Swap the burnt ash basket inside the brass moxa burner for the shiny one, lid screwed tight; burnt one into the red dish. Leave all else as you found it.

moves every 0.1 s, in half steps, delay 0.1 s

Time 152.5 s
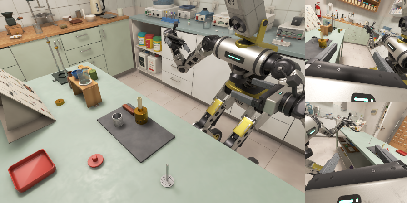C536 R534591499521507402412458478110e552651568 L575587388442507581581499558110e652634370

hold
R500496500 L500496500
R500484500e500484500 L500484500e500484500
R500468500e500466500 L500468500e500466500
R500454500e496456502 L500454500e500456498
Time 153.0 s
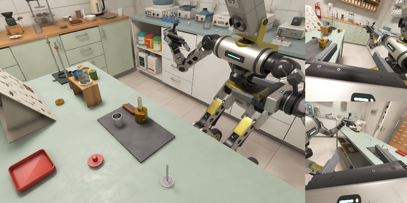C536 R534587499521507402412458478110e551647569 L575583388442507581581499558110e651630369

R500452500e494454502 L500452500e498456496
R500454500e496456502 L500454500e498458498
R500460500e500460500 L500460500e500460500
R500462500e502462498 L500462500e500462500
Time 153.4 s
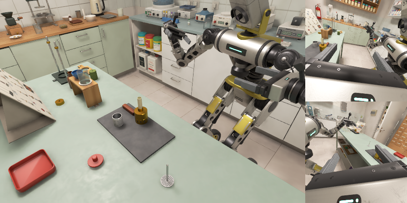C536 R534577499521507402412458478110e550637569 L575573388442507581581499558110e651620369

R500460500e500460498 L500460500e500460500
R500460500e500460500 L500460500e500460500
R500466500e504464500 L500464500e502462502
R500476500e512472495 L500476500e504470506
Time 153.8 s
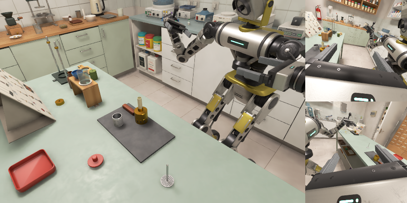C536 R534568499521507402412458478110e551629569 L575564388442507581581499558110e651611369

hold
hold
hold
hold
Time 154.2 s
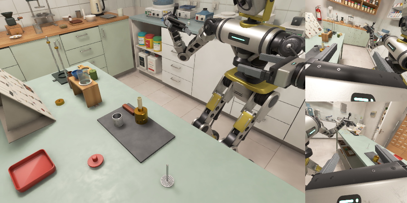C536 R534567499521507402412458478110e552627568 L575563388442507581581499558110e652610370

hold
B502500500
B510500502
B523500505
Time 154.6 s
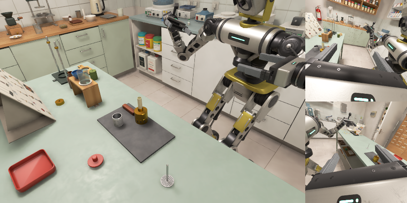C536 R533567499521507402412457478110e550627567 L574563388442507581581499559110e651610369

B536500508
B547501511
B555501512
B559501513
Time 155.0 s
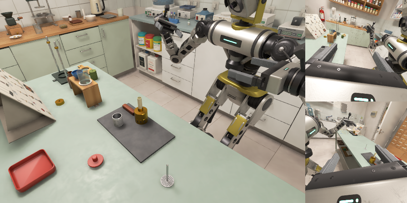C536 R516567486524507403413458475110e531627555 L561563376439507579579499561110e638610360

B559500513
B555500512
B548500511
B537501509
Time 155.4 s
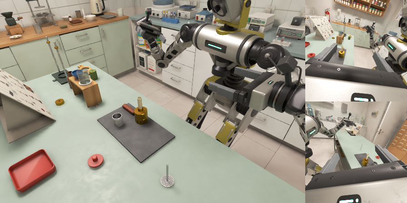C536 R495567469528507404414458472110e508627539 L543563361436507577577499564110e621610348

B524501505
B510500502
hold
hold
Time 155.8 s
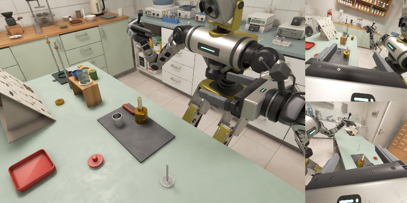C536 R490567464529507404414458471110e502627535 L539563357436507576576499565110e617610345

hold
hold
hold
R495510492506498500460 L491508511488502503470
R491522483514498501460 L477516520474506508500
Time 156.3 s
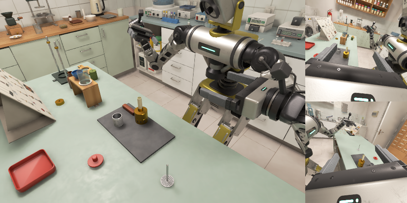C536 R490567464529507405414458471110e501627535 L539563357436508576576500565109e617609344

R484534475520496503460 L464524530461512511500
R480542469524494502474 L456532539449516513500
R478546465528494502500 L453536545445518516500
R478548463530494504500 L451538545443522516500
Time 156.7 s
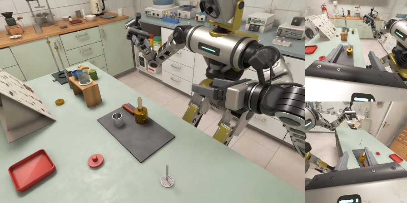C536 R486575458532523408416462461045e496621538 L531569365442527577581526552080e607606341

R477550461532494504500 L451536543443524516500
R478550463532496504500 L451536543445528514500
R476548464530496504500 L453536545447530514500
R476548464530494502500 L451536543447532514500
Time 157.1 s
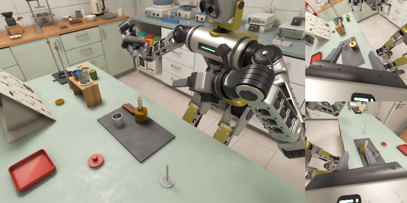C536 R482586450535545418419471449045e487610539 L520578375453553570584551518080e592602339

R476548464530494502500 L451536541449536511500e428468503
R476548466530494504500 L453534541450538509500e430458505
R478548465530494504500 L453534541452540507500e434452506
R478546463530494504500 L453534541454540507500e435444510
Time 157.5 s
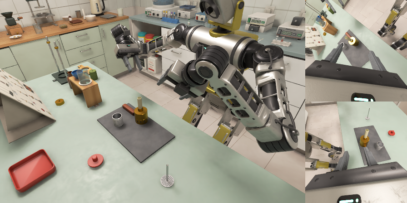C536 R476597442538564433423482439045e478605529 L509585384466575556578556473080e576593341

R476546464530494504500 L452532539454542505500e437440514
R476546466530494502500 L452532539456544503500e435436520
R476546470526496502500 L451532541458546501500e432440531
R476544472520498503500e485492459 L450532539460548499500e431436541
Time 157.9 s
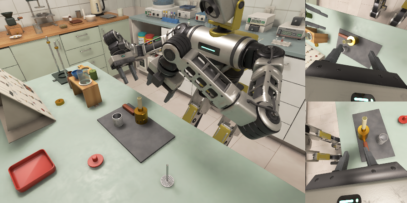C536 R471608434540578451426496432045e472604515 L498593393480591536561541432080e561580345

R476542473512498503500e488488477 L452530539462550495500e431432549
R476540477e495496486 L452528539461550493500e432440561
R479538479 L456526537465546492500e436454566
R481534481 L462524533471540492500e446458566
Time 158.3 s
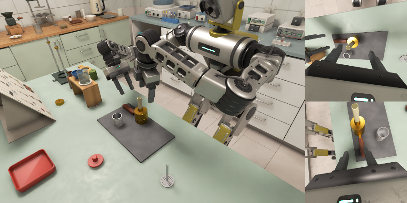C536 R466617429539582458427500431045e471603510 L488600401494599513530514406080e546567358

R485526487 L471518522480530493500e465468550
R489518493 L481508513488518497500
R496508496 L492502507496508498500
hold
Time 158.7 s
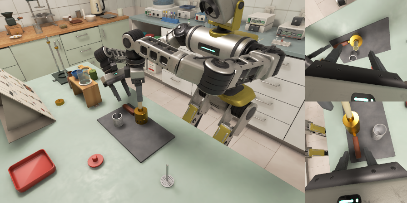C536 R463622426539582458427500431045e471604509 L482603406500600500512500401080e540563366

hold
hold
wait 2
R502520498 L498508500500510500500
R502540498502502500500 L498516500500520500500
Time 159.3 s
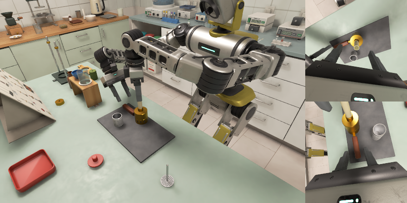C536 R463622426539582458427499431045e471605509 L482603406500600500510500401080e540563366

R502548498 L500522498500530500500
R502546498 L502526498500538500500
R502536500 L502530498500544500500
R500526500500500500465 L500534498500544500500
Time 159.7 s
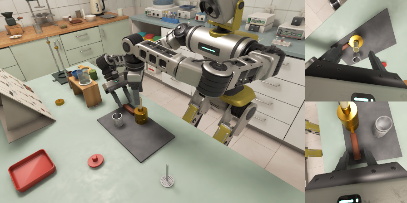C536 R464632425539582458427500432045e473608510 L482608406500600500485500401080e541566365

R498514500 L500540498500536500500
L502548498500528500500
L500550498500516500500
L500550500
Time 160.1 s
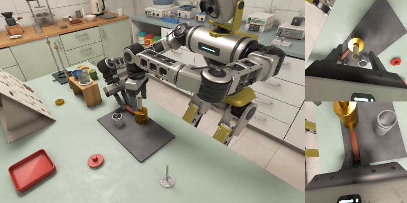C536 R464635425539582458427500432022e474609510 L482618405500600500461500408080e541572364

L500540500
L500528500500500502496
L498516500
L500508500500500500469
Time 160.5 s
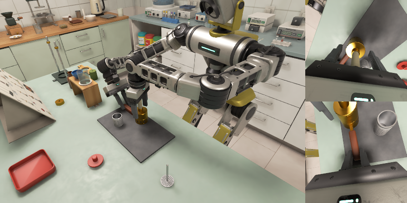C536 R464635425539582458427500432022e474609510 L482625405500600500460500408076e541575363

hold
hold
hold
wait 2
L500500498498488500500
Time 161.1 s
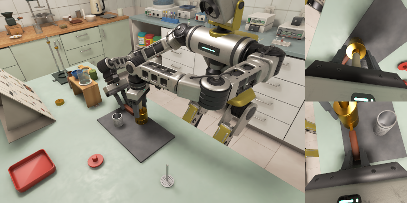C536 R464635425539582458427500432022e474609510 L482626405500600500460500408057e541575363

L500500498498474500500
L500500498500456500500
L500500498500438500500
L500500498500418500500
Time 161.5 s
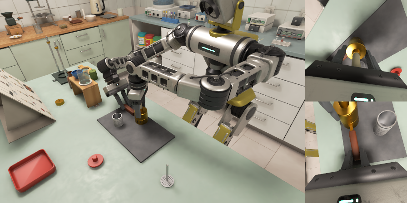C536 R464635425539582458427500432022e474609510 L482626405500600500483500401057e541575363

L500500498500404500500
L500500498500398500500
L500500498500398500500
L500500498500398500500
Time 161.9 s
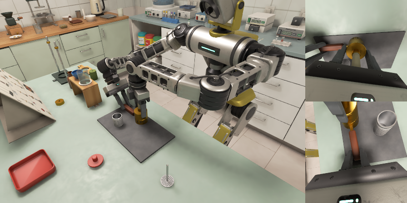C536 R464635425539582458427500432022e474609510 L482626405500600500559500420057e541576364

L500500498500398500500
L500500498500396500500
L500500498500396500500
L500500498500398500500
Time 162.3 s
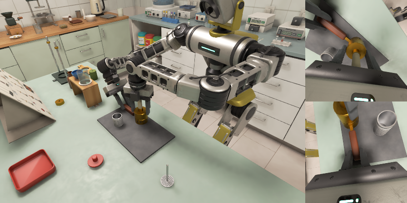C536 R464635425539582458427500432022e474609510 L482626405500600500599500484057e541576364

L500500498500398500500
L500500498500398500500
L500500498500398502500e500510500
L500500498500396502500
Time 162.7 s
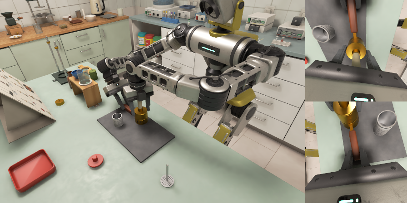C536 R464635425539582458427500432022e474609510 L482626405500600500582500557057e541577364

L500500498500396500500
L500500498500398500500
L500500498500400500500
L500500498500398500500
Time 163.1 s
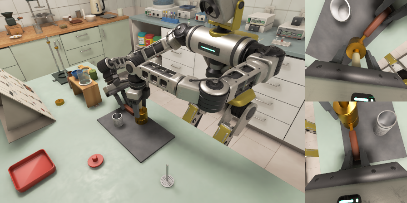C536 R464635425539582458427500432022e474609510 L482625405500600500528500596057e541578364

L500500498500398500500
L500500498500398500500
L500500498500398500500
L500500500500398500500
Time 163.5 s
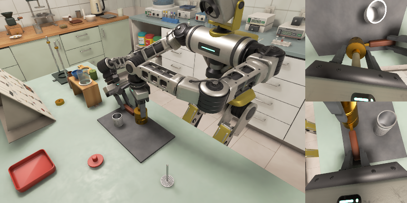C536 R464635425539582458427500432022e474609510 L482625405500600500445500583057e541579364

L500500500500398500500
L500500500500400500500
L500500500500400500500
L500500500500398500500e500512502
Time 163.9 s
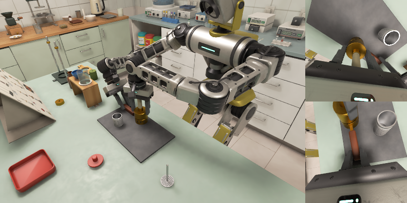C536 R464635425539582458427500432022e474609510 L482625405500600500402500521057e541580364

L500500500500398500500
L500500500500398500500
L500500500500406500510
L500500500500442500509
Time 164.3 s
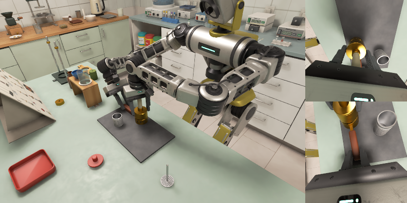C536 R464635425539582458427500432022e474609510 L482625405500600500414500449057e541582365

L500500500500480500500
hold
hold
hold
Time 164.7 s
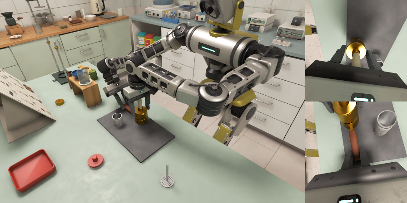C536 R464635425539582458427500432022e474609510 L482625405500600500419500441066e541582365

L500500500500508500500
L500500500500544500500
L498500500500582500500
L498500498500600500500
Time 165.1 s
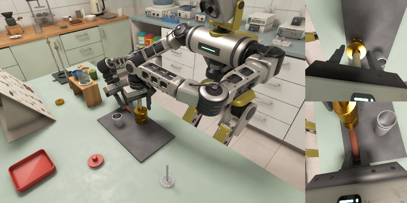C536 R464635425539582458427500432022e474609510 L482625405500600500405500470066e541581365

L500500500500604500500
L500500500500606500500
L500500500500606500500
L500500500500604500500
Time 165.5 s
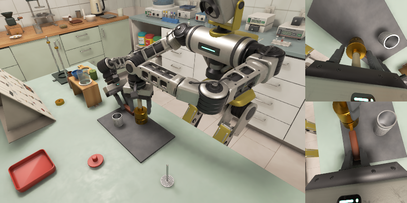C536 R464635425539582458427500432022e474609510 L482625405500600500412500548066e541580364

L500500500500604500500
L500500500500604500500
L500502500500604500500
L500502500500604500500
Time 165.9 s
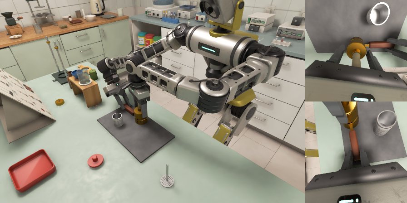C536 R464635425539582458427500432022e474609510 L482625405500600500472500596066e541578364

L498500500500604500500
L498498500500604500500
L500500500500604500500
L500500500500606500500
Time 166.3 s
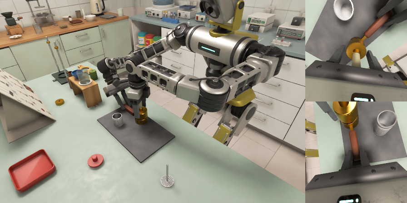C536 R464635425539582458427500432022e474609510 L482625405500600500549500587066e541577364

L500500500500606500500
L500500500500604500500
L500500500500604500500
L500500500500604500500
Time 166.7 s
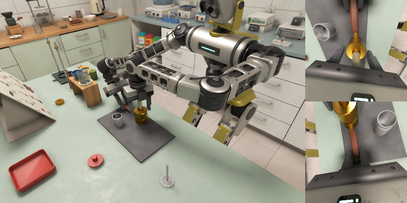C536 R464635425539582458427500432022e474609510 L482625405500600500593500536066e541576364

L500500500500596500500
L500500500500560500500
L498500500500522500500
hold
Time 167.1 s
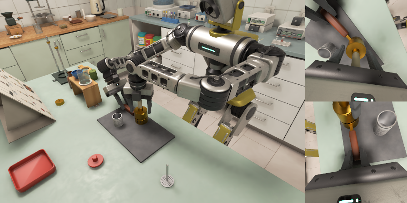C536 R464635425539582458427500432022e474609510 L482625405499600500598501480066e541576364

L500500500500500500479
hold
hold
hold
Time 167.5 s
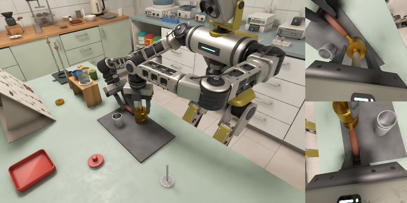C536 R464635425539582458427500432022e474609510 L482625405499600500598501479057e541576364

L500500500500492498500
L500500500500456498500
L500500500500416500500
L500500500500398500500e498508502
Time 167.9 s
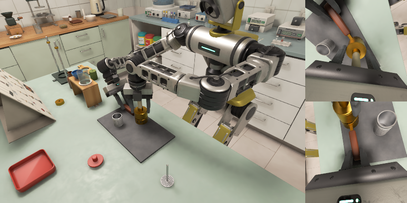C536 R464635425539582458427500432022e474609510 L482625405500600500599500512057e541576364

L500500500500396500500
L500500500500396500500
L498500500500396500500
L498500500500394500500
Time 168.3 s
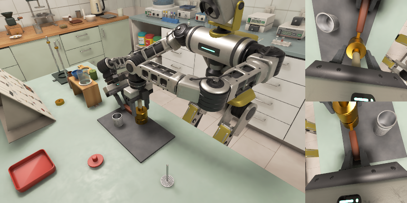C536 R464635425539582458427500432022e474609510 L482625405500600499561500579057e541577364

L498500500500394500500
L498500500500396502500
L498500500500396502500
L498500500500396500500
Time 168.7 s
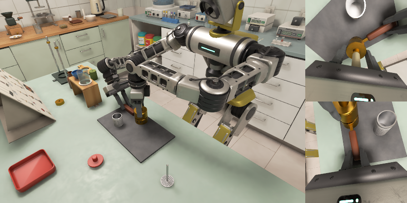C536 R464635425539582458426500432022e474609510 L482625405500600500486500599057e541578364

L498500498500396500500e500510502
L500500498500394502500
L500500498500394502500
L500500498500396500500
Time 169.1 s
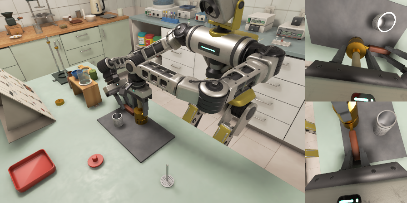C536 R464635425539582458426500432022e474609510 L482625405500600499420500559057e541579365

L500500498502396500500
L500500498500394502500
L500500498500394502500
L500500498500396502500
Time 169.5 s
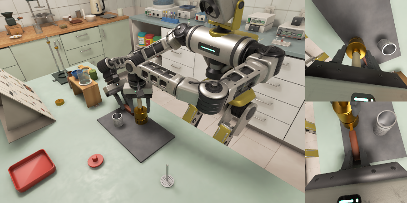C536 R464635425539582458426500432022e474609510 L482625405500600500400500494057e541580365

L500500498500404500510
L502500498500440500509
L500500500500478502500
hold
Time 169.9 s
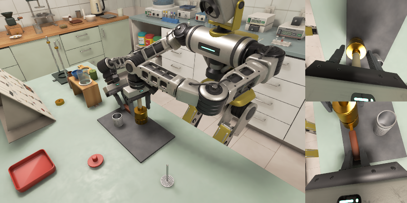C536 R464635425539582458426500432022e474609510 L482625405500600500419500441066e541581365

hold
hold
L500500500500544500500
L500500500500588500500
L500500500500604500500
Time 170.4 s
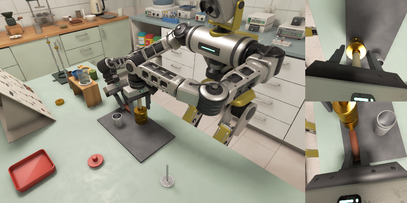C536 R464635425539582458426500432022e474609510 L482625405500600500412500452066e541581365

L500500500498604498500
L500500500498604500500
L500500500500606500500
L500500500500606500500
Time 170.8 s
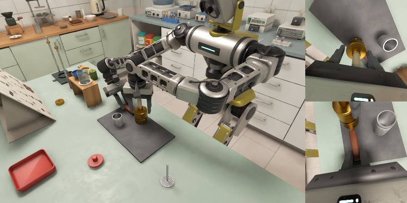C536 R464635425539582458426500432022e474609510 L482625405500600500408500538066e541579364

L500500500500604500500
L500502500500604500500
L500502500500604500500
L500500500500604500500
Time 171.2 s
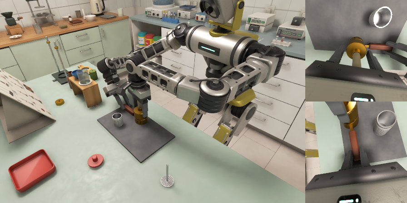C536 R464635425539582458426500432022e474609510 L482625405500600500463500593066e541578364

L500498500500604500500
L498500500500604500500
L498500500500604500500
L500500500498606500500
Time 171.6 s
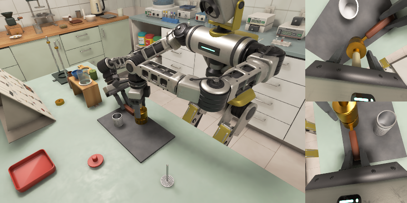C536 R464635425539582458426500432022e474609510 L482625405500600500540500592066e541577364

L500500500498606500500
L500500500500604498500
L500500500500604498500
L500500500500604500500
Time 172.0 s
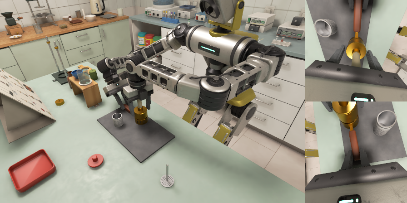C536 R464635425539582458426500432022e474609510 L482625405500600500589500545066e541576364

L500500500500598500500
L500500500500560500500
L500500500500520500500
hold
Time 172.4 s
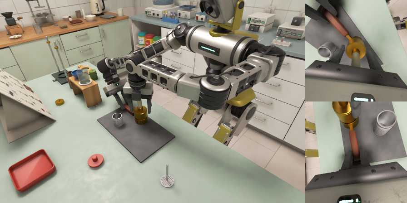C536 R464635425539582458426500432022e474609510 L482625405500600500598500480066e541575364

L500500500500500500479
hold
hold
hold
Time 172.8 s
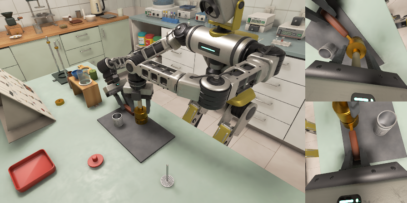C536 R464635425539582458427500432022e474609510 L482625405500600500598500480057e541575364

L500500500500492500500e498508502
L500500500500456500500
L500500500500416500500
L500500500500398500500
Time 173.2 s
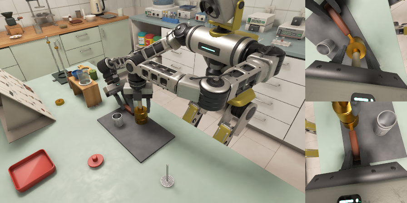C536 R464635425539582458427500432022e474609510 L482625405500600500599500512057e541576364

L500500500500396500500
L498500500500396500500
L498500500500396500500
L498500500500396502500
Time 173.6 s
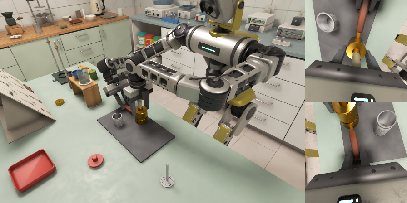C536 R464635425539582458426500432022e474609510 L482624405500600499561500579057e541577364

L498500500500396502500
L498500500500394502500
L498500500500394500500
L498500500500396500500
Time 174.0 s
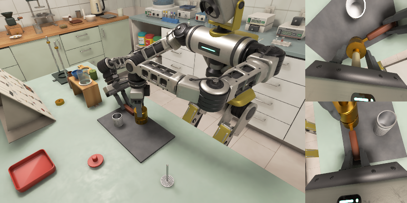C536 R464635425539582458426500432022e474609510 L482624405500600500486500599057e541578364

L498500500500396502500
L498500498500396502500
L498500498500396500500
L500500498500394500500
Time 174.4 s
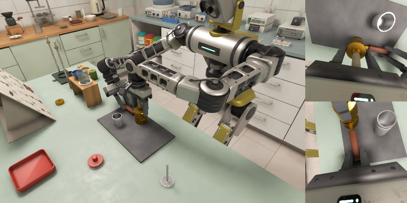C536 R464635425539582458426500432022e474609510 L482624405500600500420500560057e541578365

L500500498500394502500e502516500
L500500498500396502500
L500500500500396500500
L500500500500394500500
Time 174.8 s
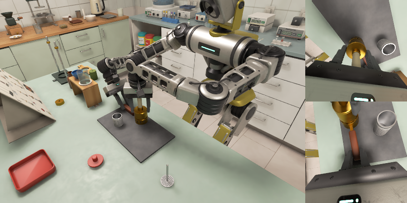C536 R464635425539582458426500432022e474609510 L482624405500600500401500484057e541581365

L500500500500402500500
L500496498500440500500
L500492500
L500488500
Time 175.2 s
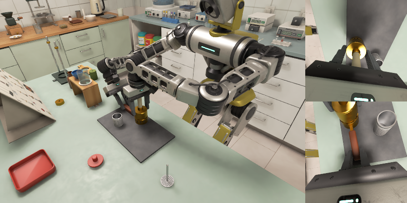C536 R464635425539582458426500432022e474609510 L482624405500600500419500441057e541582365

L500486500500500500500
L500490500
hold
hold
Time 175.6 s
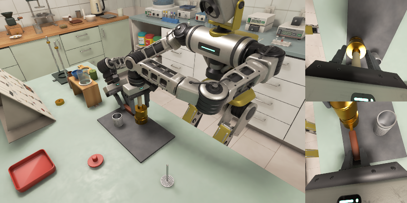C536 R464635425539582458426500432022e474609510 L482622405500600500419500441058e541581365

hold
hold
hold
L500500500500500500513
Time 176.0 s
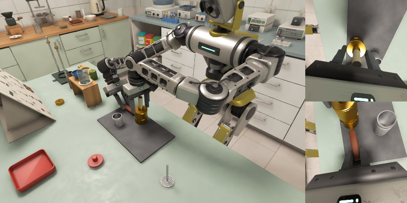C536 R464635425539582458426500432022e474609510 L482622405500600500419500441057e541581365

hold
hold
hold
L500504500
L500510500
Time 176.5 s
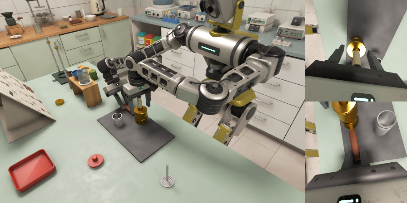C536 R464635425539582458426500432022e474609510 L482622405499600500419499441070e541581365

L500514500
L498512500
L498508500
hold
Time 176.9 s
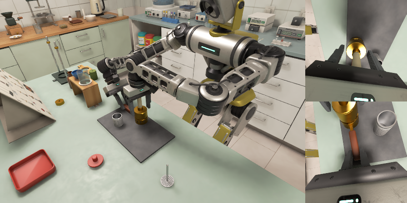C536 R464635425539582458426500432022e474609510 L482624405499600500419499441070e541582365

hold
L500500500500500500475
hold
hold
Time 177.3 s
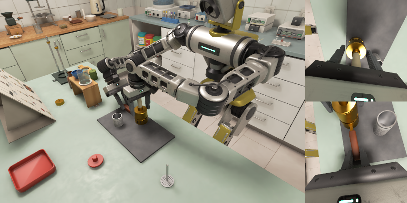C536 R464635425539582458426500432022e474609510 L482624405499600500419499441057e541582365

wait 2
L500496500
L500492500
L500486500
L500482500
L500484500500500500500
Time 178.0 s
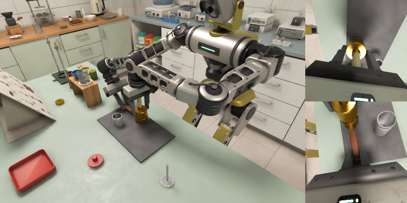C536 R464635425539582458427500432022e474609510 L482622405500600500419499441057e541581365

L500496500
hold
L500500500
R500502502500500500520
hold
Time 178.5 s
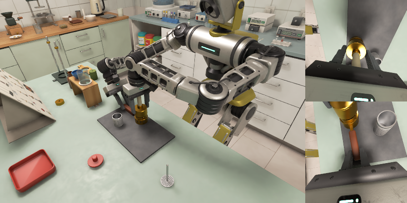C536 R464635425539582458427500432022e474609510 L482622405500600500419500441057e541581365

R500500500 L500500500
hold
hold
hold
R500480500 L500478498
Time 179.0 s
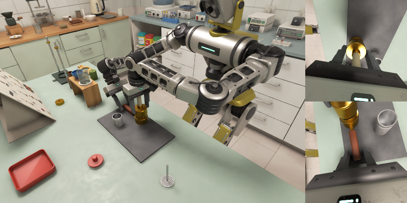C536 R464635426539582458426500432042e474609511 L482622405500600500419500441057e541581365

R502460498 L498456494498504502500
R506446494500506500500 L488442475493516511500
R511442485500514500500 L479438453485526519500
R521456477498524498500 L474434440482532525500
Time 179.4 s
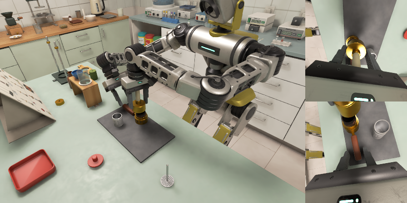C536 R465624424537582456423500436042e472605509 L480611399492600494414490451057e542574363

R528474468496530498524 L472434436480536527500
R528482466496532498500 L470434434478536528500
R528482464496532498500 L470434436478536528500
R530484464496534500500 L472432438480536527500
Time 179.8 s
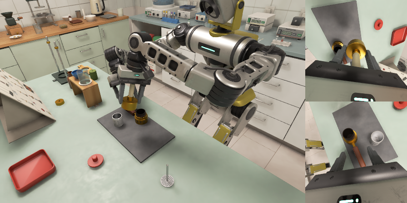C536 R471619417526580446410500456066e472606509 L473596385469594484408466479057e548566356

R530484466498534500500 L472432438480536525500
R528484466498534498500 L472434440480536525500
R526484466496534498500 L472440446482532525500
R528484468496532498500 L479452459485524519500
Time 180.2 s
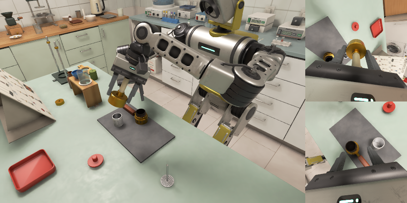C536 R477616409511579440402499481066e472607505 L467582372447583482415448510057e555562350

R528484468498532498500 L488468473491516513500
R520488475498526500500 L495484486496508506500
R515492483498518500500 L498496496
R508494493
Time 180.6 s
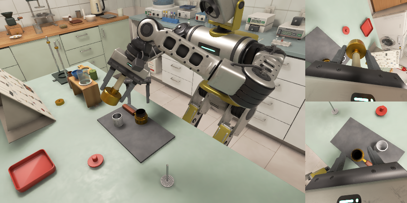C536 R482613404500578437400500500066e472608499 L466578368441579483419444518057e558562348

R502498498500502500500
hold
hold
hold
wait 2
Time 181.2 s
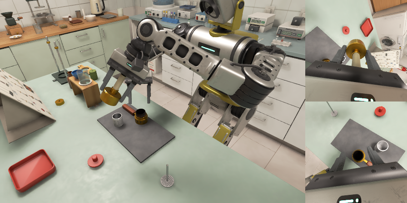C536 R482613403499578437400500501066e472608498 L466578368441579483419444518057e558562348

R502500502 L502500502
hold
hold
hold
R500518500
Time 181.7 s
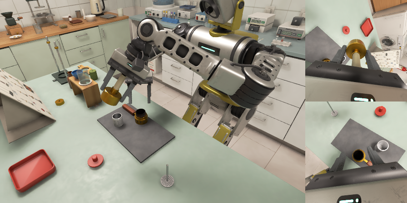C536 R482613404499578437400500501066e472608498 L466578369441579483419444518057e558562348

R502536502
R502546502
R500546502
R498538500
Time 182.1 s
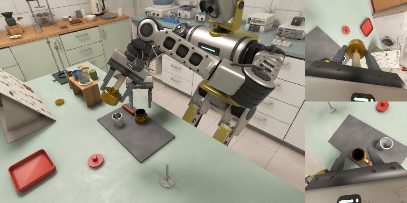C536 R483622404499578437400500501066e475612502 L466578369441579483419444518057e558562348

R500526500500502500496
R500516500
R500506500
R500502500
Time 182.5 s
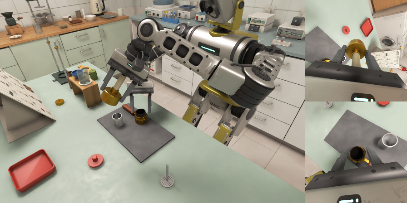C536 R483626404499578437400500502062e476614503 L466578369441579483419444518057e558562348

R500500500500500500472
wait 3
R500500500500500500491
hold
hold
R502480500
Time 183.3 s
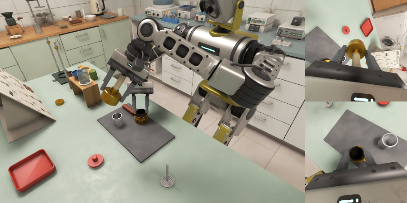C536 R483626404499578437400500502041e476614503 L466578369441579483419444518057e558562348

R502458500
R500442500
R500432500
R500420500e482468467
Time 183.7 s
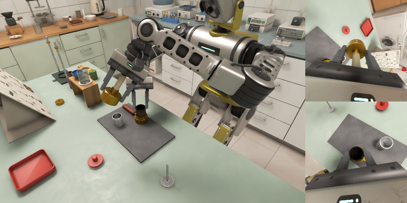C536 R483618404499578437400500502041e474610501 L466578369441579483419444518057e558562348

R500414500
R500414500
R500420500
R500440500
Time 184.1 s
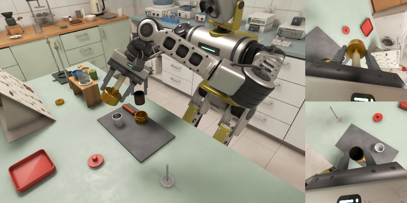C536 R483598404499578437400500502041e469599491 L466578369441579483419444518057e558562348

R500462500
R500482500
hold
hold
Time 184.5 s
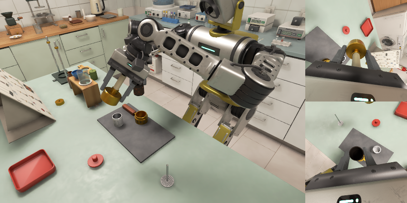C536 R483590404499578437400500502041e468596490 L466578369441579483419444518057e558562348

hold
B499500506
B499500518
B500500531
R502500498 L502498498 B500500542
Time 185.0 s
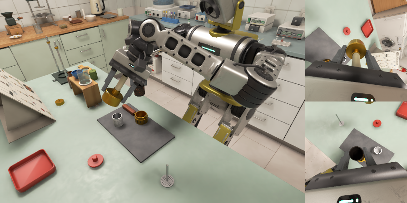C536 R485590401501578437400500498041e467596484 L469578365442579481419444515057e564562347

L502500498 B500500552
R502498498 B500500561
L502500498 B500500568
B500500573
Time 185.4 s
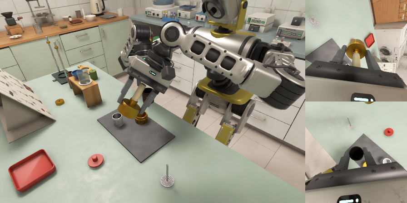C536 R497590385512578438402500481041e464596463 L487578347446579471417444501057e585562346

R502500500 L502498500 B500500575
R502500500498498500500 B500500575
B500500573
R498500502500500500500 L500498500498500500500 B500500569
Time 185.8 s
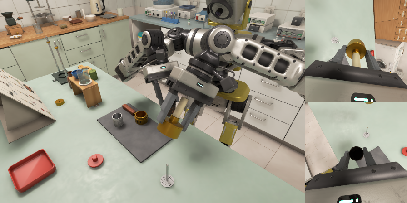C536 R516591368526578443409500459041e467596436 L516578329454579460419444482057e611562350

B500500564
B500500556
L498500502 B500500546
B500500534
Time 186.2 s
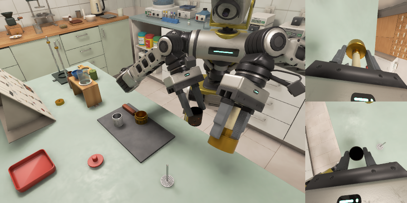C536 R534591358536578449418500443041e473596417 L542578319462579451424443468057e630562357

B500500523
R498500500 L498500500 B500500511
L496500500
hold
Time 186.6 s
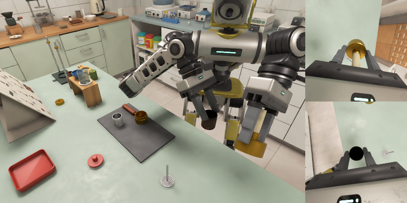C536 R541591355539578451422500438041e475596413 L550578317465579449426444464057e634562359

hold
L502498500
hold
hold
R478504499500506500500
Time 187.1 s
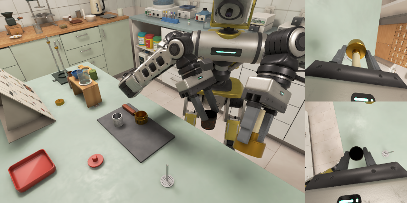C536 R540591355539578451422500438041e475596413 L549578317465579449426444464057e633562359

R452508497500514500500
R426512495500520500500
R409516494500526500500
R399518495500528500500
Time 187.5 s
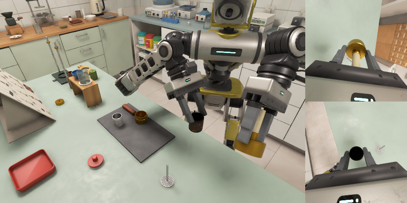C536 R525593354531578446413500450041e468598421 L549578317465579449426444464057e634562359

R395518495500530500500
R393520493500530500500
R393520493500530500500
R393518495500530500500
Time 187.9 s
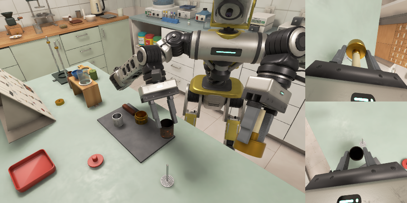C536 R505597353520578441405500468041e462598431 L549578317465579449426444464057e634562359

R395518495500530502500
R393518495500530502500
R393520495500528500500e488500535
R393520495500530500500e492502529
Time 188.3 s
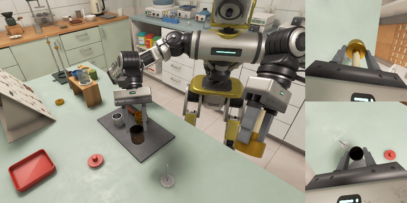C536 R478602351505578438400500492041e456598443 L549578317465579449426444464057e634562359

R396520497500530500500
R396518497500530502500
R394518497500530502500
R394518497500530500500
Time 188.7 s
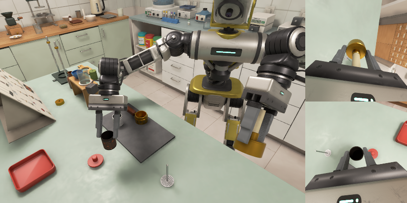C536 R455606350491578438401500515041e455597447 L549578317465579449426444464057e634562359

R394518497500530500500
R396518497498530500500
R396520497500530502500
R396518497500530502500
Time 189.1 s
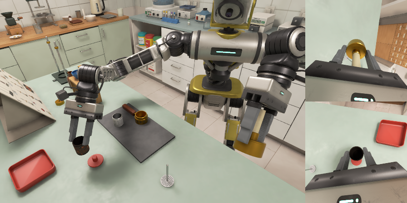C536 R431611349477578442407500537041e455596446 L549578317465579449426444464057e634562359

R396516497500530502500
R396518497500530500500
R398518497498530500500
R404516496498528502500
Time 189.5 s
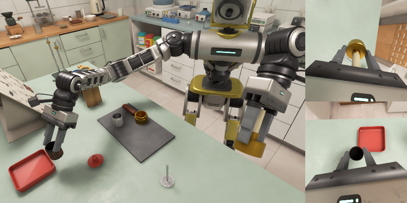C536 R408615349465578449418501557041e456594439 L549578317465579449426444464057e634562359

R412514498500524502500
R436510498500518502500
R462504496500512502500
R482500497
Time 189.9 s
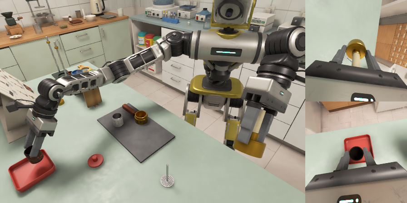C536 R393618348457578454427500568041e459589430 L549578317465579449426444464057e634562359

hold
hold
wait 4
R500498498
hold
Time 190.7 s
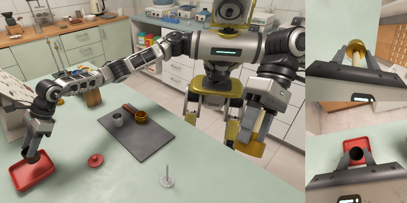C536 R393617348457578455427500569041e459588429 L549578317465579449426444464057e634562359

hold
hold
R500516500
R500532502498502500500
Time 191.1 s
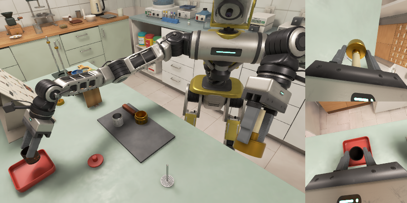C536 R393618348457578455427500569041e459588429 L549578317465579449426444464057e634562359

R500542502
R498538500
R500530500
R500522500
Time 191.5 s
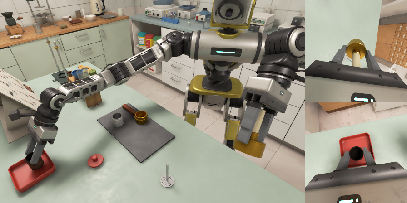C536 R393627348457578454428500569041e460592430 L549578317465579449426444464057e634562359

hold
R500504500
hold
hold
R500500500500500500521
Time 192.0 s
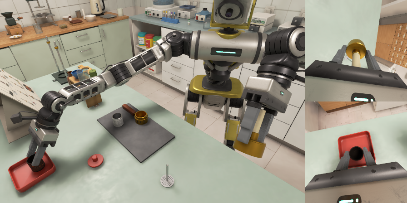C536 R393628348457578454428500569041e460593430 L549578317465579449426444464057e634562359

hold
hold
hold
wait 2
R502476500
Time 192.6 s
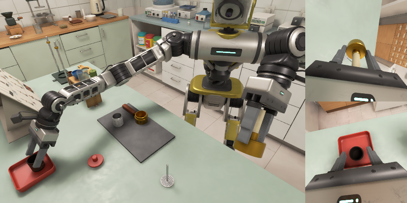C536 R393628348457578454428500569062e460593430 L549578317465579449426444464057e634562359

R508456499500498500500
R538450496502492500500
R572458491502488500500e492518527
R594468490502484498500
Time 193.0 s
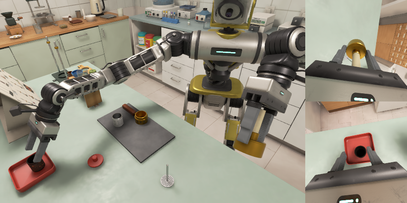C536 R401618347459578453424500565062e458593434 L549578317465579449426444464057e634562359

R602474489504482498504
R605478487504480498500
R605478487504480498500
R605478487502480498500
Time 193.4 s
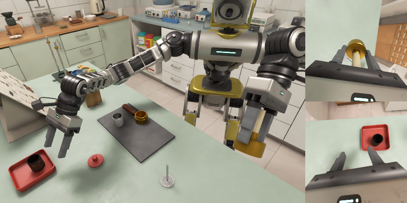C536 R423613345466579449416499554066e458596438 L549578317465579449426444464057e634562359

R607478487502480498500
R607478487504480498500
R607476487504480498500
R607478487504480498500
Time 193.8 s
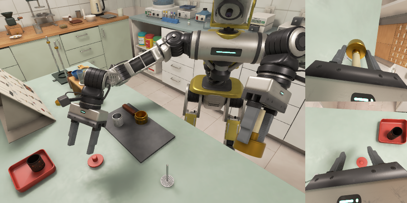C536 R447608342475580446409499541066e459596436 L549578317465579449426444464057e634562359

R605478487504480498500
R603476487502482498500
R606476489502482498500
R606476489502480498500e527502456
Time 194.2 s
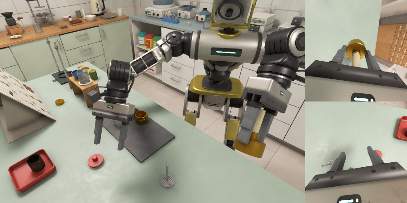C536 R470602340483582445404499528066e462596428 L549578317465579449426444464057e634562359

R605476487504480498500
R605476487504480498500
R604476489502482500500
R598476490502482500500e523474460
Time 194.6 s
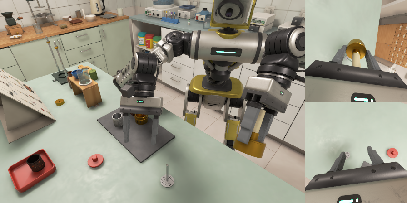C536 R493597337492583445401499513066e469595418 L549578317465579449426444464057e634562359

R590480490502484498500e522472465
R566486494502488498500
R542490495502492498500
R520496499500496500500
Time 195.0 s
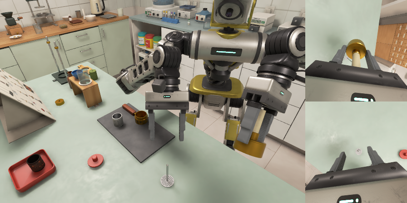C536 R508594336498584446400500504066e474591411 L549578317465579449426444464057e634562359

R506498500
hold
hold
B500500499
B500500493
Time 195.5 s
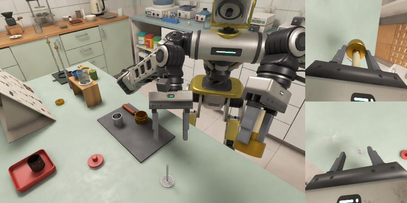C536 R509594336498584445400500503066e474591411 L549578317465579449426444464057e633562359

B500500483
B500500470
R498500502 L496500502 B500500458
R496500502 B500500448
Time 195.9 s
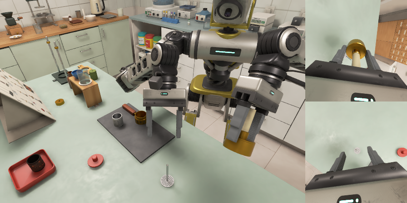C536 R501594341494584446400500510066e470591420 L540578320462579452424444469057e625562355

B500500440
B500500433
L498498500 B500500428
R500500502 B500500426
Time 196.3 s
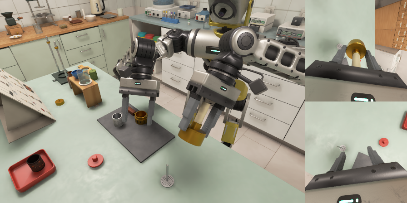C536 R479594358484584448404500529066e464591444 L513578330453579460419444484057e602562348

B500500425
B500500426
R500500500 B500500430
B500500436
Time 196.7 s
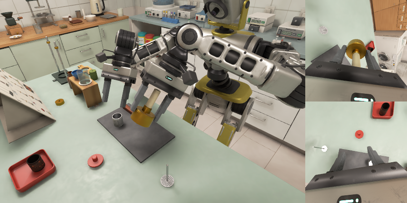C536 R458594384473584453413500550066e463591470 L485578349445579471417444503057e576562346

B500500444
L502500500 B500500453
R502500498 B500500463
L502500498 B500500475
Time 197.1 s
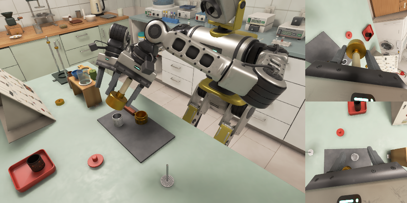C536 R448594405465584458422500563066e466591487 L468578366441579481419444516057e559562348

L502498498 B500500487
R502500496 L504498496
hold
hold
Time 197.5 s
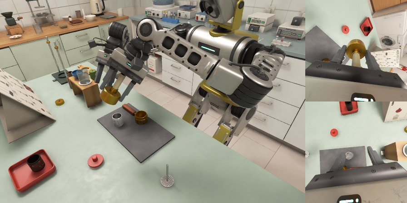C536 R446594409464584459425500566066e467591489 L465578369441579483420444519057e557562348

hold
R502502500
R508514493500498500500
R515532485500494500500
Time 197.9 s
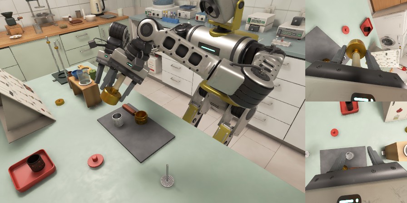C536 R447595409464584459424500565066e467591489 L465578369441579483420444519057e557562348

R523550476498492500500
R528564470498490500500
R530564470498490502500
R528558472498492502500
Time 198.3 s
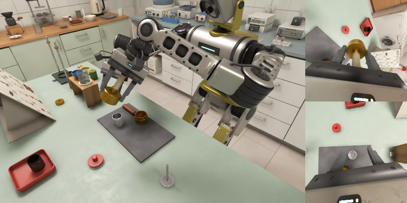C536 R453607403466583456420500560066e469598489 L465578369441579483420444519057e557562348

R521542479498494500500
R513526487500494500500
R506512496
R502504498
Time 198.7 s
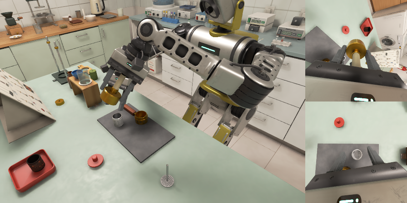C536 R456614400468583454418500557066e471602489 L465578369441579483420444519057e557562348

hold
hold
hold
R502518500
R504536498
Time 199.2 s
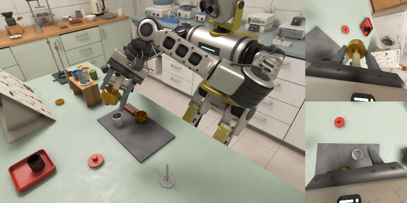C536 R456616399468583454418500557066e471603489 L465578369441579483420444519057e557562348

R504546498
R502544500
R500538500
R500528500500500498496
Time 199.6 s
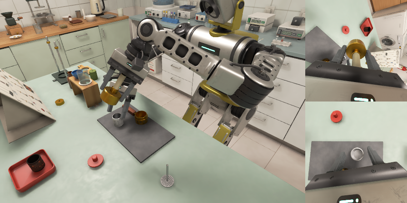C536 R456624399468583454418500557066e472606491 L465578369441579483420444519057e557562348

R502516500
R500506500
hold
hold
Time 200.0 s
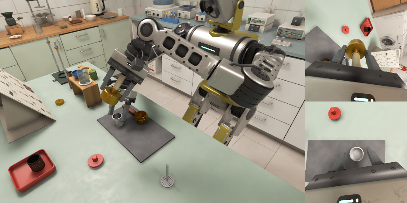C536 R456627399469583454418500557062e473608491 L465578369441579483420444519057e557562348

R500500500500500500472
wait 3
R500500500500500500492
hold
hold
R500476500
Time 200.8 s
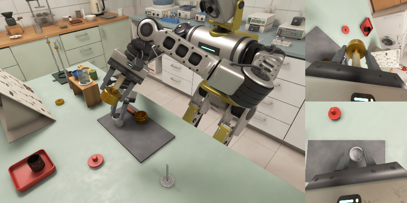C536 R456627399469583454418500557041e473608491 L465578369441579483420444519057e557562348

R502454502
R517446511500498500500
R532450524500494500500
R555464543500490500500
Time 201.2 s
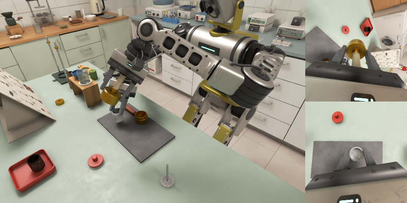C536 R459618401469583454417500556041e471604491 L465578369441579483420444519057e557562348

R574480557500486500500
R580488559500486500500e505514540
R574488555500486498500
R557494542502490498500
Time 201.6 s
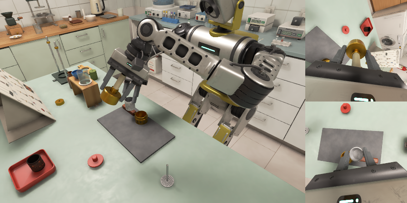C536 R474613413473583450412500547041e472606500 L465578369441579483420444519057e557562348

R536496528502494498500
R517500511
R504500504500498500500
hold
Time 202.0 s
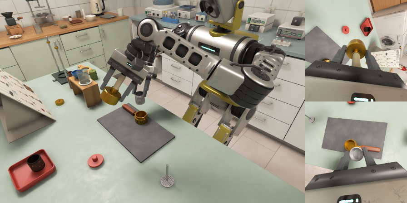C536 R481612418476583450410501544041e472606502 L465578369441579483420444519057e557562348

R500500500
hold
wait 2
R503500480490500505500
R505502460479500511500
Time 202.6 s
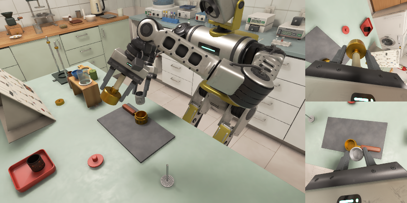C536 R481612417476582449410501544041e472606502 L465578369441579483420444519057e557562348

R507502449471500514500
R507502447469500514500
R505510462479500511500
R505516480488500507500
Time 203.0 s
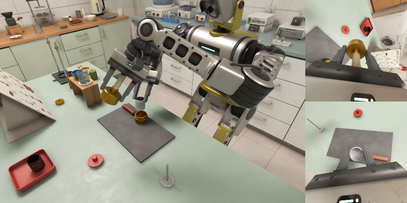C536 R482613407468568434410501544041e475612501 L465578369441579483420444519057e557562348

R502512494
hold
R500500500
hold
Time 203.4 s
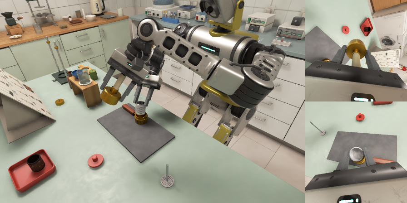C536 R483615405467565431410501544041e476614501 L465578369441579483420444519057e557562348

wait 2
R500504500498498500500
R500510500
R500512502
R500512502
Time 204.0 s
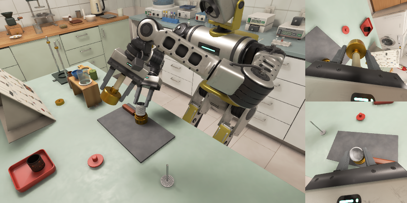C536 R483617405468564431410501543041e477614503 L465578369441579483420444519057e557562348

R502508504
R502506506
R502506504506500498500
R502508502510500495500
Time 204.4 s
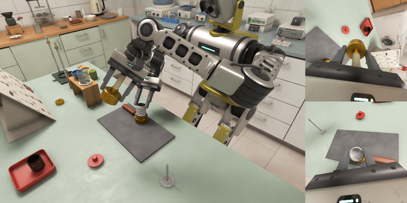C536 R483619406468566432410501543041e477615503 L465578369441579483420444519057e557562348

R500508496514500495500
R498508494516500493500
R496506494515500491500
R496506494516500493500
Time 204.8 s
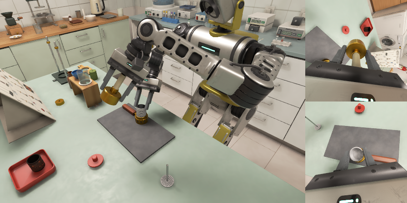C536 R482620405472574439410501543041e476613498 L465578369441579483420444519057e557562348

R498506494516500493500
R498508494514500493500
R498508494514500493500
R498508496
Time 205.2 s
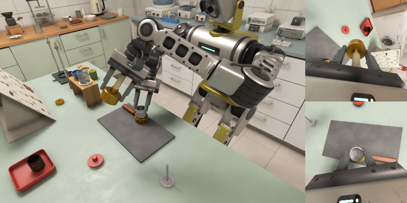C536 R482622404476582448410501543041e475611492 L465578369441579483420444519057e557562348

R500510498
R500512500500500500500
R500512500
R500510500
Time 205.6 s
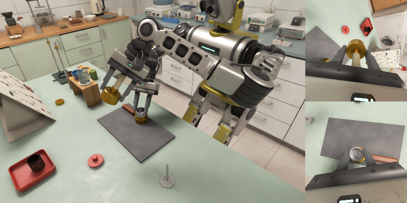C536 R482624403477583449410501543041e475611493 L465578369441579483420444519057e557562348

R500510500
R500508500
R500504500
hold
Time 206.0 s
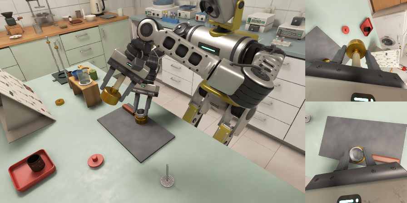C536 R482626403476583449410501543041e475612493 L465578369441579483420444519057e557562348

hold
R500502500500500500521
hold
R500500500
hold
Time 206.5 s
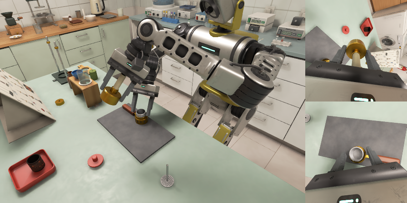C536 R482626403477583449410501543062e476612493 L465578369441579483420444519057e557562348

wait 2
R500476500
R498456502500498500500
R493462509500484500500
R485480517500470500500
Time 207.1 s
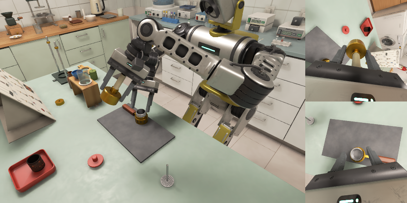C536 R481620404479583448408500538062e474609493 L466578369441579483420444519057e557562348

R481492521500464500500
R481500521500464500484 L502502502
R481504521500464500500 L509516515503494492500
R481506523498464498500 L516534531509486483500
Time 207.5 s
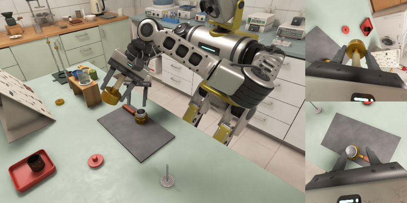C536 R477619409494583444401500512046e472607503 L466579370443580483418445517057e557562349

R480506525498462498500 L523552553515480477500
R482504525500462500500 L530568566518474469500
R481502523500464500500 L535574572520472465500
R481504523500464500500 L535576574520472465500
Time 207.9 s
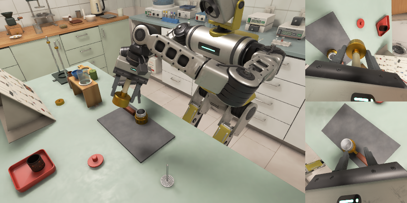C536 R473620414510582444401501483046e472605510 L472593384465592485407464495057e549565355

R480504525498462500500 L537576576522470465500
R480504525498462500500 L535574576522470465500
R482506525500464502500e498496502 L533566570518474469500e474518532
R482504525500464502500e498496496 L528558558514478473500e482512525
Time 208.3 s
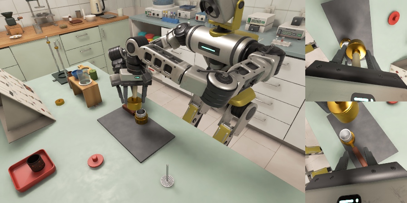C536 R468621420525582449410500457046e472604512 L480609400492600495405491470057e542571362

R482504525500462500500 L516544535511486483500e489516515
R482504525500464500500 L507534516
R487504519500472500500 L502518504
R491502513500482500500 L500504500500500500500
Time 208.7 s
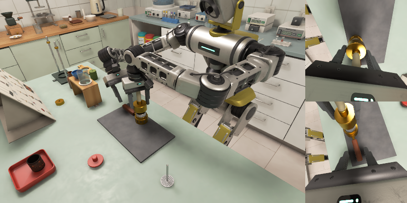C536 R465622425537582456424500435046e471602511 L482617405500600500407500464057e541574364

R494500506500490500500
R498500502 L500498500
hold
hold
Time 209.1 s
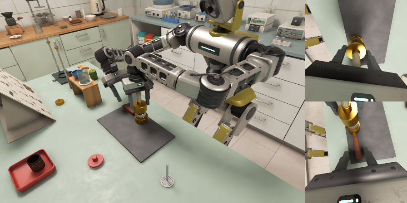C536 R464622426539582458427500432046e471602510 L482617405500600500407500464057e540574364

hold
L500500500
hold
L498500498
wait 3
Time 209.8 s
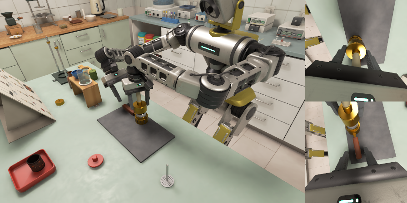C536 R464622426539582458427500432046e471602510 L482617405500600500407500464057e540574364

R500520500 L502500500500492500500
R498542500 L502502500500482500500
R498550500 L500504500500476500500
R500546500 L500504502500474500500
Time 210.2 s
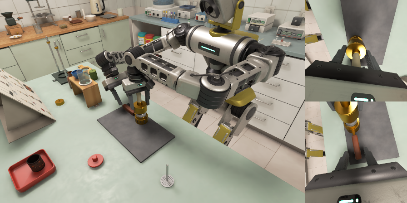C536 R464629426539582458427500432046e472605511 L482618405500600500411500454057e541575364

R500536500 L500512502500480500500
R500526500500500500464 L500518500500490500500
R500514500 L500520500
L502518500
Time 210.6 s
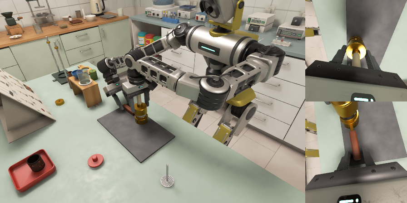C536 R464635425539582458427500432021e473607512 L482621405500600500416500445057e541576364

L502514500
L500510500
L498508500
L500508500
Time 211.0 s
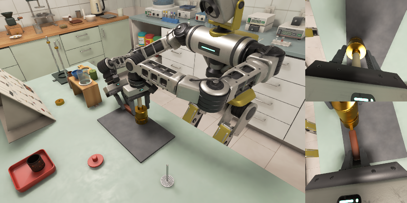C536 R464635426539582458427500432022e473607512 L482623405500600500416500445057e541578364

hold
hold
L500508500500516500500
L498508500500534500500
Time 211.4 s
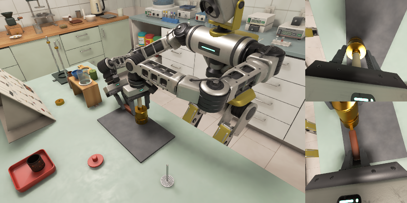C536 R464635426539582458427500432022e473607512 L482624405500600500414500449057e541578364

L498508500500544500500
L498504500500550500500
L500500502500554500500
L500500502500554500500
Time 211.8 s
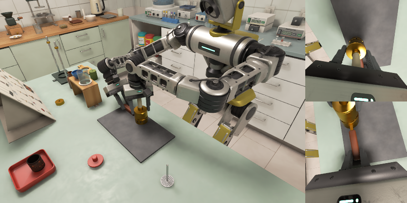C536 R464635426539582457426500432022e473607512 L482624405500600500401500483057e541578364

L502500500500552500500
L502500500500552500500
L502500498500552500500
L502500496500552500500
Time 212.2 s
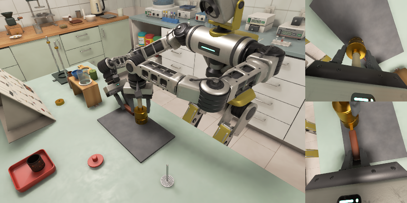C536 R464635426539582457427500432022e473607512 L482625405500600500403500523057e541577364

L500500496500552500500
L500500496498552500500
L498500496498552500500
L496500496500552500500
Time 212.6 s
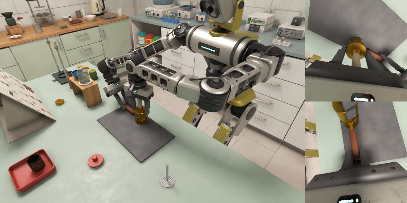C536 R464635426539582457426500432022e473607512 L482625405500600500420500560057e541577364

L498500498500552500500
L498500500498554500500
L500500500498572502500
L500500500500590500500
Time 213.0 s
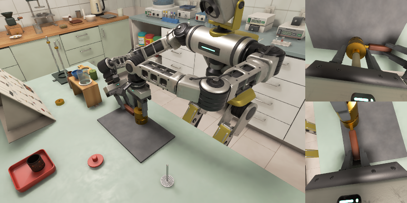C536 R464635426539582457426500432022e473607512 L482625405500600500455500589057e541576364

L500500498500598500500
L500500498500598500500
L500500498498598500500
L500500500500600500500
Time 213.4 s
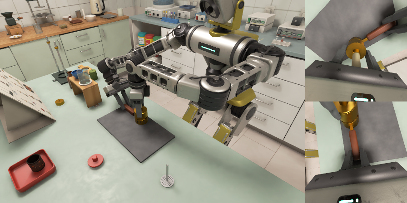C536 R464635426539582457426500432022e473607512 L482625405500600500527500596057e541576364

L500500500500600500500
L500500500500600500500
L500500498500600502500
L500500498500600502500
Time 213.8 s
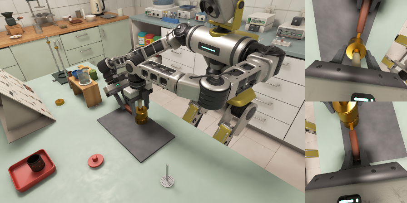C536 R464635426539582457426500432022e473607512 L482625405500600501586500551057e541575363

L500500498498598500500
L500500498498598500500
L500500498500600500500
L500500498500600500500
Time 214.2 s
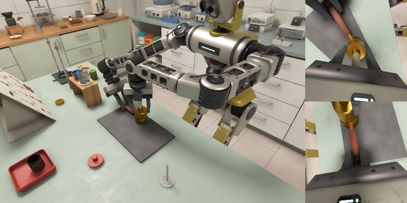C536 R464635426539582457426500432022e473607512 L482625405500600500598500478057e541574364

L500500500500600502500
L500500500500598502500
L500500500500598500500
L500500500500600500500
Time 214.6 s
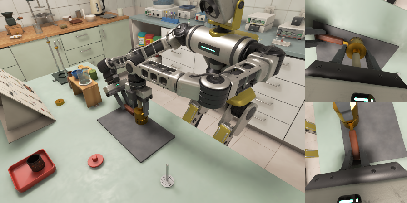C536 R464635426539582457426500432022e473607512 L482625405500600500564500423057e541574364

L500500498500600500500
L500500498500600500500
L500500498500600500500
L500500500500592500500
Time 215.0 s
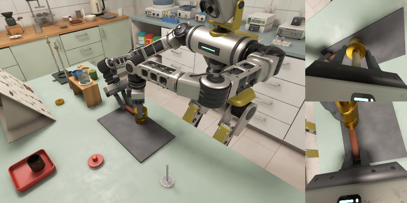C536 R464635426539582457426500432022e473607512 L482625405500600500484500401057e541574364

L500500500500556500500
L500500500500520500500
hold
hold
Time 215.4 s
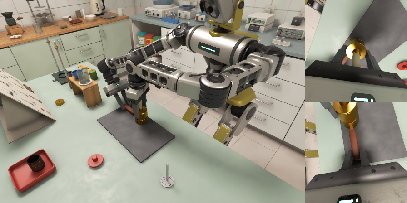C536 R464635426539582457426500432022e473607512 L482625405500600500460500409057e541574364

L500500498500500500510
L500500498500500500509
L500500500
hold
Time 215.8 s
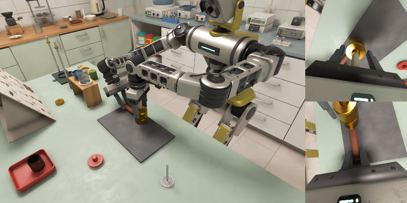C536 R464635426539582457426500432022e473607512 L482625405500600500460500409066e541574363

L500500502500492500500
L500500500500456500500
L500500500500416500500
L500500500500398500500
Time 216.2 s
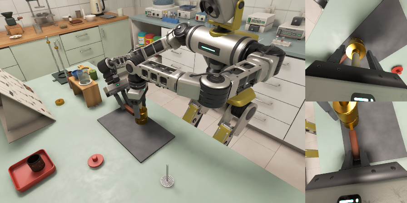C536 R464635426539582457426500432022e473607512 L482625405500600500491500400066e541574364

L500500500500396500500
L500500500500396500500
L500500500500396500500
L500500500500394500500
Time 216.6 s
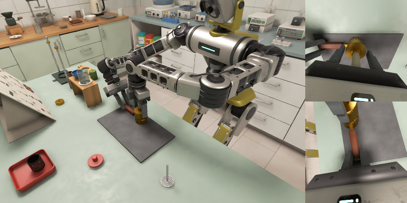C536 R464635426539582457426500432022e473607512 L482625405500600500565500424066e541574364

L500500500500394500500
L500502500500396502500
L500502500500396502500
L500500500500396500500
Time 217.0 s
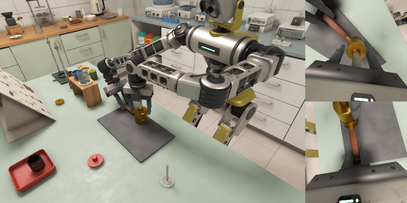C536 R464635426539582457426500432022e473607512 L482625405500600500600500493066e541574363

L500500500502396500500e500510500
L500500502502394500500
L500500500500394500500
L500498500500396500500
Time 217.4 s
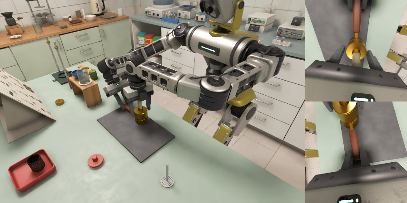C536 R464635426539582457426500432022e473607512 L482625405500600500574500567066e541575363

L500500500500396500500
L500500500500396500500
L500500500500396500500
L500500500500394500500
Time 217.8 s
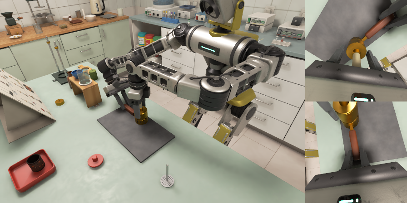C536 R464635426539582457426500432022e473607512 L482625405500600500505500600066e541576363

L500500500500394500500
L500500500500396500500
L500500500500402500500
L500500500500440500500
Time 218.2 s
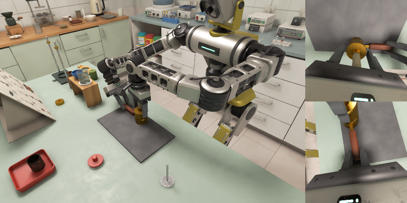C536 R464635426539582457426500432022e473607512 L482625405500600500433500574066e541576363

L500500500500480500500
hold
L500500500500500500479
hold
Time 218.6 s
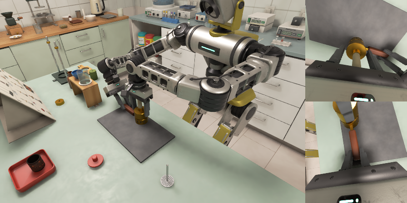C536 R464635425539582457427500432022e473607512 L482625405500600500426500568057e541577363

hold
hold
L500500500500508500500
L500500500500544500500
L500500500500584500500
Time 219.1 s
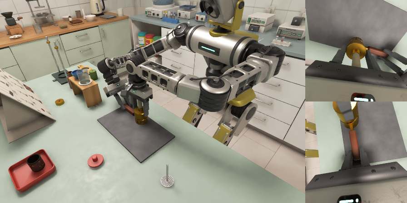C536 R464635425539582457427500432022e473607512 L482625405500600500431500572057e541576363

L500502500500602500500
L500502500500604500500
L500502500498604500500
L500502500498604500500
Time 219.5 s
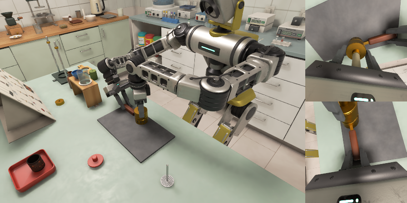C536 R464635425539582457427500432022e473607512 L482625405500600501490499599057e541576363

L500502498498606500500
L500502498498606500500
L500502498498604500500
L500502498498604500500
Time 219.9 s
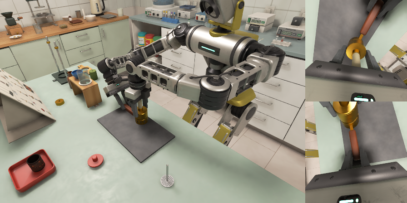C536 R464635425539582457427500432022e473607512 L482625405500600501571500570057e541575364

L500502498498604500500
L500502498500606502500
L500502498500606502500
L498502498498604502500
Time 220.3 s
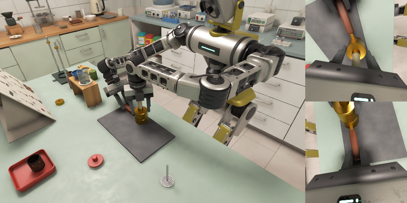C536 R464635425539582457427500432022e473607512 L482625405500600501600500498057e541575364

L498502498498604502500
L498502498500604502500
L498502498500604500500
L498502498500606500500
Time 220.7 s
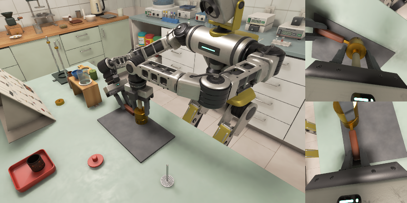C536 R464635425539582457426500432022e473607512 L483625405500600500569500427057e541574364

L498502498500606500500
L498502498500604500500
L498502498500604500500
L498502498500598500510
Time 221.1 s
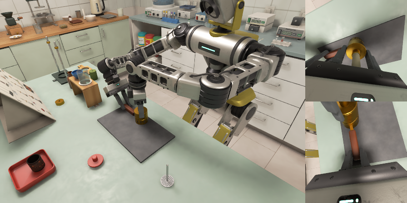C536 R464635425539582457426500432022e473607512 L483626405500600500496500400057e541574364

L498502500500560500509
L498500500500522500500
hold
L500498500500492502500
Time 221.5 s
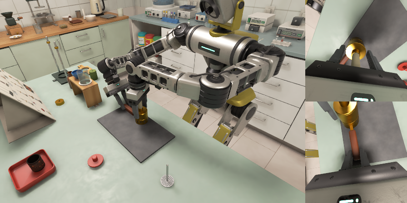C536 R464635425539582457427500432022e473607512 L482626405500600500459500409066e541574364

L500500502500454502500
L500500500500416500500
L500500500502398500500
L500500500502396500500
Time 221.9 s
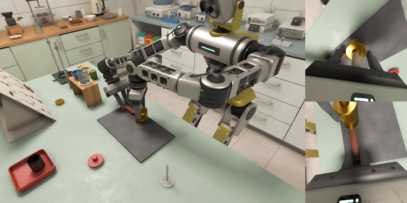C536 R464635425539582457427500432022e473607512 L482626405500600500501500400066e541574363

L500500500500396500500
L500500500500394500500
L500500500500394500500
L500500500500396500500
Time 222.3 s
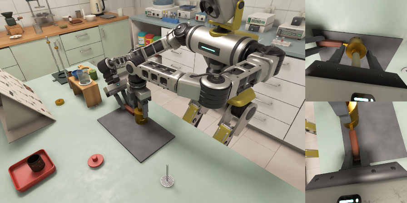C536 R464635425539582457427500432022e473607512 L482626405500600500573500431066e541574363

L500500502500396500500e496510504
L500500502502396500500
L500502500500396500500
L500500498500394500500
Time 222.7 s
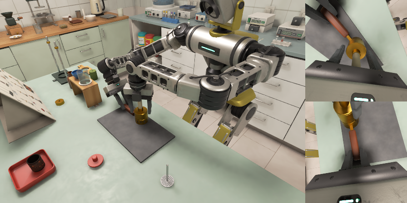C536 R464635425539582457427500432022e473607512 L482626405500600500600500503066e541575364

L500500500500394500500
L500500500500396500500
L500500500500396500500
L500500500500394500500
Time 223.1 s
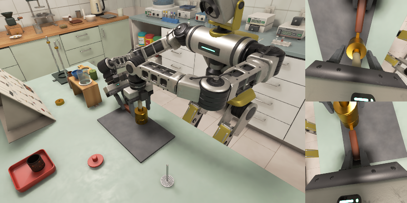C536 R464635425539582457427500432022e473607512 L482626405500600500567500574066e541576364

L500500500500394500500
L498500500500396500500
L500500500500396500500
L500500500500396500500
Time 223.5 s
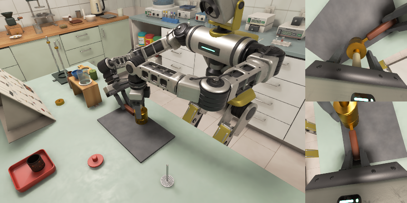C536 R464635425539582457427500432022e473607512 L482626405500600500494500600066e541576364

L500500500500396500500
L500502500500402500500
L500502502500438500500
L500500500
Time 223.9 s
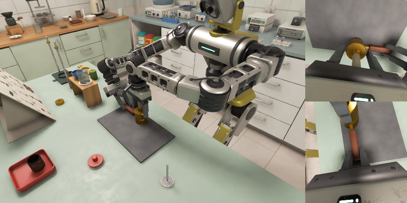C536 R464635425539582457427500432022e473607512 L482626405500600500429500570066e541577364

hold
L500500500500500500479
hold
hold
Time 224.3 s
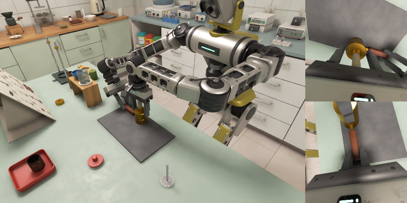C536 R464635425539582457427500432022e473607512 L482626405500600500426500567057e541577364

hold
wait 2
L500500500500546500500
L500500500500592500500
L500500500500606500500
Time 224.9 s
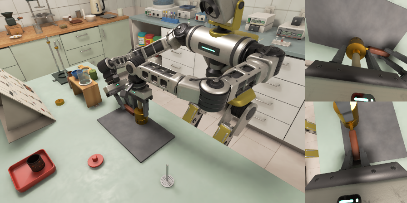C536 R464635425539582457427500432022e473607512 L482626405500600500444500583057e541577364

L500500500500606500500
L500500500500608500500
L500500498500608500500
L500500498500606500500
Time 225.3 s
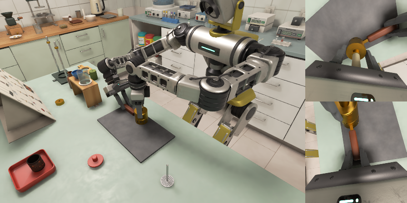C536 R464635425539582457427500432022e473607512 L482626405500600500522500598057e541576364

L500500498500606500500
L500500498500608500500
L500500498500602500500
L500500498500580502500
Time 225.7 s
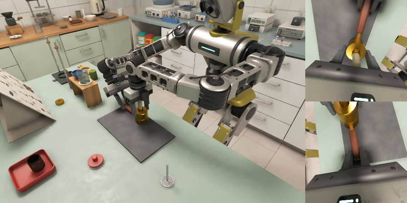C536 R464635425539582457427500432022e473607512 L482626405500600500586500551057e541575364

L500500498500558502500
L500500498500548500500
L500500498498546500500
L500500498498546500500
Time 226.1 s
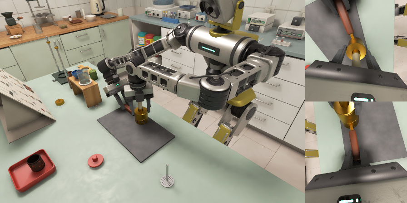C536 R464635425539582457427500432022e473607512 L482626405500600501600500509057e541575364

L498500496500544500500
L498500498500544500500
L500500498498546502500
L500500498500546502500
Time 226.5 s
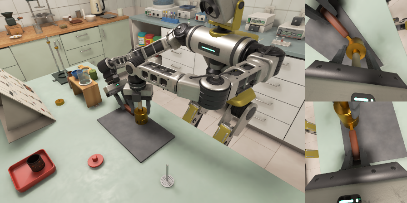C536 R464635425539582457426500433022e473607512 L482626405500600500597500475057e541575364

L500500498500546500500
L500500498500548500500
L500500500500548500500
L500500502500548500500
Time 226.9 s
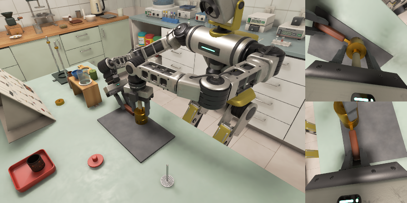C536 R464635425539581457426500433022e473607512 L482626405500600500583500444058e541575363

L502500504500550500500
L502500502500550500500
L500500500500550500500
L500502500500550500500
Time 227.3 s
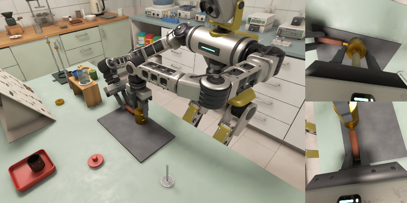C536 R464635426539581457426500433022e473607512 L482626405500600500559500419057e541574363

L500502502500550500500
R500500500500500500500 L500500500500498500500
hold
hold
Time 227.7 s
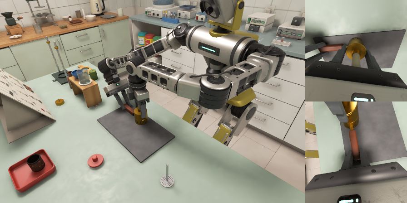C536 R464635426539582457426500433022e473607512 L482626405500600500548500412057e541574363

hold
hold
L498500498500508500500
L498500498500520500500
L500500500500522500500
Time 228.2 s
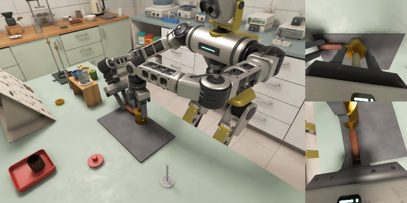C536 R464635425538582457425500434022e473607512 L482626405500600500545500411057e541574363

L500500500500518500500
L500500500500512500500
hold
hold
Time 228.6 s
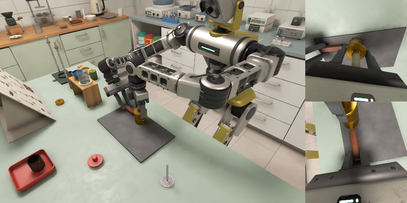C536 R464635425538582456425500434022e474607512 L482626405500600500537500407058e541574363

R500500500500498500524 L500500502500504500530
hold
L500500500
hold
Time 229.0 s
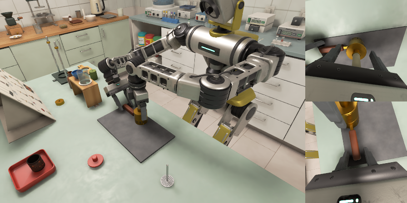C536 R464635426538582457425500434046e473607512 L482626405500600500535500406088e541574363

R500498500 L500496500
R500488500 L500478500
R500476500 L500458500500498502500
R500464500 L502444500500494506500
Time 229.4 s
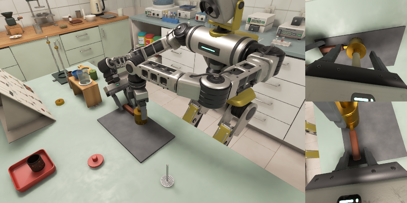C536 R464633425539581457426500433046e473606512 L482623405499600500535500406088e541572363

R500456502 L504438500501488512500
R504454504 L504438500503480518500
R509454507500500500524 L504444500503476522500
R519454517 L506448496504476524500
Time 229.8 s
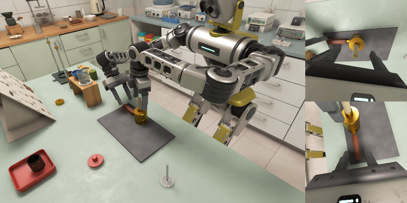C536 R465624426538582457426500433046e471603512 L483610405489599501545506411088e545566359

R530454524 L511452491504476524500
R536456530 L523460480506474524500
R538458534 L532466468508474524500
R538460536 L537472459510476523500
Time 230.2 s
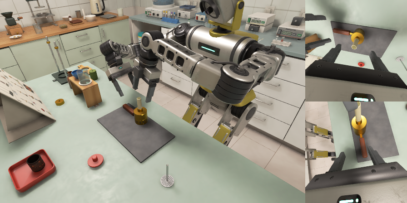C536 R471614432538582457425499433070e471599518 L487600402470595500559518422088e554563351

R536460534 L541474455510476523500
R532466528 L543476455510476523500
R528474522 L541474457509478521500
R519482515 L532480466507482518500
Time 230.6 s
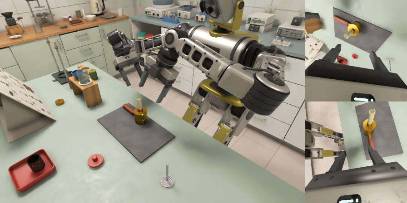C536 R479606439538582457425500433070e472596524 L496594392453588499568535435088e570565340

R511488509 L520486475505488512500
L511494487502494506500
hold
hold
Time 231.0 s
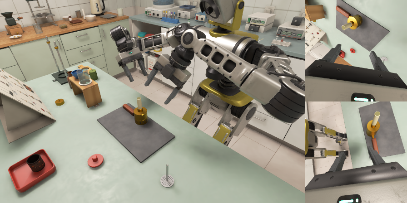C536 R481604441538582457425500433070e472596525 L500591388446584498569543442088e576565338

hold
hold
hold
hold
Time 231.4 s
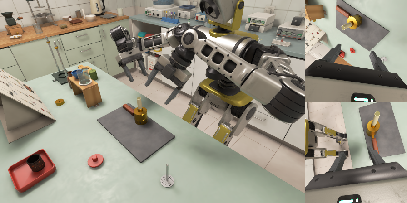C536 R481604440539582457426500433070e472596525 L500591388446584498569543442088e576565338

hold
hold
hold
hold
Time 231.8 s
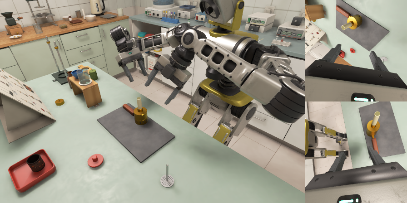C536 R481604440539582457426500433070e472596525 L500591388446584498569543442088e576565338

done
